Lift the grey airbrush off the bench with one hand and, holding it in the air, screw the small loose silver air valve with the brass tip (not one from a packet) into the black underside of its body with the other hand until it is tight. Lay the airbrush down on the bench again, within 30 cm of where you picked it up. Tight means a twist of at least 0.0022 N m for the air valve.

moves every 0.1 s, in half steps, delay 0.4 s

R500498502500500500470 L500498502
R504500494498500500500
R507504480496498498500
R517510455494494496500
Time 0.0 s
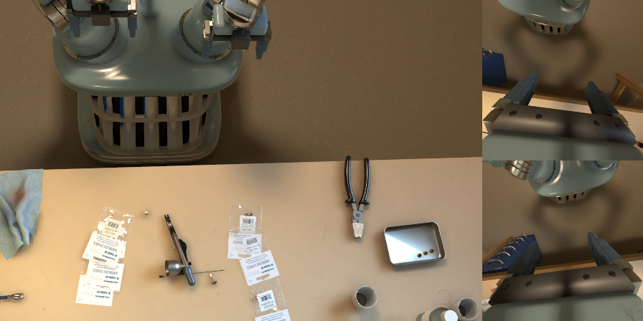C568 R464774420500600500600500506094e413753467 L527774412500600500600500506094e556754475

R524514433490492496500
R533520415486492496500
R537524403482490495500
R539526397482488495500
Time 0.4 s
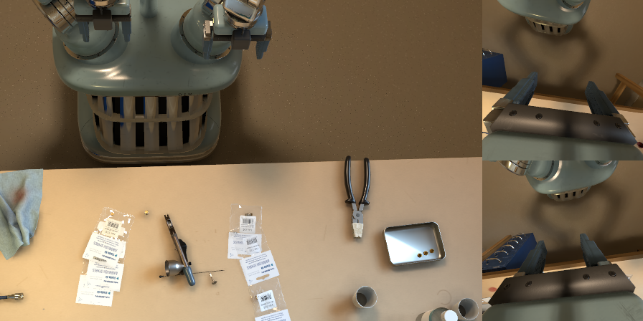C568 R465775418501600499600500507066e413753466 L527774412500600500600500506094e556754475

R539526395482488495500
R539524395482488495500
R539524397480490495500
R541524393480490495500
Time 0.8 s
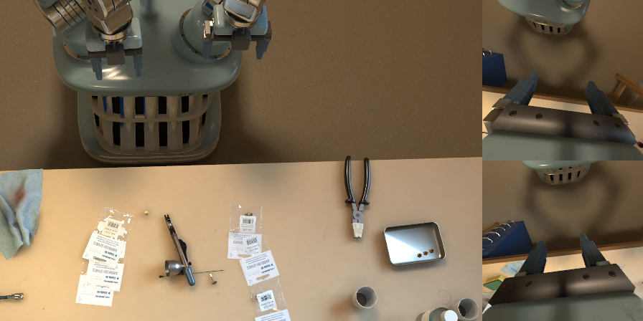C568 R473780398504599489599497515064e419754458 L527774412500600500600500506094e556754475

R541524395480488497500
R541524393480488497500
R539524395480490497500
R539524395480490497500
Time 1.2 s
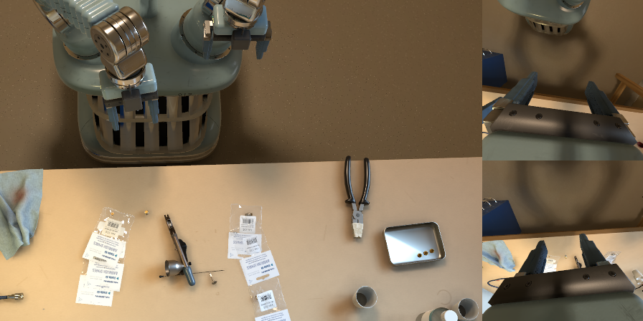C568 R481786375509597477597496523064e426756447 L527774412500600500600500506094e556754475

R539522399482490497500
R535520407484492496500
R533520417488496498500
R526514437492498498500
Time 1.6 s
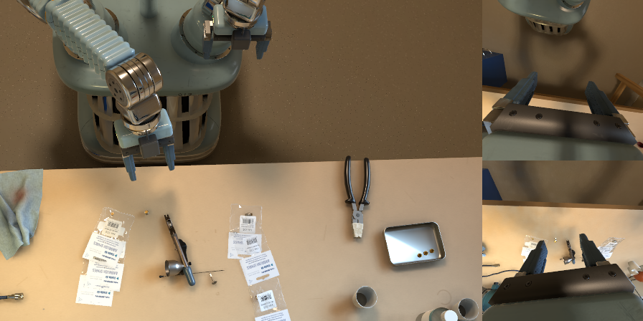C568 R490792352513593465595498531064e435762434 L527774412500600500600500506094e556754475

R519510457
R507502480
R504500492 L498496502
R500496500
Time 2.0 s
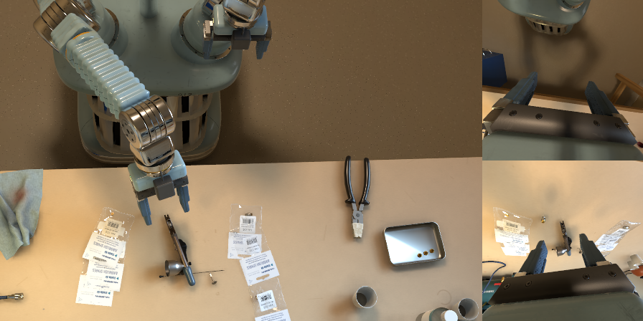C568 R498797333516589458593500536064e446773422 L527774412500600500600500506094e556754475

hold
hold
hold
R498496502
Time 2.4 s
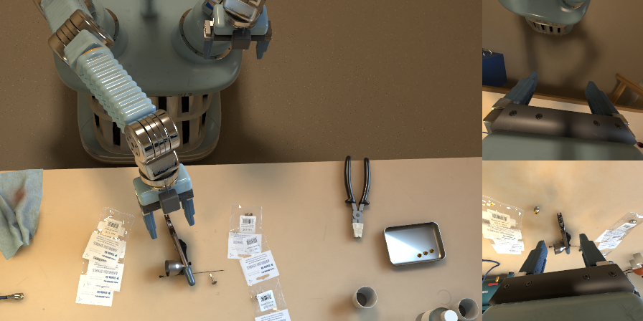C568 R499798329517589457593500536064e453779417 L527774412500600500600500506094e556754475

R498494502
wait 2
R498496502500500500464
R500504502
R502514500
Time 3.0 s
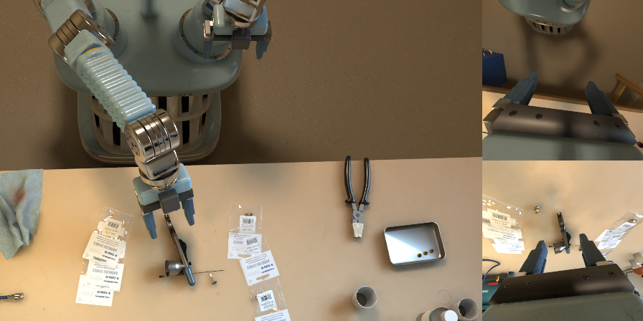C568 R499798329517589457593500536064e453779417 L527774412500600500600500506094e556754475

R504524498
R504530496
R502528496
R502522496
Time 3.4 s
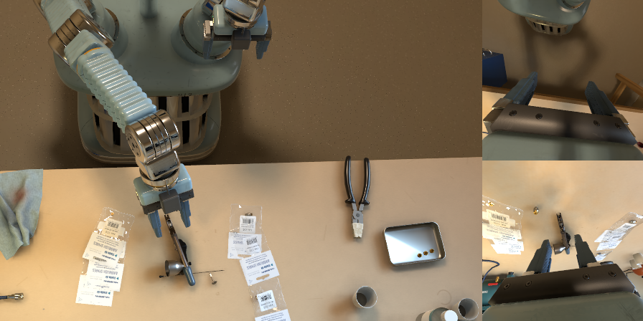C568 R500798329517589457593500536046e453779417 L527774412500600500600500506094e556754475

R502514498
R500510500
hold
hold
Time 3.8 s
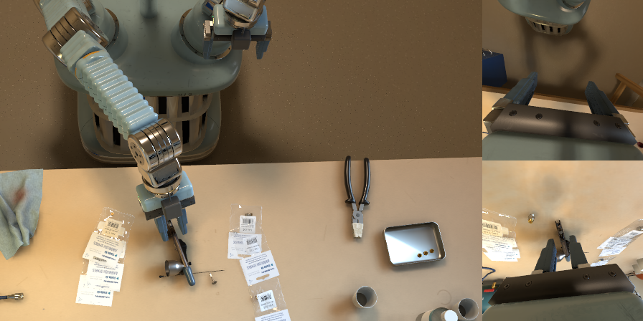C568 R500805328517589457593500536028e450778417 L527774412500600500600500506094e556754475

hold
R500496500500500500472
hold
R500498502
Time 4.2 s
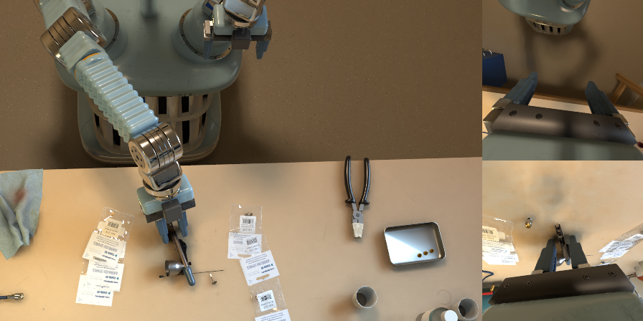C568 R501807327517589457593500536028e449778417 L527774412500600500600500506094e556754475

hold
hold
hold
hold
hold
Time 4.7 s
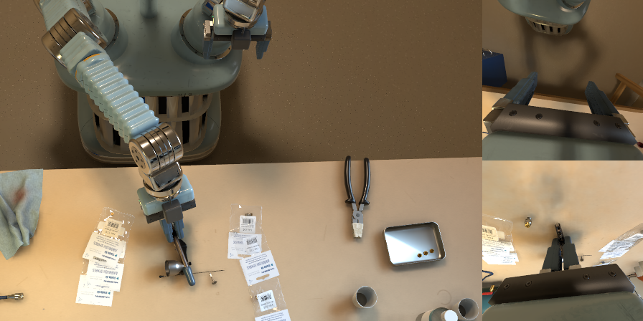C568 R501807327517589457593500536011e450778417 L527774412500600500600500506094e556754475

R498488502 L492502488498502500460
R498476504 L483508473496504500460
R496458506500502498500 L470516451492508502460
R490440508500502494500 L460524433488512504460
R478432517504504486500 L451530417486514502465
R467432525507504480500 L445532410486514502500
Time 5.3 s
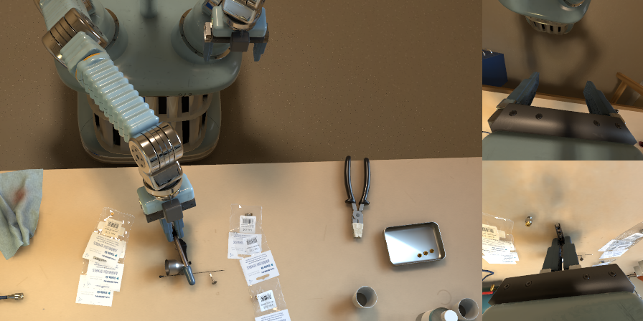C568 R501806327517589457593500536010e450778417 L526775410500600499600500505081e556754474

R451436536509506474500 L443534406484516502500
R439442544511506468500 L443534404484516502500
R432448550513508466500 L443532406482516503500
R432450550515506468500 L445534406482516503500
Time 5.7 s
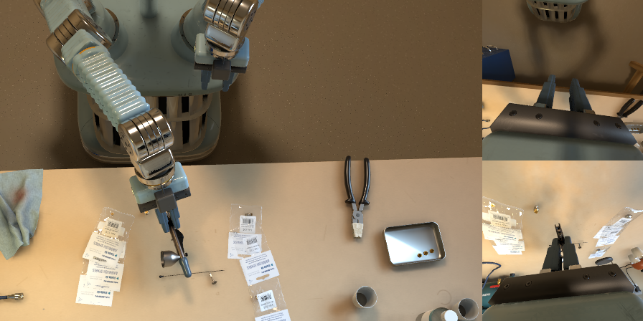C568 R498794330522588458594493534010e452779417 L517780394498600492600502496024e551754466

R431450550517506467500 L445534406482516503500
R429450550517506467500 L445534404484516502500
R429448550519506467500 L445532404484514500500
R431450548519504469500 L451530409484512500500
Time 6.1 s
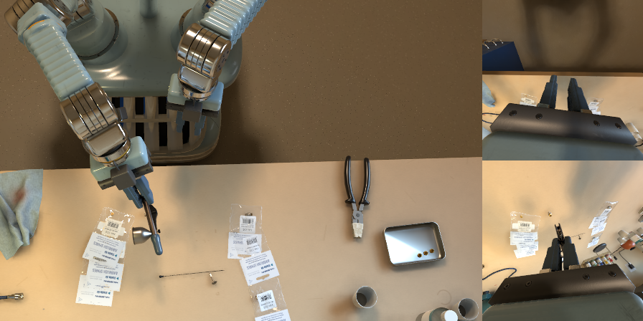C568 R485783339540584464591469528010e434769424 L505788374494598482599503484024e543757453

R437452546519504471500 L457526415488510500500
R443456542517504473500 L466522425490506500500
R457468531513502482500 L478516445494504500500
R473478523510500488500 L489508466
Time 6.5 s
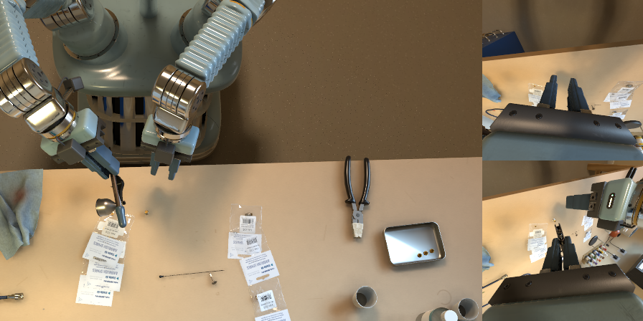C568 R470772349558577472581445518010e418765433 L493796353491596472596501473024e534763440

R490488510 L496502486
R498494504
hold
L502496502
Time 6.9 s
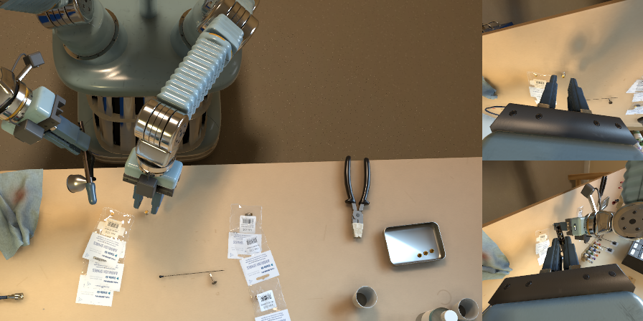C568 R460765356569569479572431510010e410763438 L487801340490594468595500469024e525773427

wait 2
L502494502
R504498502
L502494504
hold
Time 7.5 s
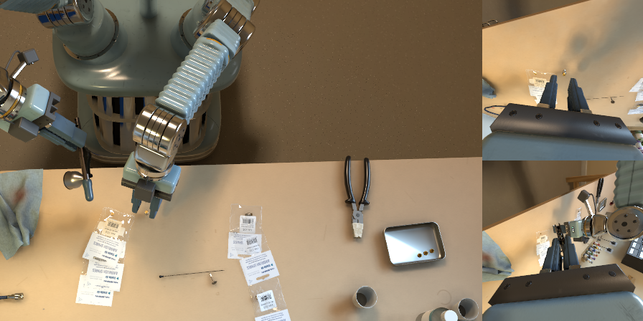C568 R458764357571568480570429509010e409764438 L486801338490594468595500469024e523775425

L502496502
hold
L502502502
L502510500
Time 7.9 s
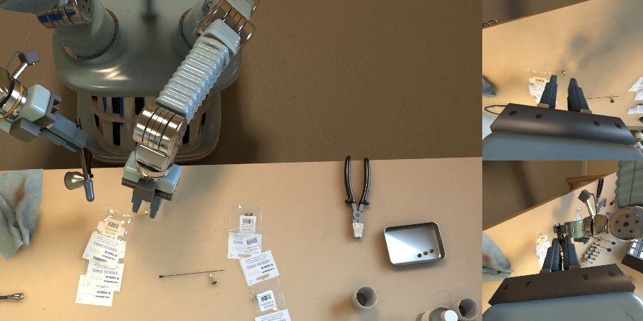C568 R459765357571568480570429509010e409764438 L487801338490594468595500469024e523775425

L502516498500500502500
L500522498
L500522498
L502516498
L502508500
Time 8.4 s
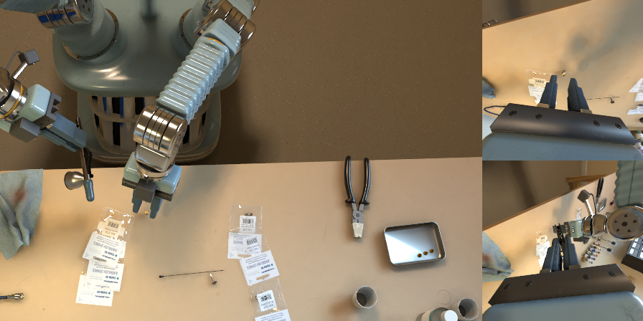C568 R459764357571568480570429509010e409764438 L487802338490594468595500469024e523774426

hold
hold
L500496500498500500496
hold
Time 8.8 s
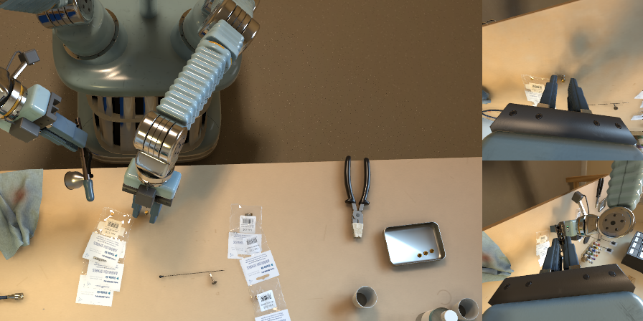C568 R459765357571568480570429509010e409764438 L487807337489594468595500469024e525774426

L502498502500500500496
hold
L502498502500500500496
L500496502500500500496
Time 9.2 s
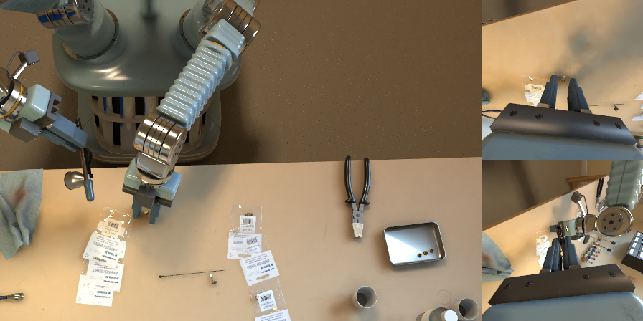C568 R459765357571568480570429509010e409764438 L486807337489594467595500469024e525774426

L500496502500500500496
L500496502500500500496
L502496502500500500496
L502498502500500500497
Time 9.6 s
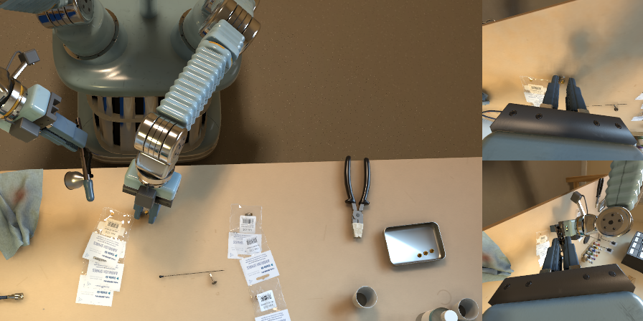C568 R459765357571568480570429509010e409764438 L487807337489594467595500469016e526774426

L502498502500500500497
hold
hold
L500498502500500502497
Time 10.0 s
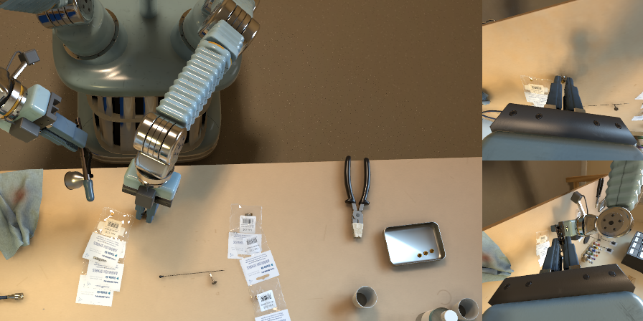C568 R459765357571568480570429509010e409764438 L486807337489594468595500469010e525774426

hold
hold
L502488502
L502474504500498500500
L502454506500490506500
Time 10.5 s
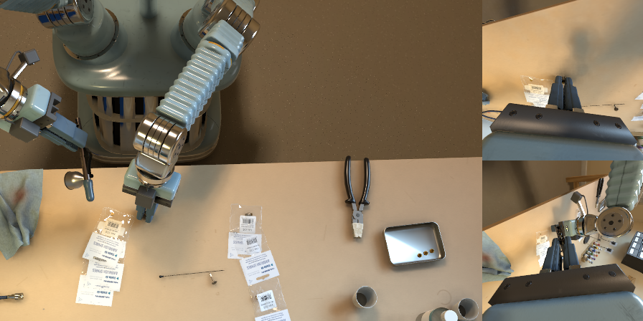C568 R459765357571568480570429509010e409764438 L486807337489594468595500469007e525774426

R504496504 L504438506502482512500
R514498506 L514430512507470520500
R530504507 L525430519513456530500
R552508510 L539440529517444537500
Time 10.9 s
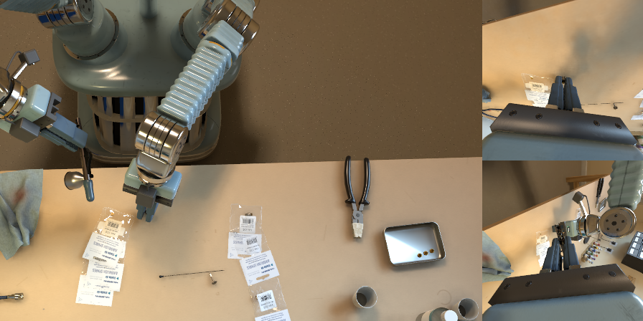C568 R459765357571568480570430509010e409764438 L487805337489594468595501470007e525774426

R570512512 L547452535521434541500
R589512517 L555452540525430543500
R595516517 L555456540529430545500
R595518517 L555458540531432543500
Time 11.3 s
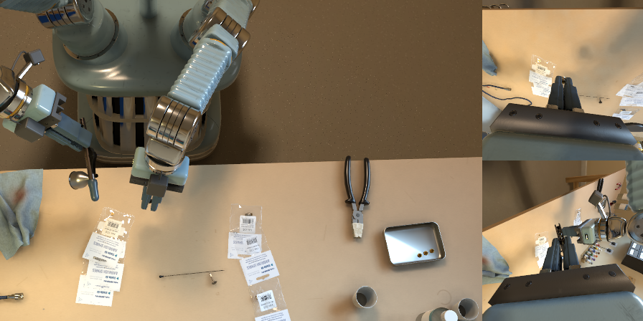C568 R462765358571568480570429509010e410763439 L489791339482593469598516492007e520779422

R597518517 L557458540535432543500
R589516517 L555458540539434541500
R579514516500500498500 L553458538541434541500
R556508510 L545462537541442537500
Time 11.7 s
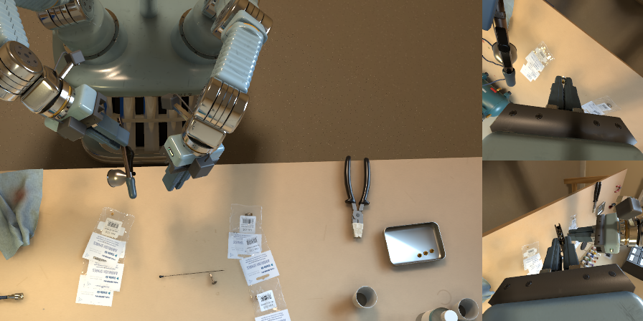C568 R479769361570568480571430509010e413761441 L500782346467591474580542543007e533771428

R538506507 L535470533539448531500
R518502503 L517484521531462523500
L498496512518476515500
L488504504510488508500
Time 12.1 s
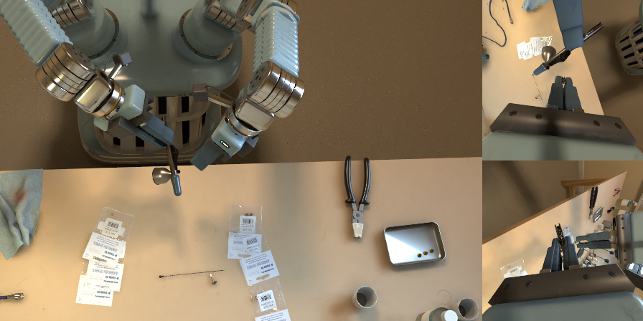C568 R498773364571568480570429508010e418760440 L512773354452585478534541585007e544767434

L484506502
hold
R500496502 L496500502
hold
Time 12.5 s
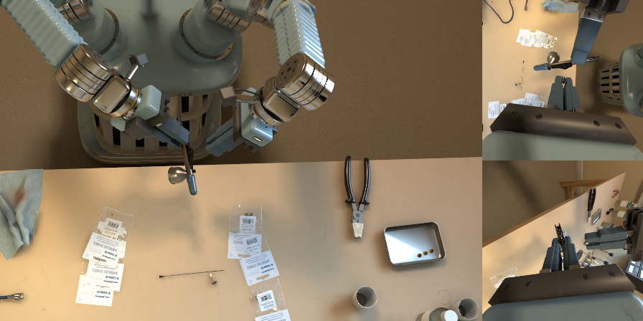C568 R503775364571568480570429508010e420760439 L516770359443580481500523597007e549766438

hold
hold
hold
R498496502
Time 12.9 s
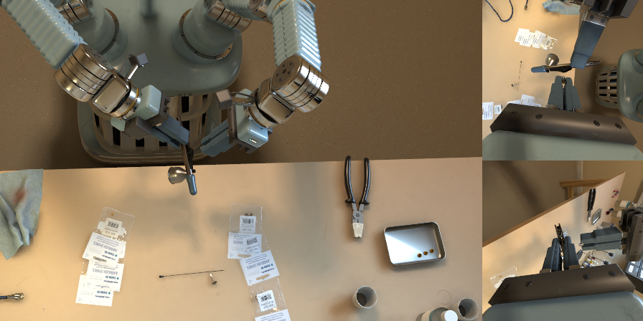C568 R503774364571568480570429509010e420760439 L514771359442579481499522598007e550765439

R496496502 L496498502
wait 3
L496498500
L490502500500500498500
L486506498502502496500
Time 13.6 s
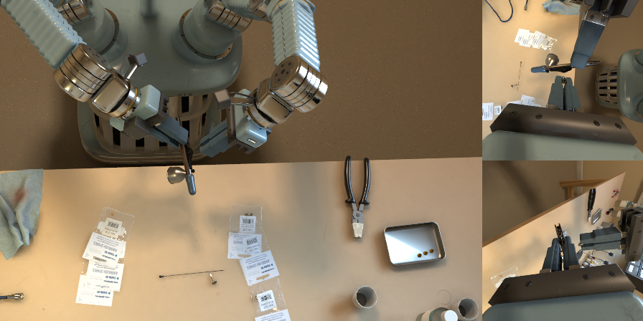C568 R503774364571568480570429508010e420760440 L513771359442580481499522598007e549765439

L484506498
L486506498
L490502502
L492502502
hold
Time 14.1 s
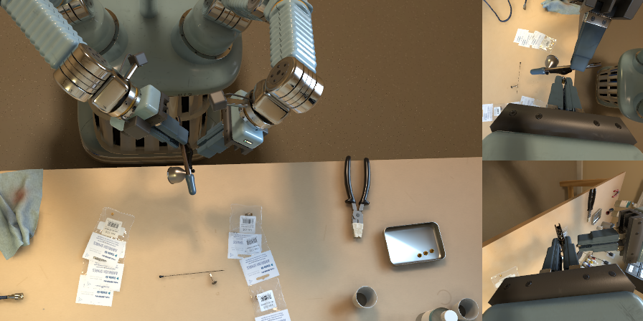C568 R503774364571568480570429508010e420760440 L512772359443580482499522598007e548765438

hold
L498498502
hold
hold
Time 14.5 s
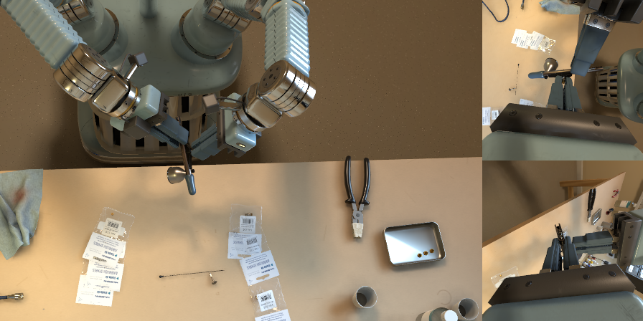C568 R503774364571568480570429508010e420760440 L509774358444581483500521598007e548765438

L498498500486510496500
L498498498474518495500
L498496500468522495500
L498496500466524497500
L498496500466524497500
L498496500468522495500
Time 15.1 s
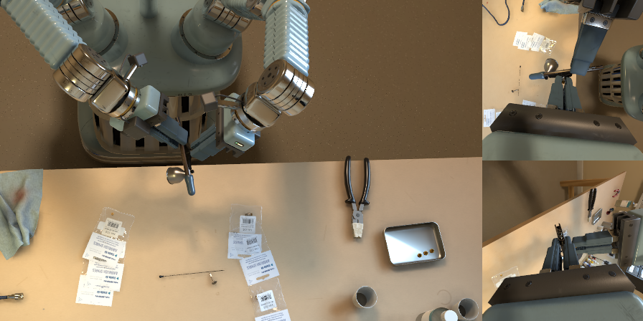C568 R502775364571568480570429508010e420760440 L509774358444580480505527596007e548765439

L498496500468522495500
L498496500468522495500
L498496500468522495500
L498496500468524495500
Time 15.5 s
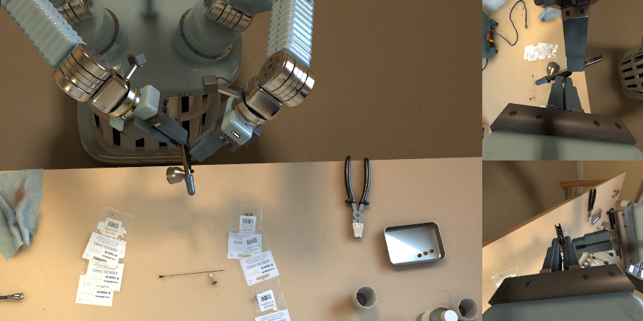C568 R502774364571568480570429508010e420760440 L509773358442576471522549584007e552761447

L498496500468522495500
L500496500468522495500
L500494500468522495500
L500494500472522497500
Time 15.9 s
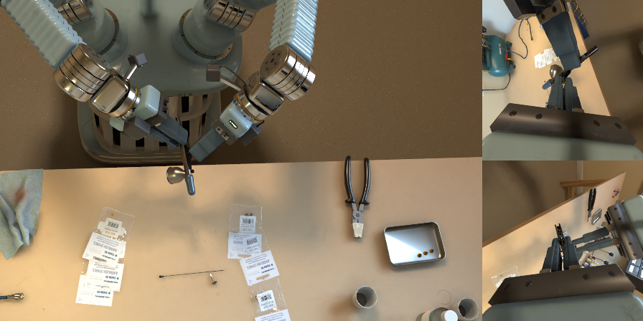C568 R502774364571568480570429508010e420760440 L509773357439570463536566565007e556759453

L500496502482514499500
hold
hold
hold
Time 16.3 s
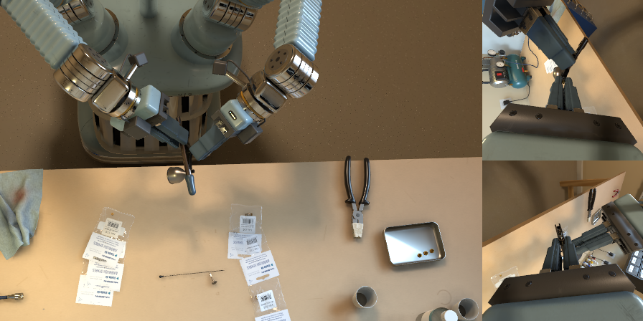C568 R503774364571568480570429508010e420761439 L509773357435564458547577544007e558758458

L498496500500500498511
R498496502
hold
hold
L500498504504504504500
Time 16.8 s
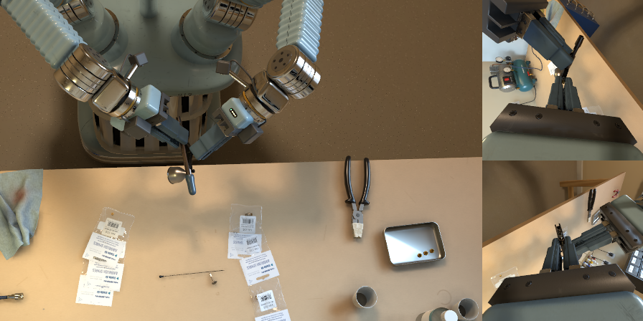C568 R503774364571568480570429509010e420760440 L509773357433561457550580535007e559758459

L498498506510514508500
L496498506512522510500
L494498506514526512500
L496498506516526512500
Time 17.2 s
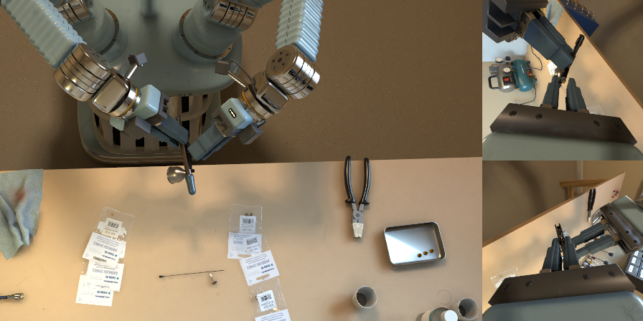C568 R503774365571568480570429508010e420760440 L509772357433561457550579535018e559758458

L494498506516526512500
L496498506530506511500
L498498504556472512500
L498496504578450514500
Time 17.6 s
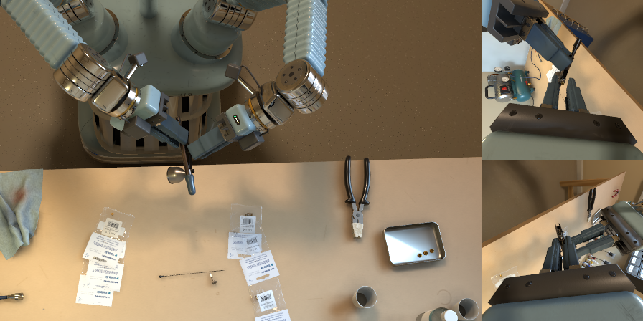C568 R503774364571568480570429508010e420760440 L508772358425559472550580535018e559762450

L498496504584442513500
L498498502586440511500
L498496502584440511500
L500496502584442513500
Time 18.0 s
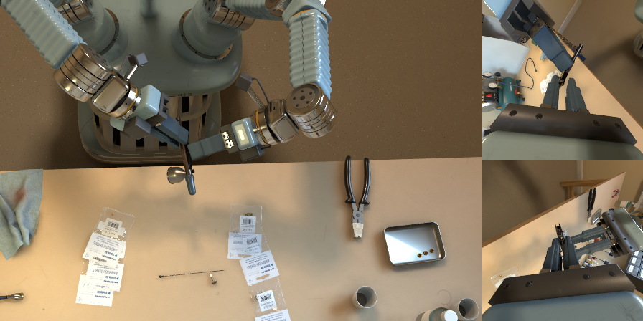C568 R503774364571568480570429508010e420760440 L508773358419557488546576547018e558766441

L500496502584442513500
L500498500586440511500
L498498502584440511500
L498498502584442511500
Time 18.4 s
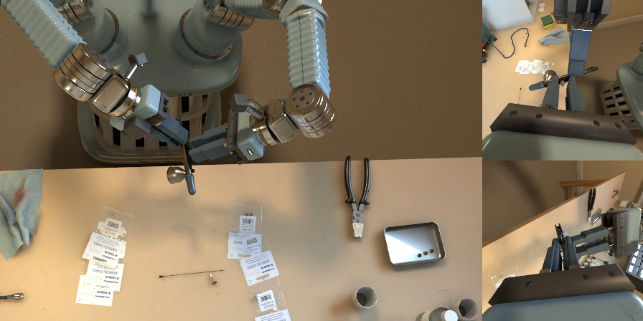C568 R503774364571568480570429508010e420760440 L508773359419557488504525597018e556766441

L500496502584442513500
L500496502566454510500
L500496502532478505500
L498498502508494502500
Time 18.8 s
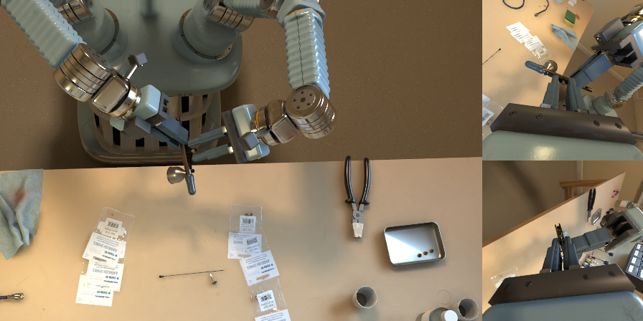C568 R503774364571568480570429508010e420760440 L508773359418557489462463585018e555765441

hold
L500496502
L500496502500500498496
hold
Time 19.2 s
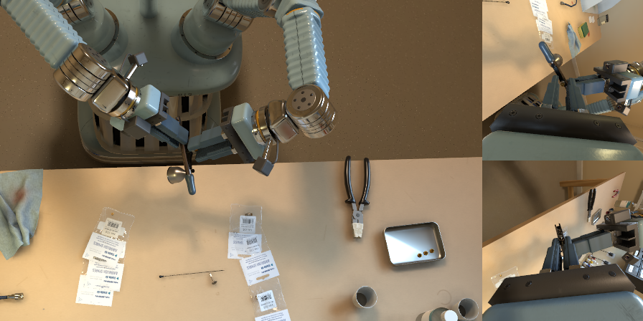C568 R503774364571568480570429508010e420760440 L508772359418556489446430546018e554765441

L498496502500500500496
hold
L500498502498500500497
hold
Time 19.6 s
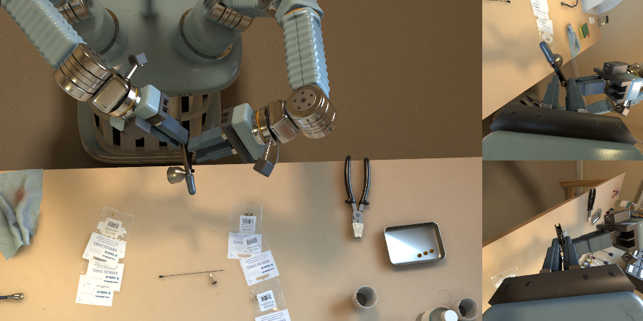C568 R503774364571568480570429508010e420760440 L508773359418556489445429544014e554765441

hold
hold
L500498502480514497497
L500498502444540492500
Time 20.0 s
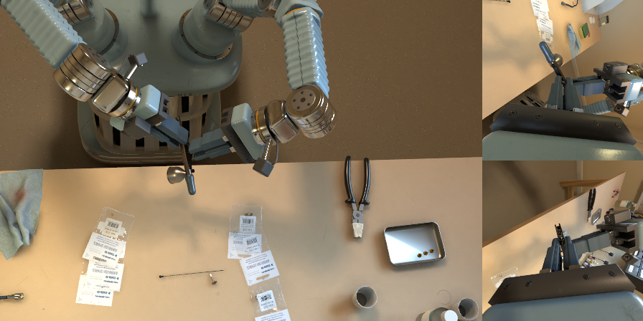C568 R503774364571568480570429508010e420760440 L508773359418556488445429544008e554765442

L500498502418558489500
L500498502410562487500
L500496502408562487500
L500496502408564487500
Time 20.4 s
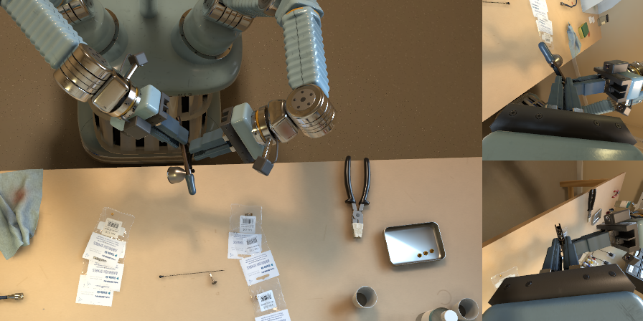C568 R503774365571568481570429509010e420760440 L508773359418556488446432550007e554765442

L500498502406564487500
L500498500408562489500
L500496502408564487500
L500496502410562487500
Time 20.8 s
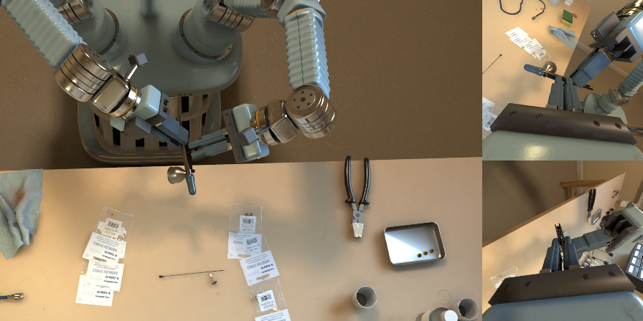C568 R503774364571568481570429509010e420760440 L508773359418556488476485596007e556765441

L500498502408562487500
L500498502408562487500
L500496500408562487500
L498496500408562489500
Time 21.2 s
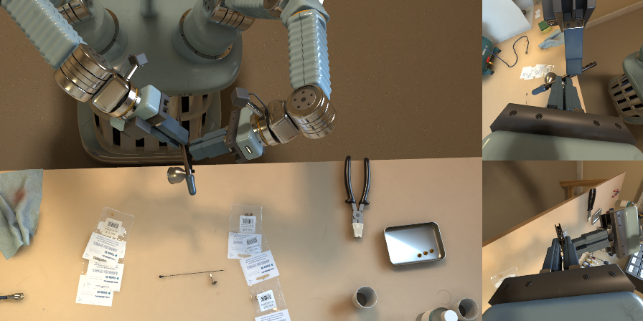C568 R503774364571568480570429509010e420760440 L508773359418556489523551583007e557766441

L498496502408562489500
L500498502408564487500
L500496502410562487500
L498498500408562487500
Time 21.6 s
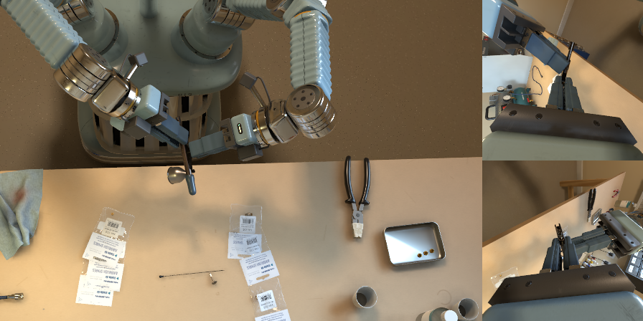C568 R503774364571568480570429509010e420760440 L508773359418556489554583516007e559767441

L498496502406562487500
L498496502408564487500
L500496502408562489500
L498498500408562489500
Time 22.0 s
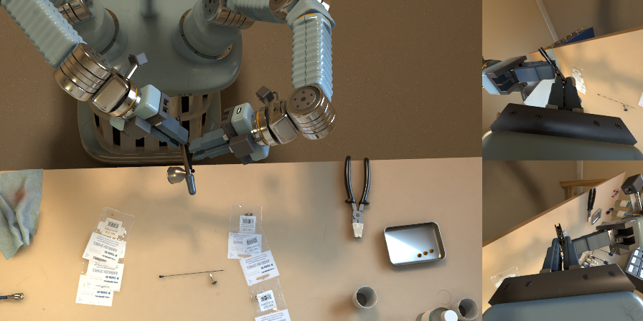C568 R503774364571568480570429508010e420760440 L508773359418556489552567447007e561768440

L500496502408562487500
L498496502408562487500
L498496502408564487500
L498498502410564487500
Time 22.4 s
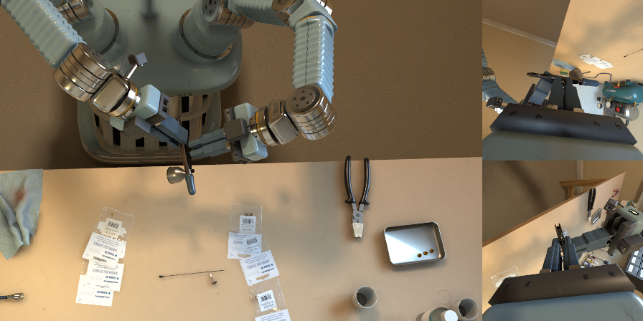C568 R503774364571568480570429508010e420760440 L508773359418556489513499401007e563769439

L500498502408562489500
L500496502408562489500
L500496502428548490500
L498498502466524495500
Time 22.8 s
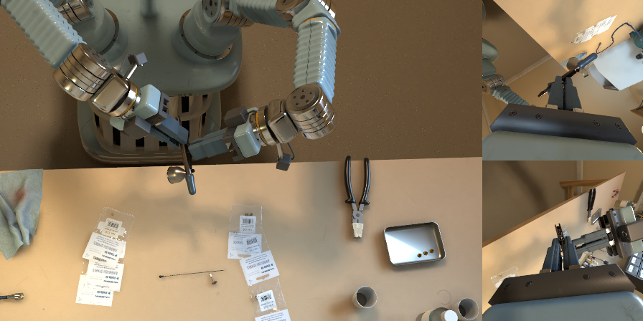C568 R503774365571568480570429508010e420760440 L508773359418556489467438429007e564771438

hold
hold
hold
L500496502500500500508
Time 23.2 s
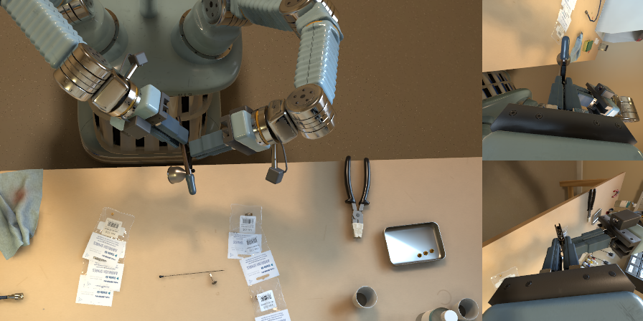C568 R503774365571568480570429509010e420760440 L508773359418556489444417491007e567772438

hold
hold
hold
L498498502520486503500
L498498502554462508500
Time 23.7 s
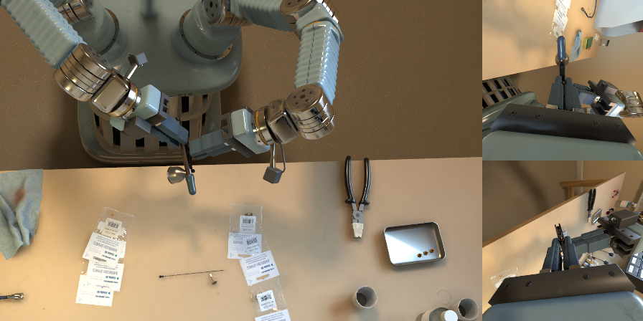C568 R503774365571568480570429508010e420760440 L508773359418556489443418501009e567772437

L498496502578446512500
L500496502588440511500
L500498502588440511500
L498496502588438511500
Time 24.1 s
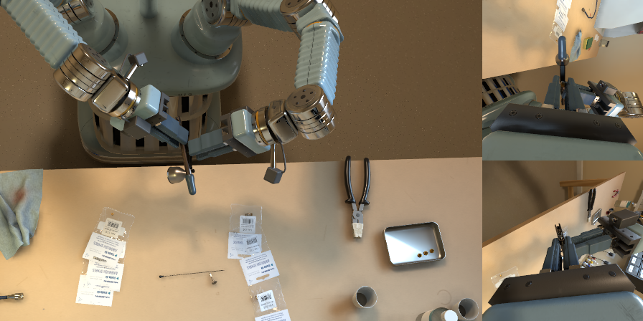C568 R503774364571568480570429508010e420760440 L508773359418556489444417495015e567772437

L498496502590438511500
L500498502588438511500
L500498502588438513500
L500496502588438513500
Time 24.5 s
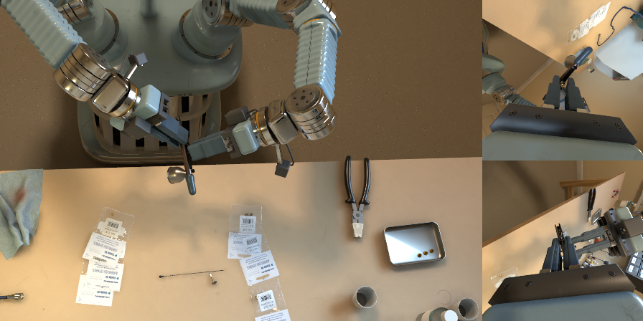C568 R503774364571568480570429508010e420760440 L508773359418556489467438429015e565771438

L498496502588440511500
L498498502588440511500
L498498502588440513500
L500496502588438513500
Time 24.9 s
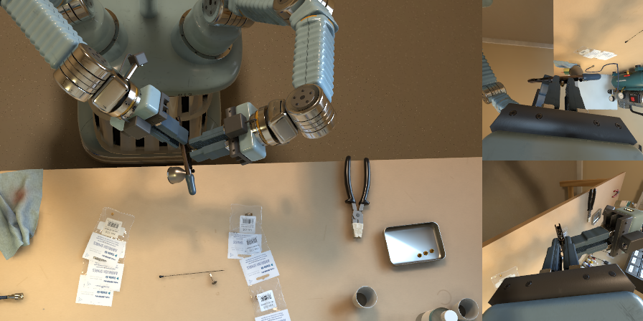C568 R503774364571568480570429508010e420760440 L508773359418556488512497401015e563769440

L500498502586440511500
L498498502588440511500
L500498502590438513500
L500496502586440513500
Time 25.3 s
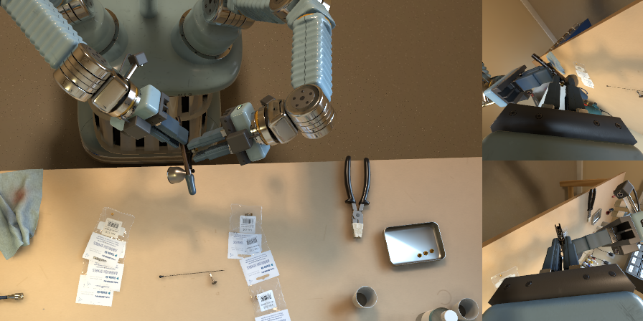C568 R503774364571568480570429508010e420760440 L508773359418556489549558435015e561768440

L500496502588440511500
L498496502588440511500
L498498502588438511500
L498496502588438513500
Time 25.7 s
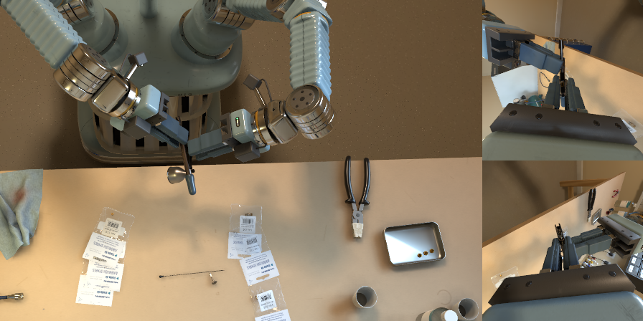C568 R503774364571568480570429508010e420760440 L508773359418556489556583509015e559767440

L500496502588438513500
L500498502590438513500
L500496502588438511500
L498496502588438511500
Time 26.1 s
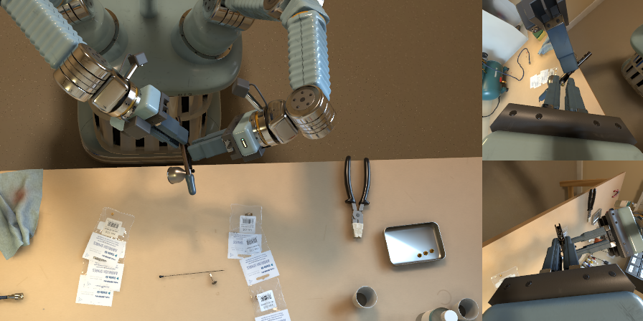C568 R503774364571568480570429508010e420760440 L508773359418557489529557577015e557766441

L498496502588440513500
L500498502588440513500
L500498502568452510500
L498496502534476503500
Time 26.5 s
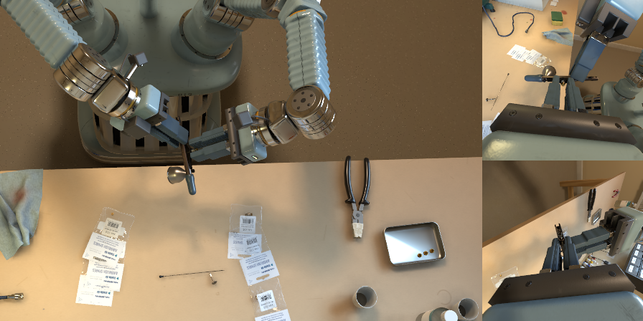C568 R503774364571568480570429508010e420760440 L508773359418556489484496599015e555765441

hold
L500498502
hold
L500498502498500500496
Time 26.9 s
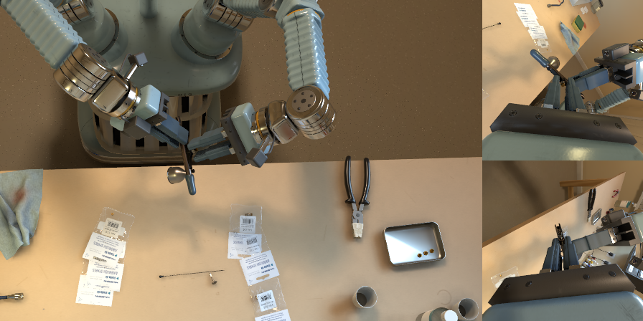C568 R503774364571568480570429508010e420760440 L508773359418556489451441564015e554765441

hold
L500496502500500500496
L500496502500500500497
hold
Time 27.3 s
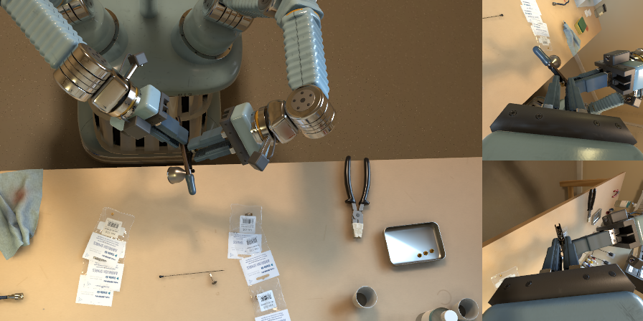C568 R503774364571568480570429508010e420760440 L508773359418556489449438560015e554765441

L498498502500500500497
hold
hold
L500496502480514497500
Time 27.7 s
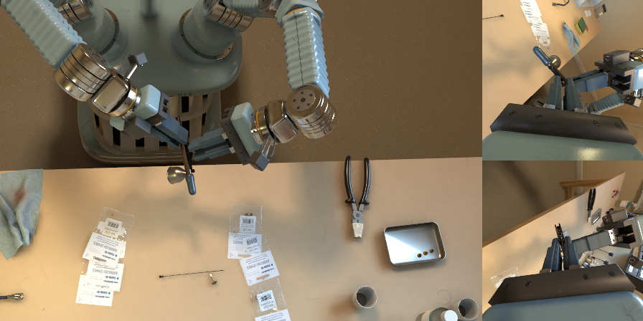C568 R503774364571568480570429508010e420760440 L508773359418556489449438560011e554765441

L500496502444538492500
L498498502420556490500
L498498504414560489500
L498498504412562487500
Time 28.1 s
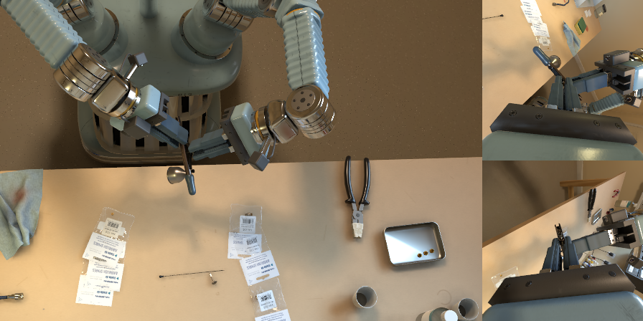C568 R503774364571568480570429508010e420760440 L508773359418556489449438560007e554765441

L498496504410562487500
L498498502412562489500
L500498502412562489500
L500498504412562489500
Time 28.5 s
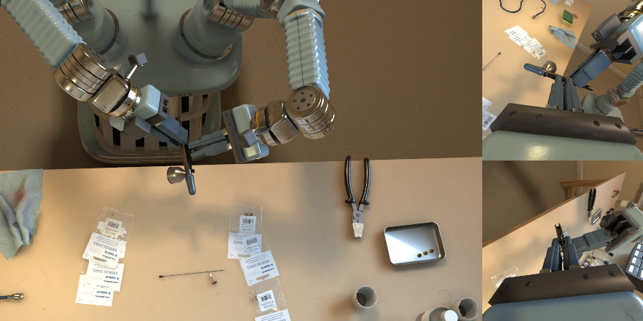C568 R503774364571568480570429508010e420760440 L508773359418556489475482595007e555765441

L500498504412562487500
L498498504412562487500
L498498502412562489500
L500498502410564489500
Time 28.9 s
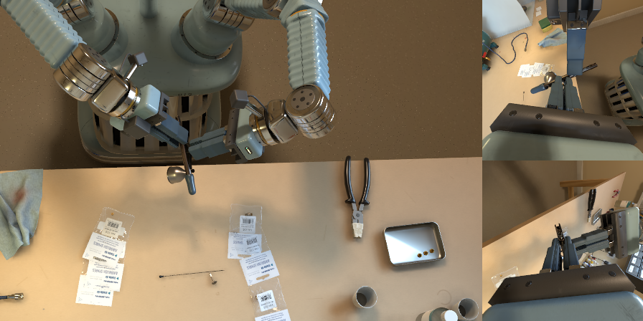C568 R503774365571568480570429508010e420760440 L508773359418556489515539591007e557766441

L500498502410562487500
L500498502412560487500
L500498502410562487500
L500500502412562487500
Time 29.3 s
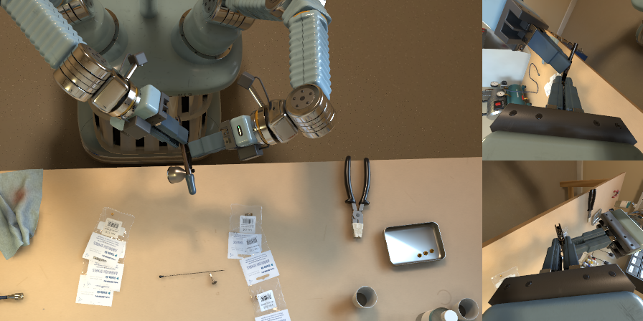C568 R503774365571568481570429508010e420760440 L508773359418556489553581525007e559767441

L500500502414562487500
L500498502412562487500
L500498502412562489500
L500498502412560489500
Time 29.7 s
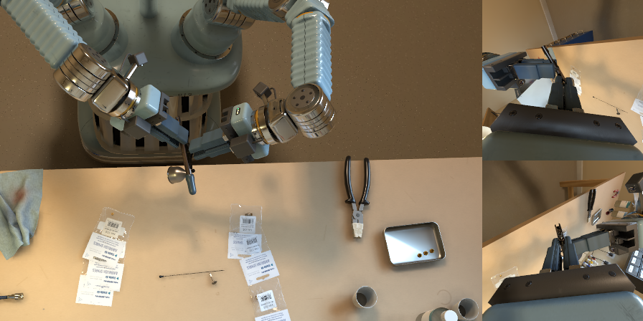C568 R503774365571568481570429509010e420760440 L508773359418557489555571456007e560767441

L498498500412560487500
L498496502412560487500
L498496502412562487500
L500498502412562489500
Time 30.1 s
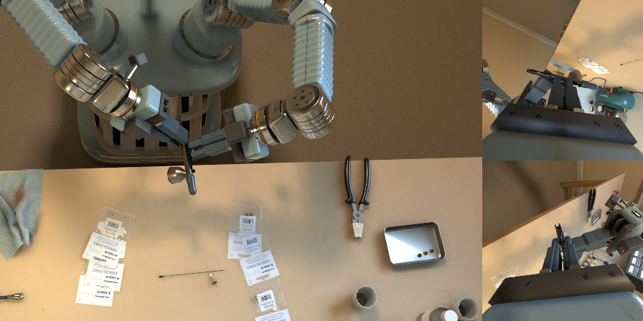C568 R503774365571568481570429508010e420760440 L508773359418556489520510403007e562769440

L498498500412560489500
L500498500410562487500
L498496502412562487500
L498496502430548490500
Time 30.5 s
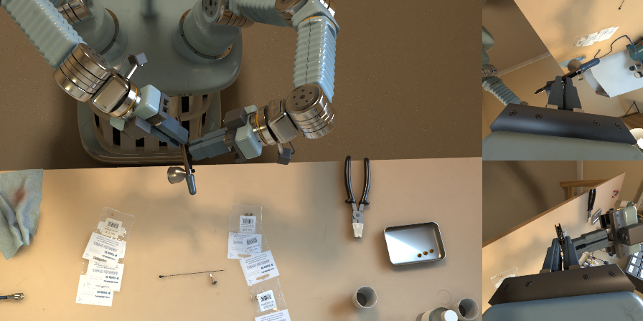C568 R503774365571568480570429508010e420760440 L508773359418557489475448419007e564770439

L498498502466524495500
hold
L500498502500500500500
hold
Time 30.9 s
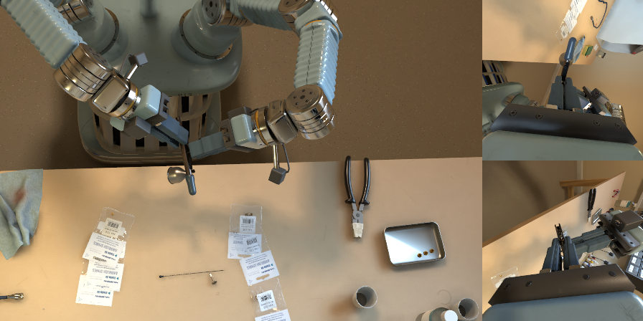C568 R503774364571568480570429508010e420760440 L508773358418556489445418485007e566772438

hold
L498498502500500500508
hold
hold
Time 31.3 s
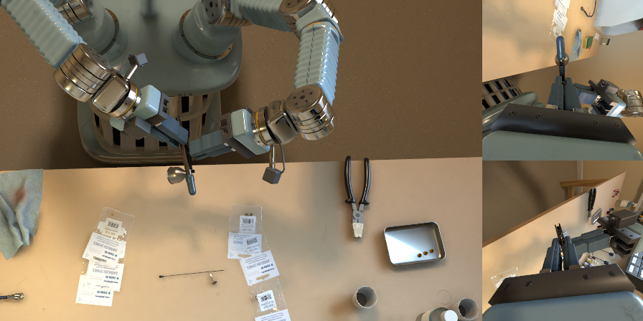C568 R503774364571568480570429508010e420760440 L508773358418556489443418503007e567772437

hold
L500496502520486503500
L500496502554462506500
L498496502578446510500
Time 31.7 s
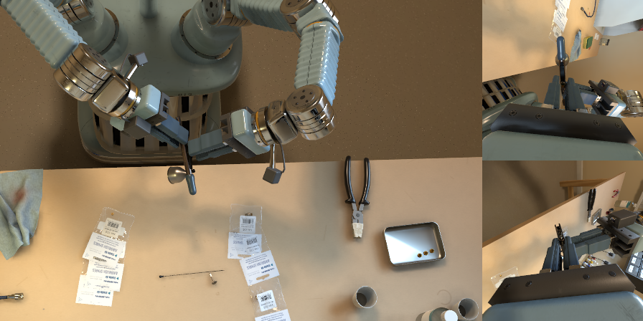C568 R503774364571568480570429508010e420760440 L508773358418556489443418503015e567772438

L498496502586440511500
L500496502588438513500
L500496502590438513500
L498498502588440511500
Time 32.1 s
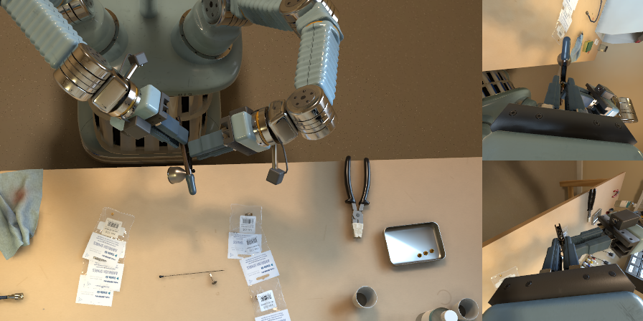C568 R503774364571568480570429508010e420760440 L508773358418556489445417489015e566772438

L498498502590438511500
L498496502588440511500
L500498502588440511500
L500498502588440511500
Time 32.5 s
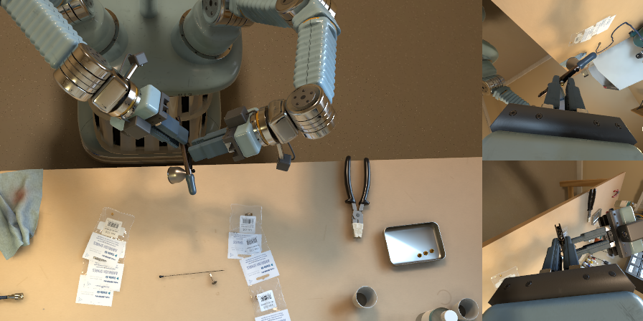C568 R503774365571568480570429508010e420760440 L508773359418556489477450417015e564770439

L500496502588438513500
L498496502586438511500
L498496502588438511500
L500498502588440513500
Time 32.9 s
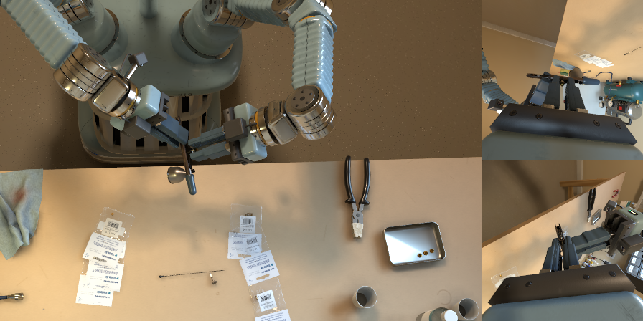C568 R503774364571568480570429508010e420760440 L508773358418557489522513403015e562769439

L500498502590438513500
L500498502588440511500
L498496502590438511500
L500498502588438511500
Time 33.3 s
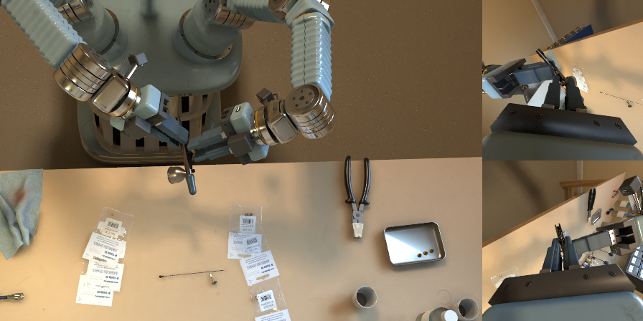C568 R503774365571568480570429508010e420760440 L508773359418557489554567449015e560768440

L498496502588438513500
L500496502588438513500
L498496502588440513500
L500498502588440511500
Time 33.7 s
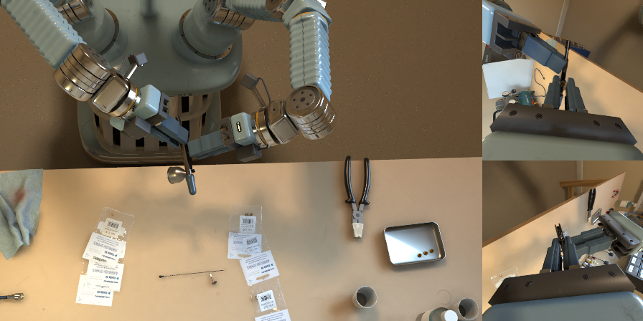C568 R503774364571568480570429508010e420760440 L508773359418556489554582517015e558767440

L498498502588438511500
L500496502588438511500
L500496502588438513500
L500498502568452510500
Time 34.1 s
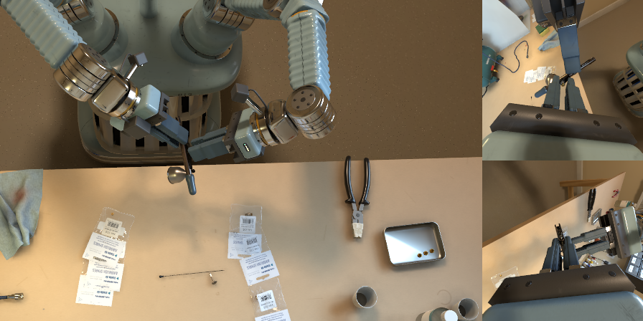C568 R503774364571568480570429508010e420760440 L508773359418556489519545587015e557766441

L498498502534478505500
hold
hold
hold
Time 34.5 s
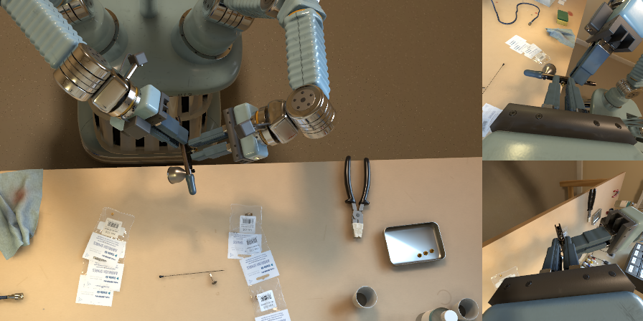C568 R503774364571568480570429508010e420760440 L508773359418556489473480594015e555765441

L500496502498500500496
hold
L500496502500500500496
L500498502500500500497
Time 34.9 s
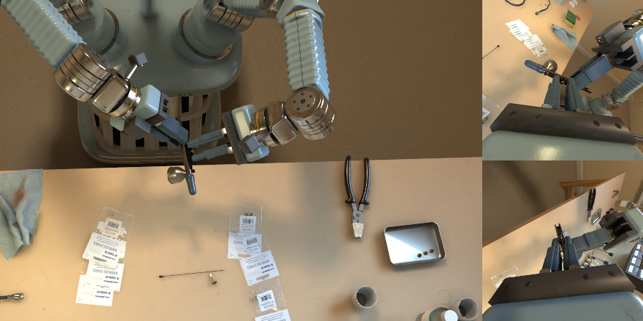C568 R503774364571568480570429508010e420760440 L508773358418556489465466587015e555765441

hold
L500498502500500498497
hold
L498496502500500500500
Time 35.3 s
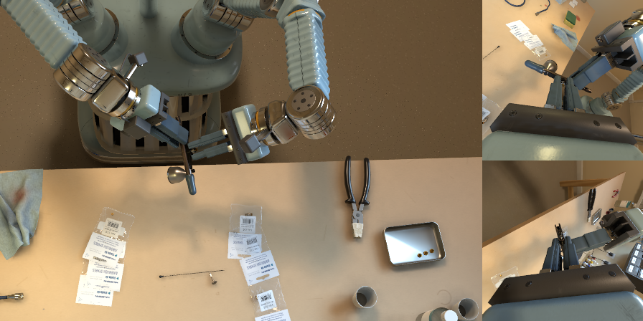C568 R503774364571568480570429508010e420760440 L508773359418556489465466587008e555765441

L498496502480512499500
L500498502444538494500
L500498502420554488500
L500498502412560487500
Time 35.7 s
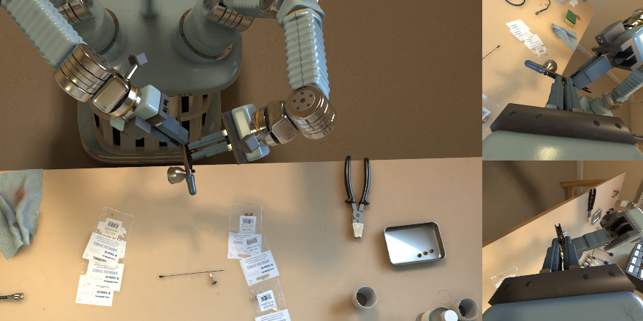C568 R503774364571568480570429508010e420760440 L508773359418556489465466587007e555765441

L498496502412560489500
L498498502412562489500
L500498502412562489500
L500498502412560489500
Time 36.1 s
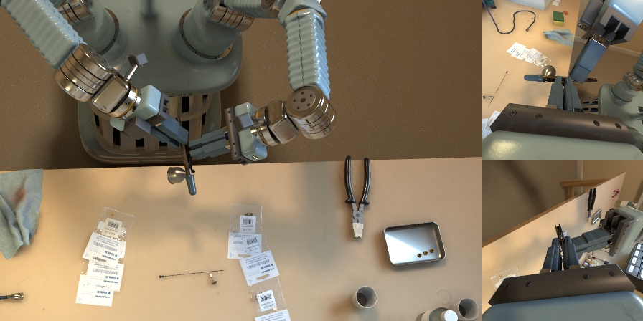C568 R503774364571568480570429508010e420760440 L508773359418556489492508599007e556765441

L500498502410560489500
L500498502412560489500
L500498502410562487500
L500498502412560487500
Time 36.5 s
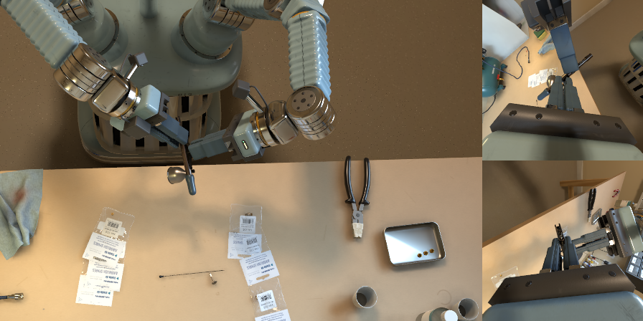C568 R503774364571568480570429508010e420760440 L508773359417556490535565567007e557766441

L498498502410560489500
L498498502410562489500
L500498502412562489500
L500498502412560489500
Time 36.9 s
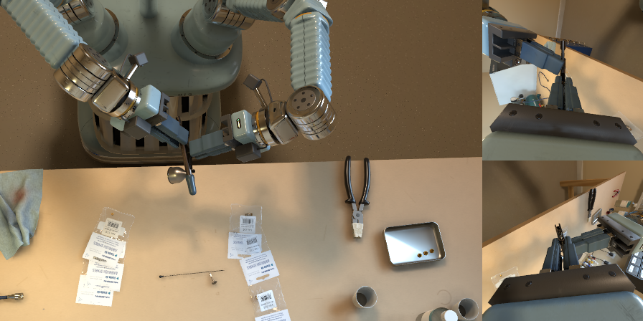C568 R503774364571568480570429508010e420760440 L508773359418556489557582494007e559767440

L500498502410560489500
L498496502410560487500
L498498502412560487500
L498498502412562489500
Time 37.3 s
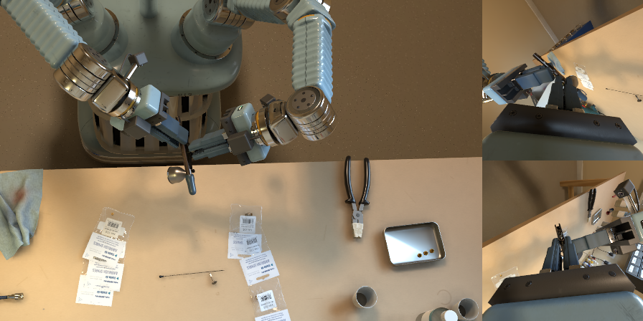C568 R503774364571568480570429508010e420760440 L508773359417556490542549424007e561768440

L500498502412562489500
L498496502412560489500
L498496502412560489500
L498496502410562487500
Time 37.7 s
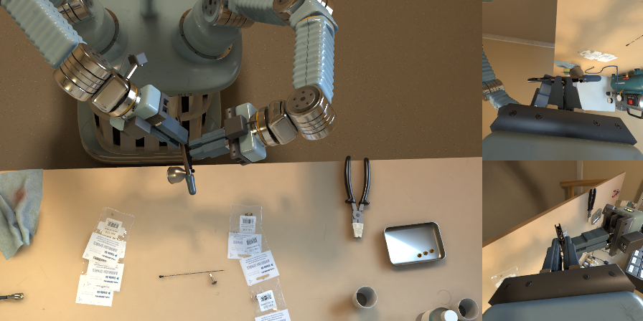C568 R503774365571568480570429508010e420760440 L508773359418556489502485401007e563769439

L500498502410562487500
L498498502410560489500
L498498502430548492500
L498498502464524495500
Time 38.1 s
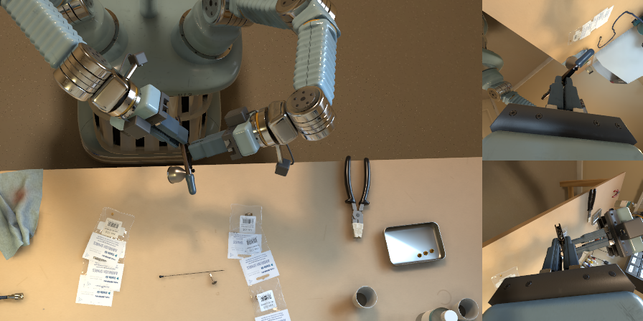C568 R503774365571568480570429508010e420760440 L508773359418556490465437431007e564771438

hold
hold
hold
L500498502500500500513
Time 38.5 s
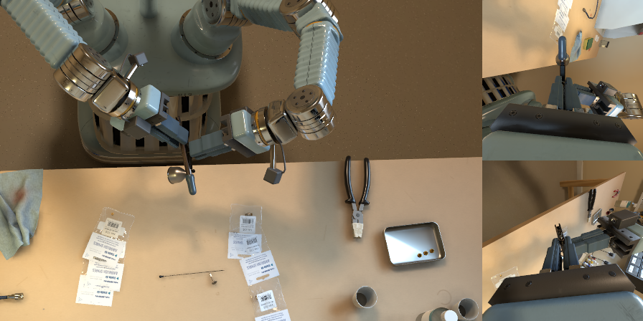C568 R503774365571568480570429508010e420760440 L508773359418556489444417498007e566772438

hold
hold
L498496502
L504492504
L512488506
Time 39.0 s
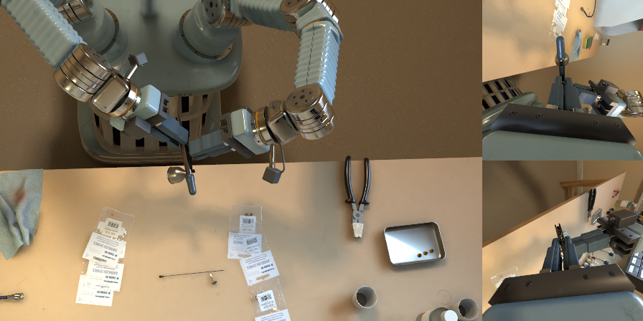C568 R503774364571568480570429508010e420760440 L508773359418556489443418503007e567772438

R498502494496500504500 L526484511
R497512482492500510500 L539482521
R499526464487498520500 L543484527
R498544442479494531500 L537490527
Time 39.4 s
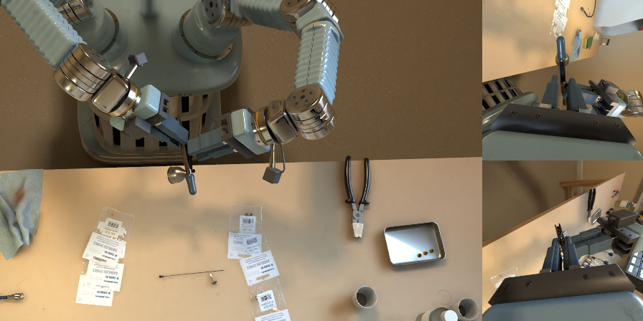C568 R503774364571568480570429508010e420760440 L508773359418556489443418503020e567772438

R498556422473492541500 L523496519
R495564412469492549500 L508496512
R493566408472490553500
R493564410474490553500
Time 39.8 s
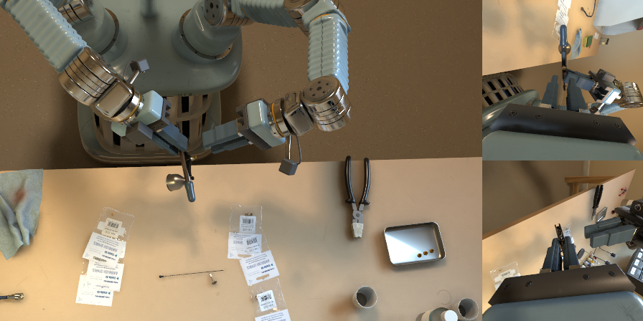C568 R502778360565572477576436513010e423761437 L515770362418556488443418503020e569771441

R496560422479492547500
R496552440485492536500
R495542460489494526500
R495530480
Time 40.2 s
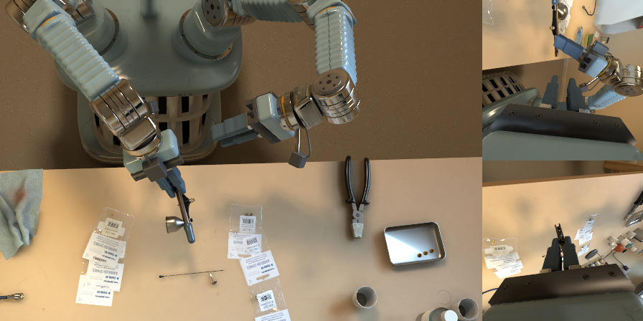C568 R502789345544583467589463527010e437768426 L519770365418556489443418503020e571770444

R500522494498500504500
R498514498
R498506502
R498500502
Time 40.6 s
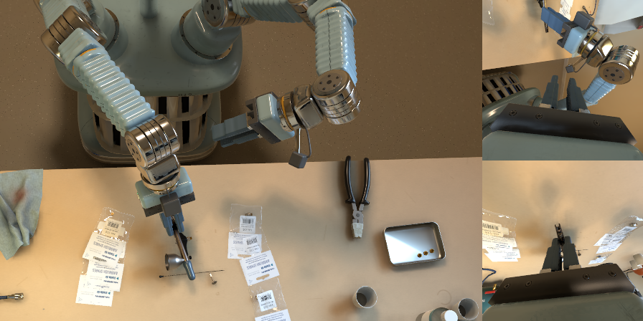C568 R501803328518589457593498536010e450777418 L519770365418556489443418503020e571770444

hold
hold
R498498502500498500520
hold
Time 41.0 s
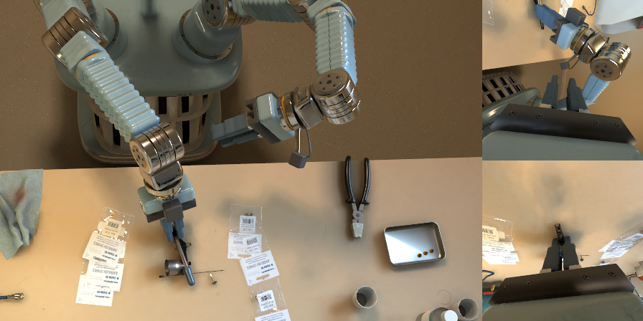C568 R501807327516589457593500536010e450778418 L519770365418556489443418503020e571770444

R498496502500500500500
hold
R498492502
R498486504
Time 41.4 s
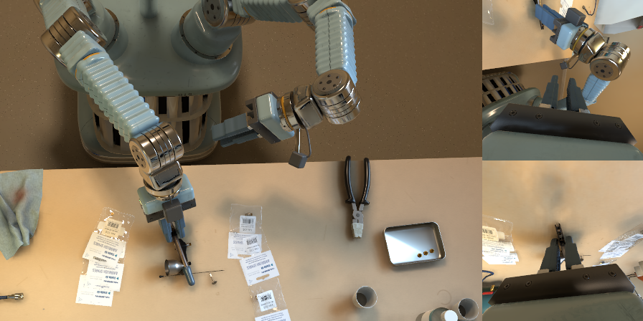C568 R501807327517589457593500536015e449777418 L519770365418556489443418503020e571770444

R496476510
R492464516
R485458528
R479458543e463466527
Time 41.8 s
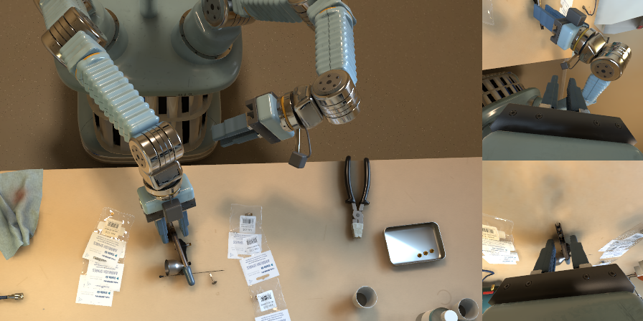C568 R501807327516589457593500536030e450778417 L519770365418556489443418503020e571770444

R474460555e451458538
R470466561
R476474555
R481480541
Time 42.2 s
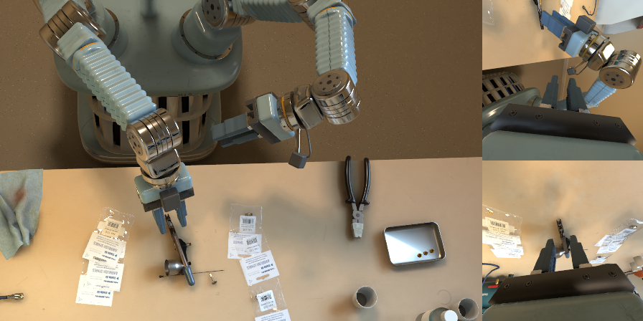C568 R499800332517589457593500536030e449775420 L519770365418556489443418503020e571770444

R489488524
hold
hold
hold
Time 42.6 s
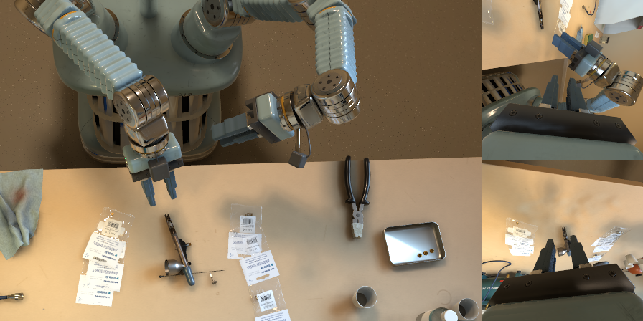C568 R494794343517588456593500536030e438766429 L519770365418556489443418503020e571770444

hold
hold
hold
hold
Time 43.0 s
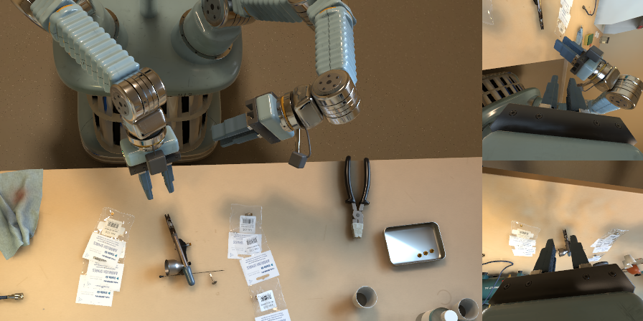C568 R493793345517589457593500536030e436764431 L518770365418556489443418503020e571770444

hold
R498496502
hold
hold
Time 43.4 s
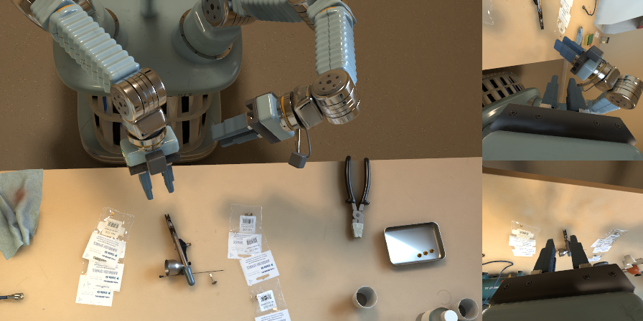C568 R493793345516589457593500536030e436764431 L518770365418556489443418503020e571770444

hold
hold
hold
hold
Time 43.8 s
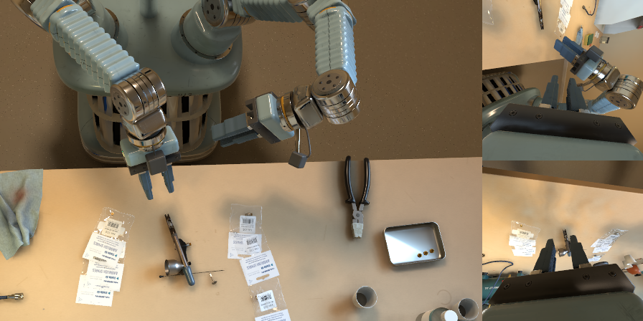C568 R493793345516589457593500536030e436764431 L518770365418556489443418503020e571770444

done
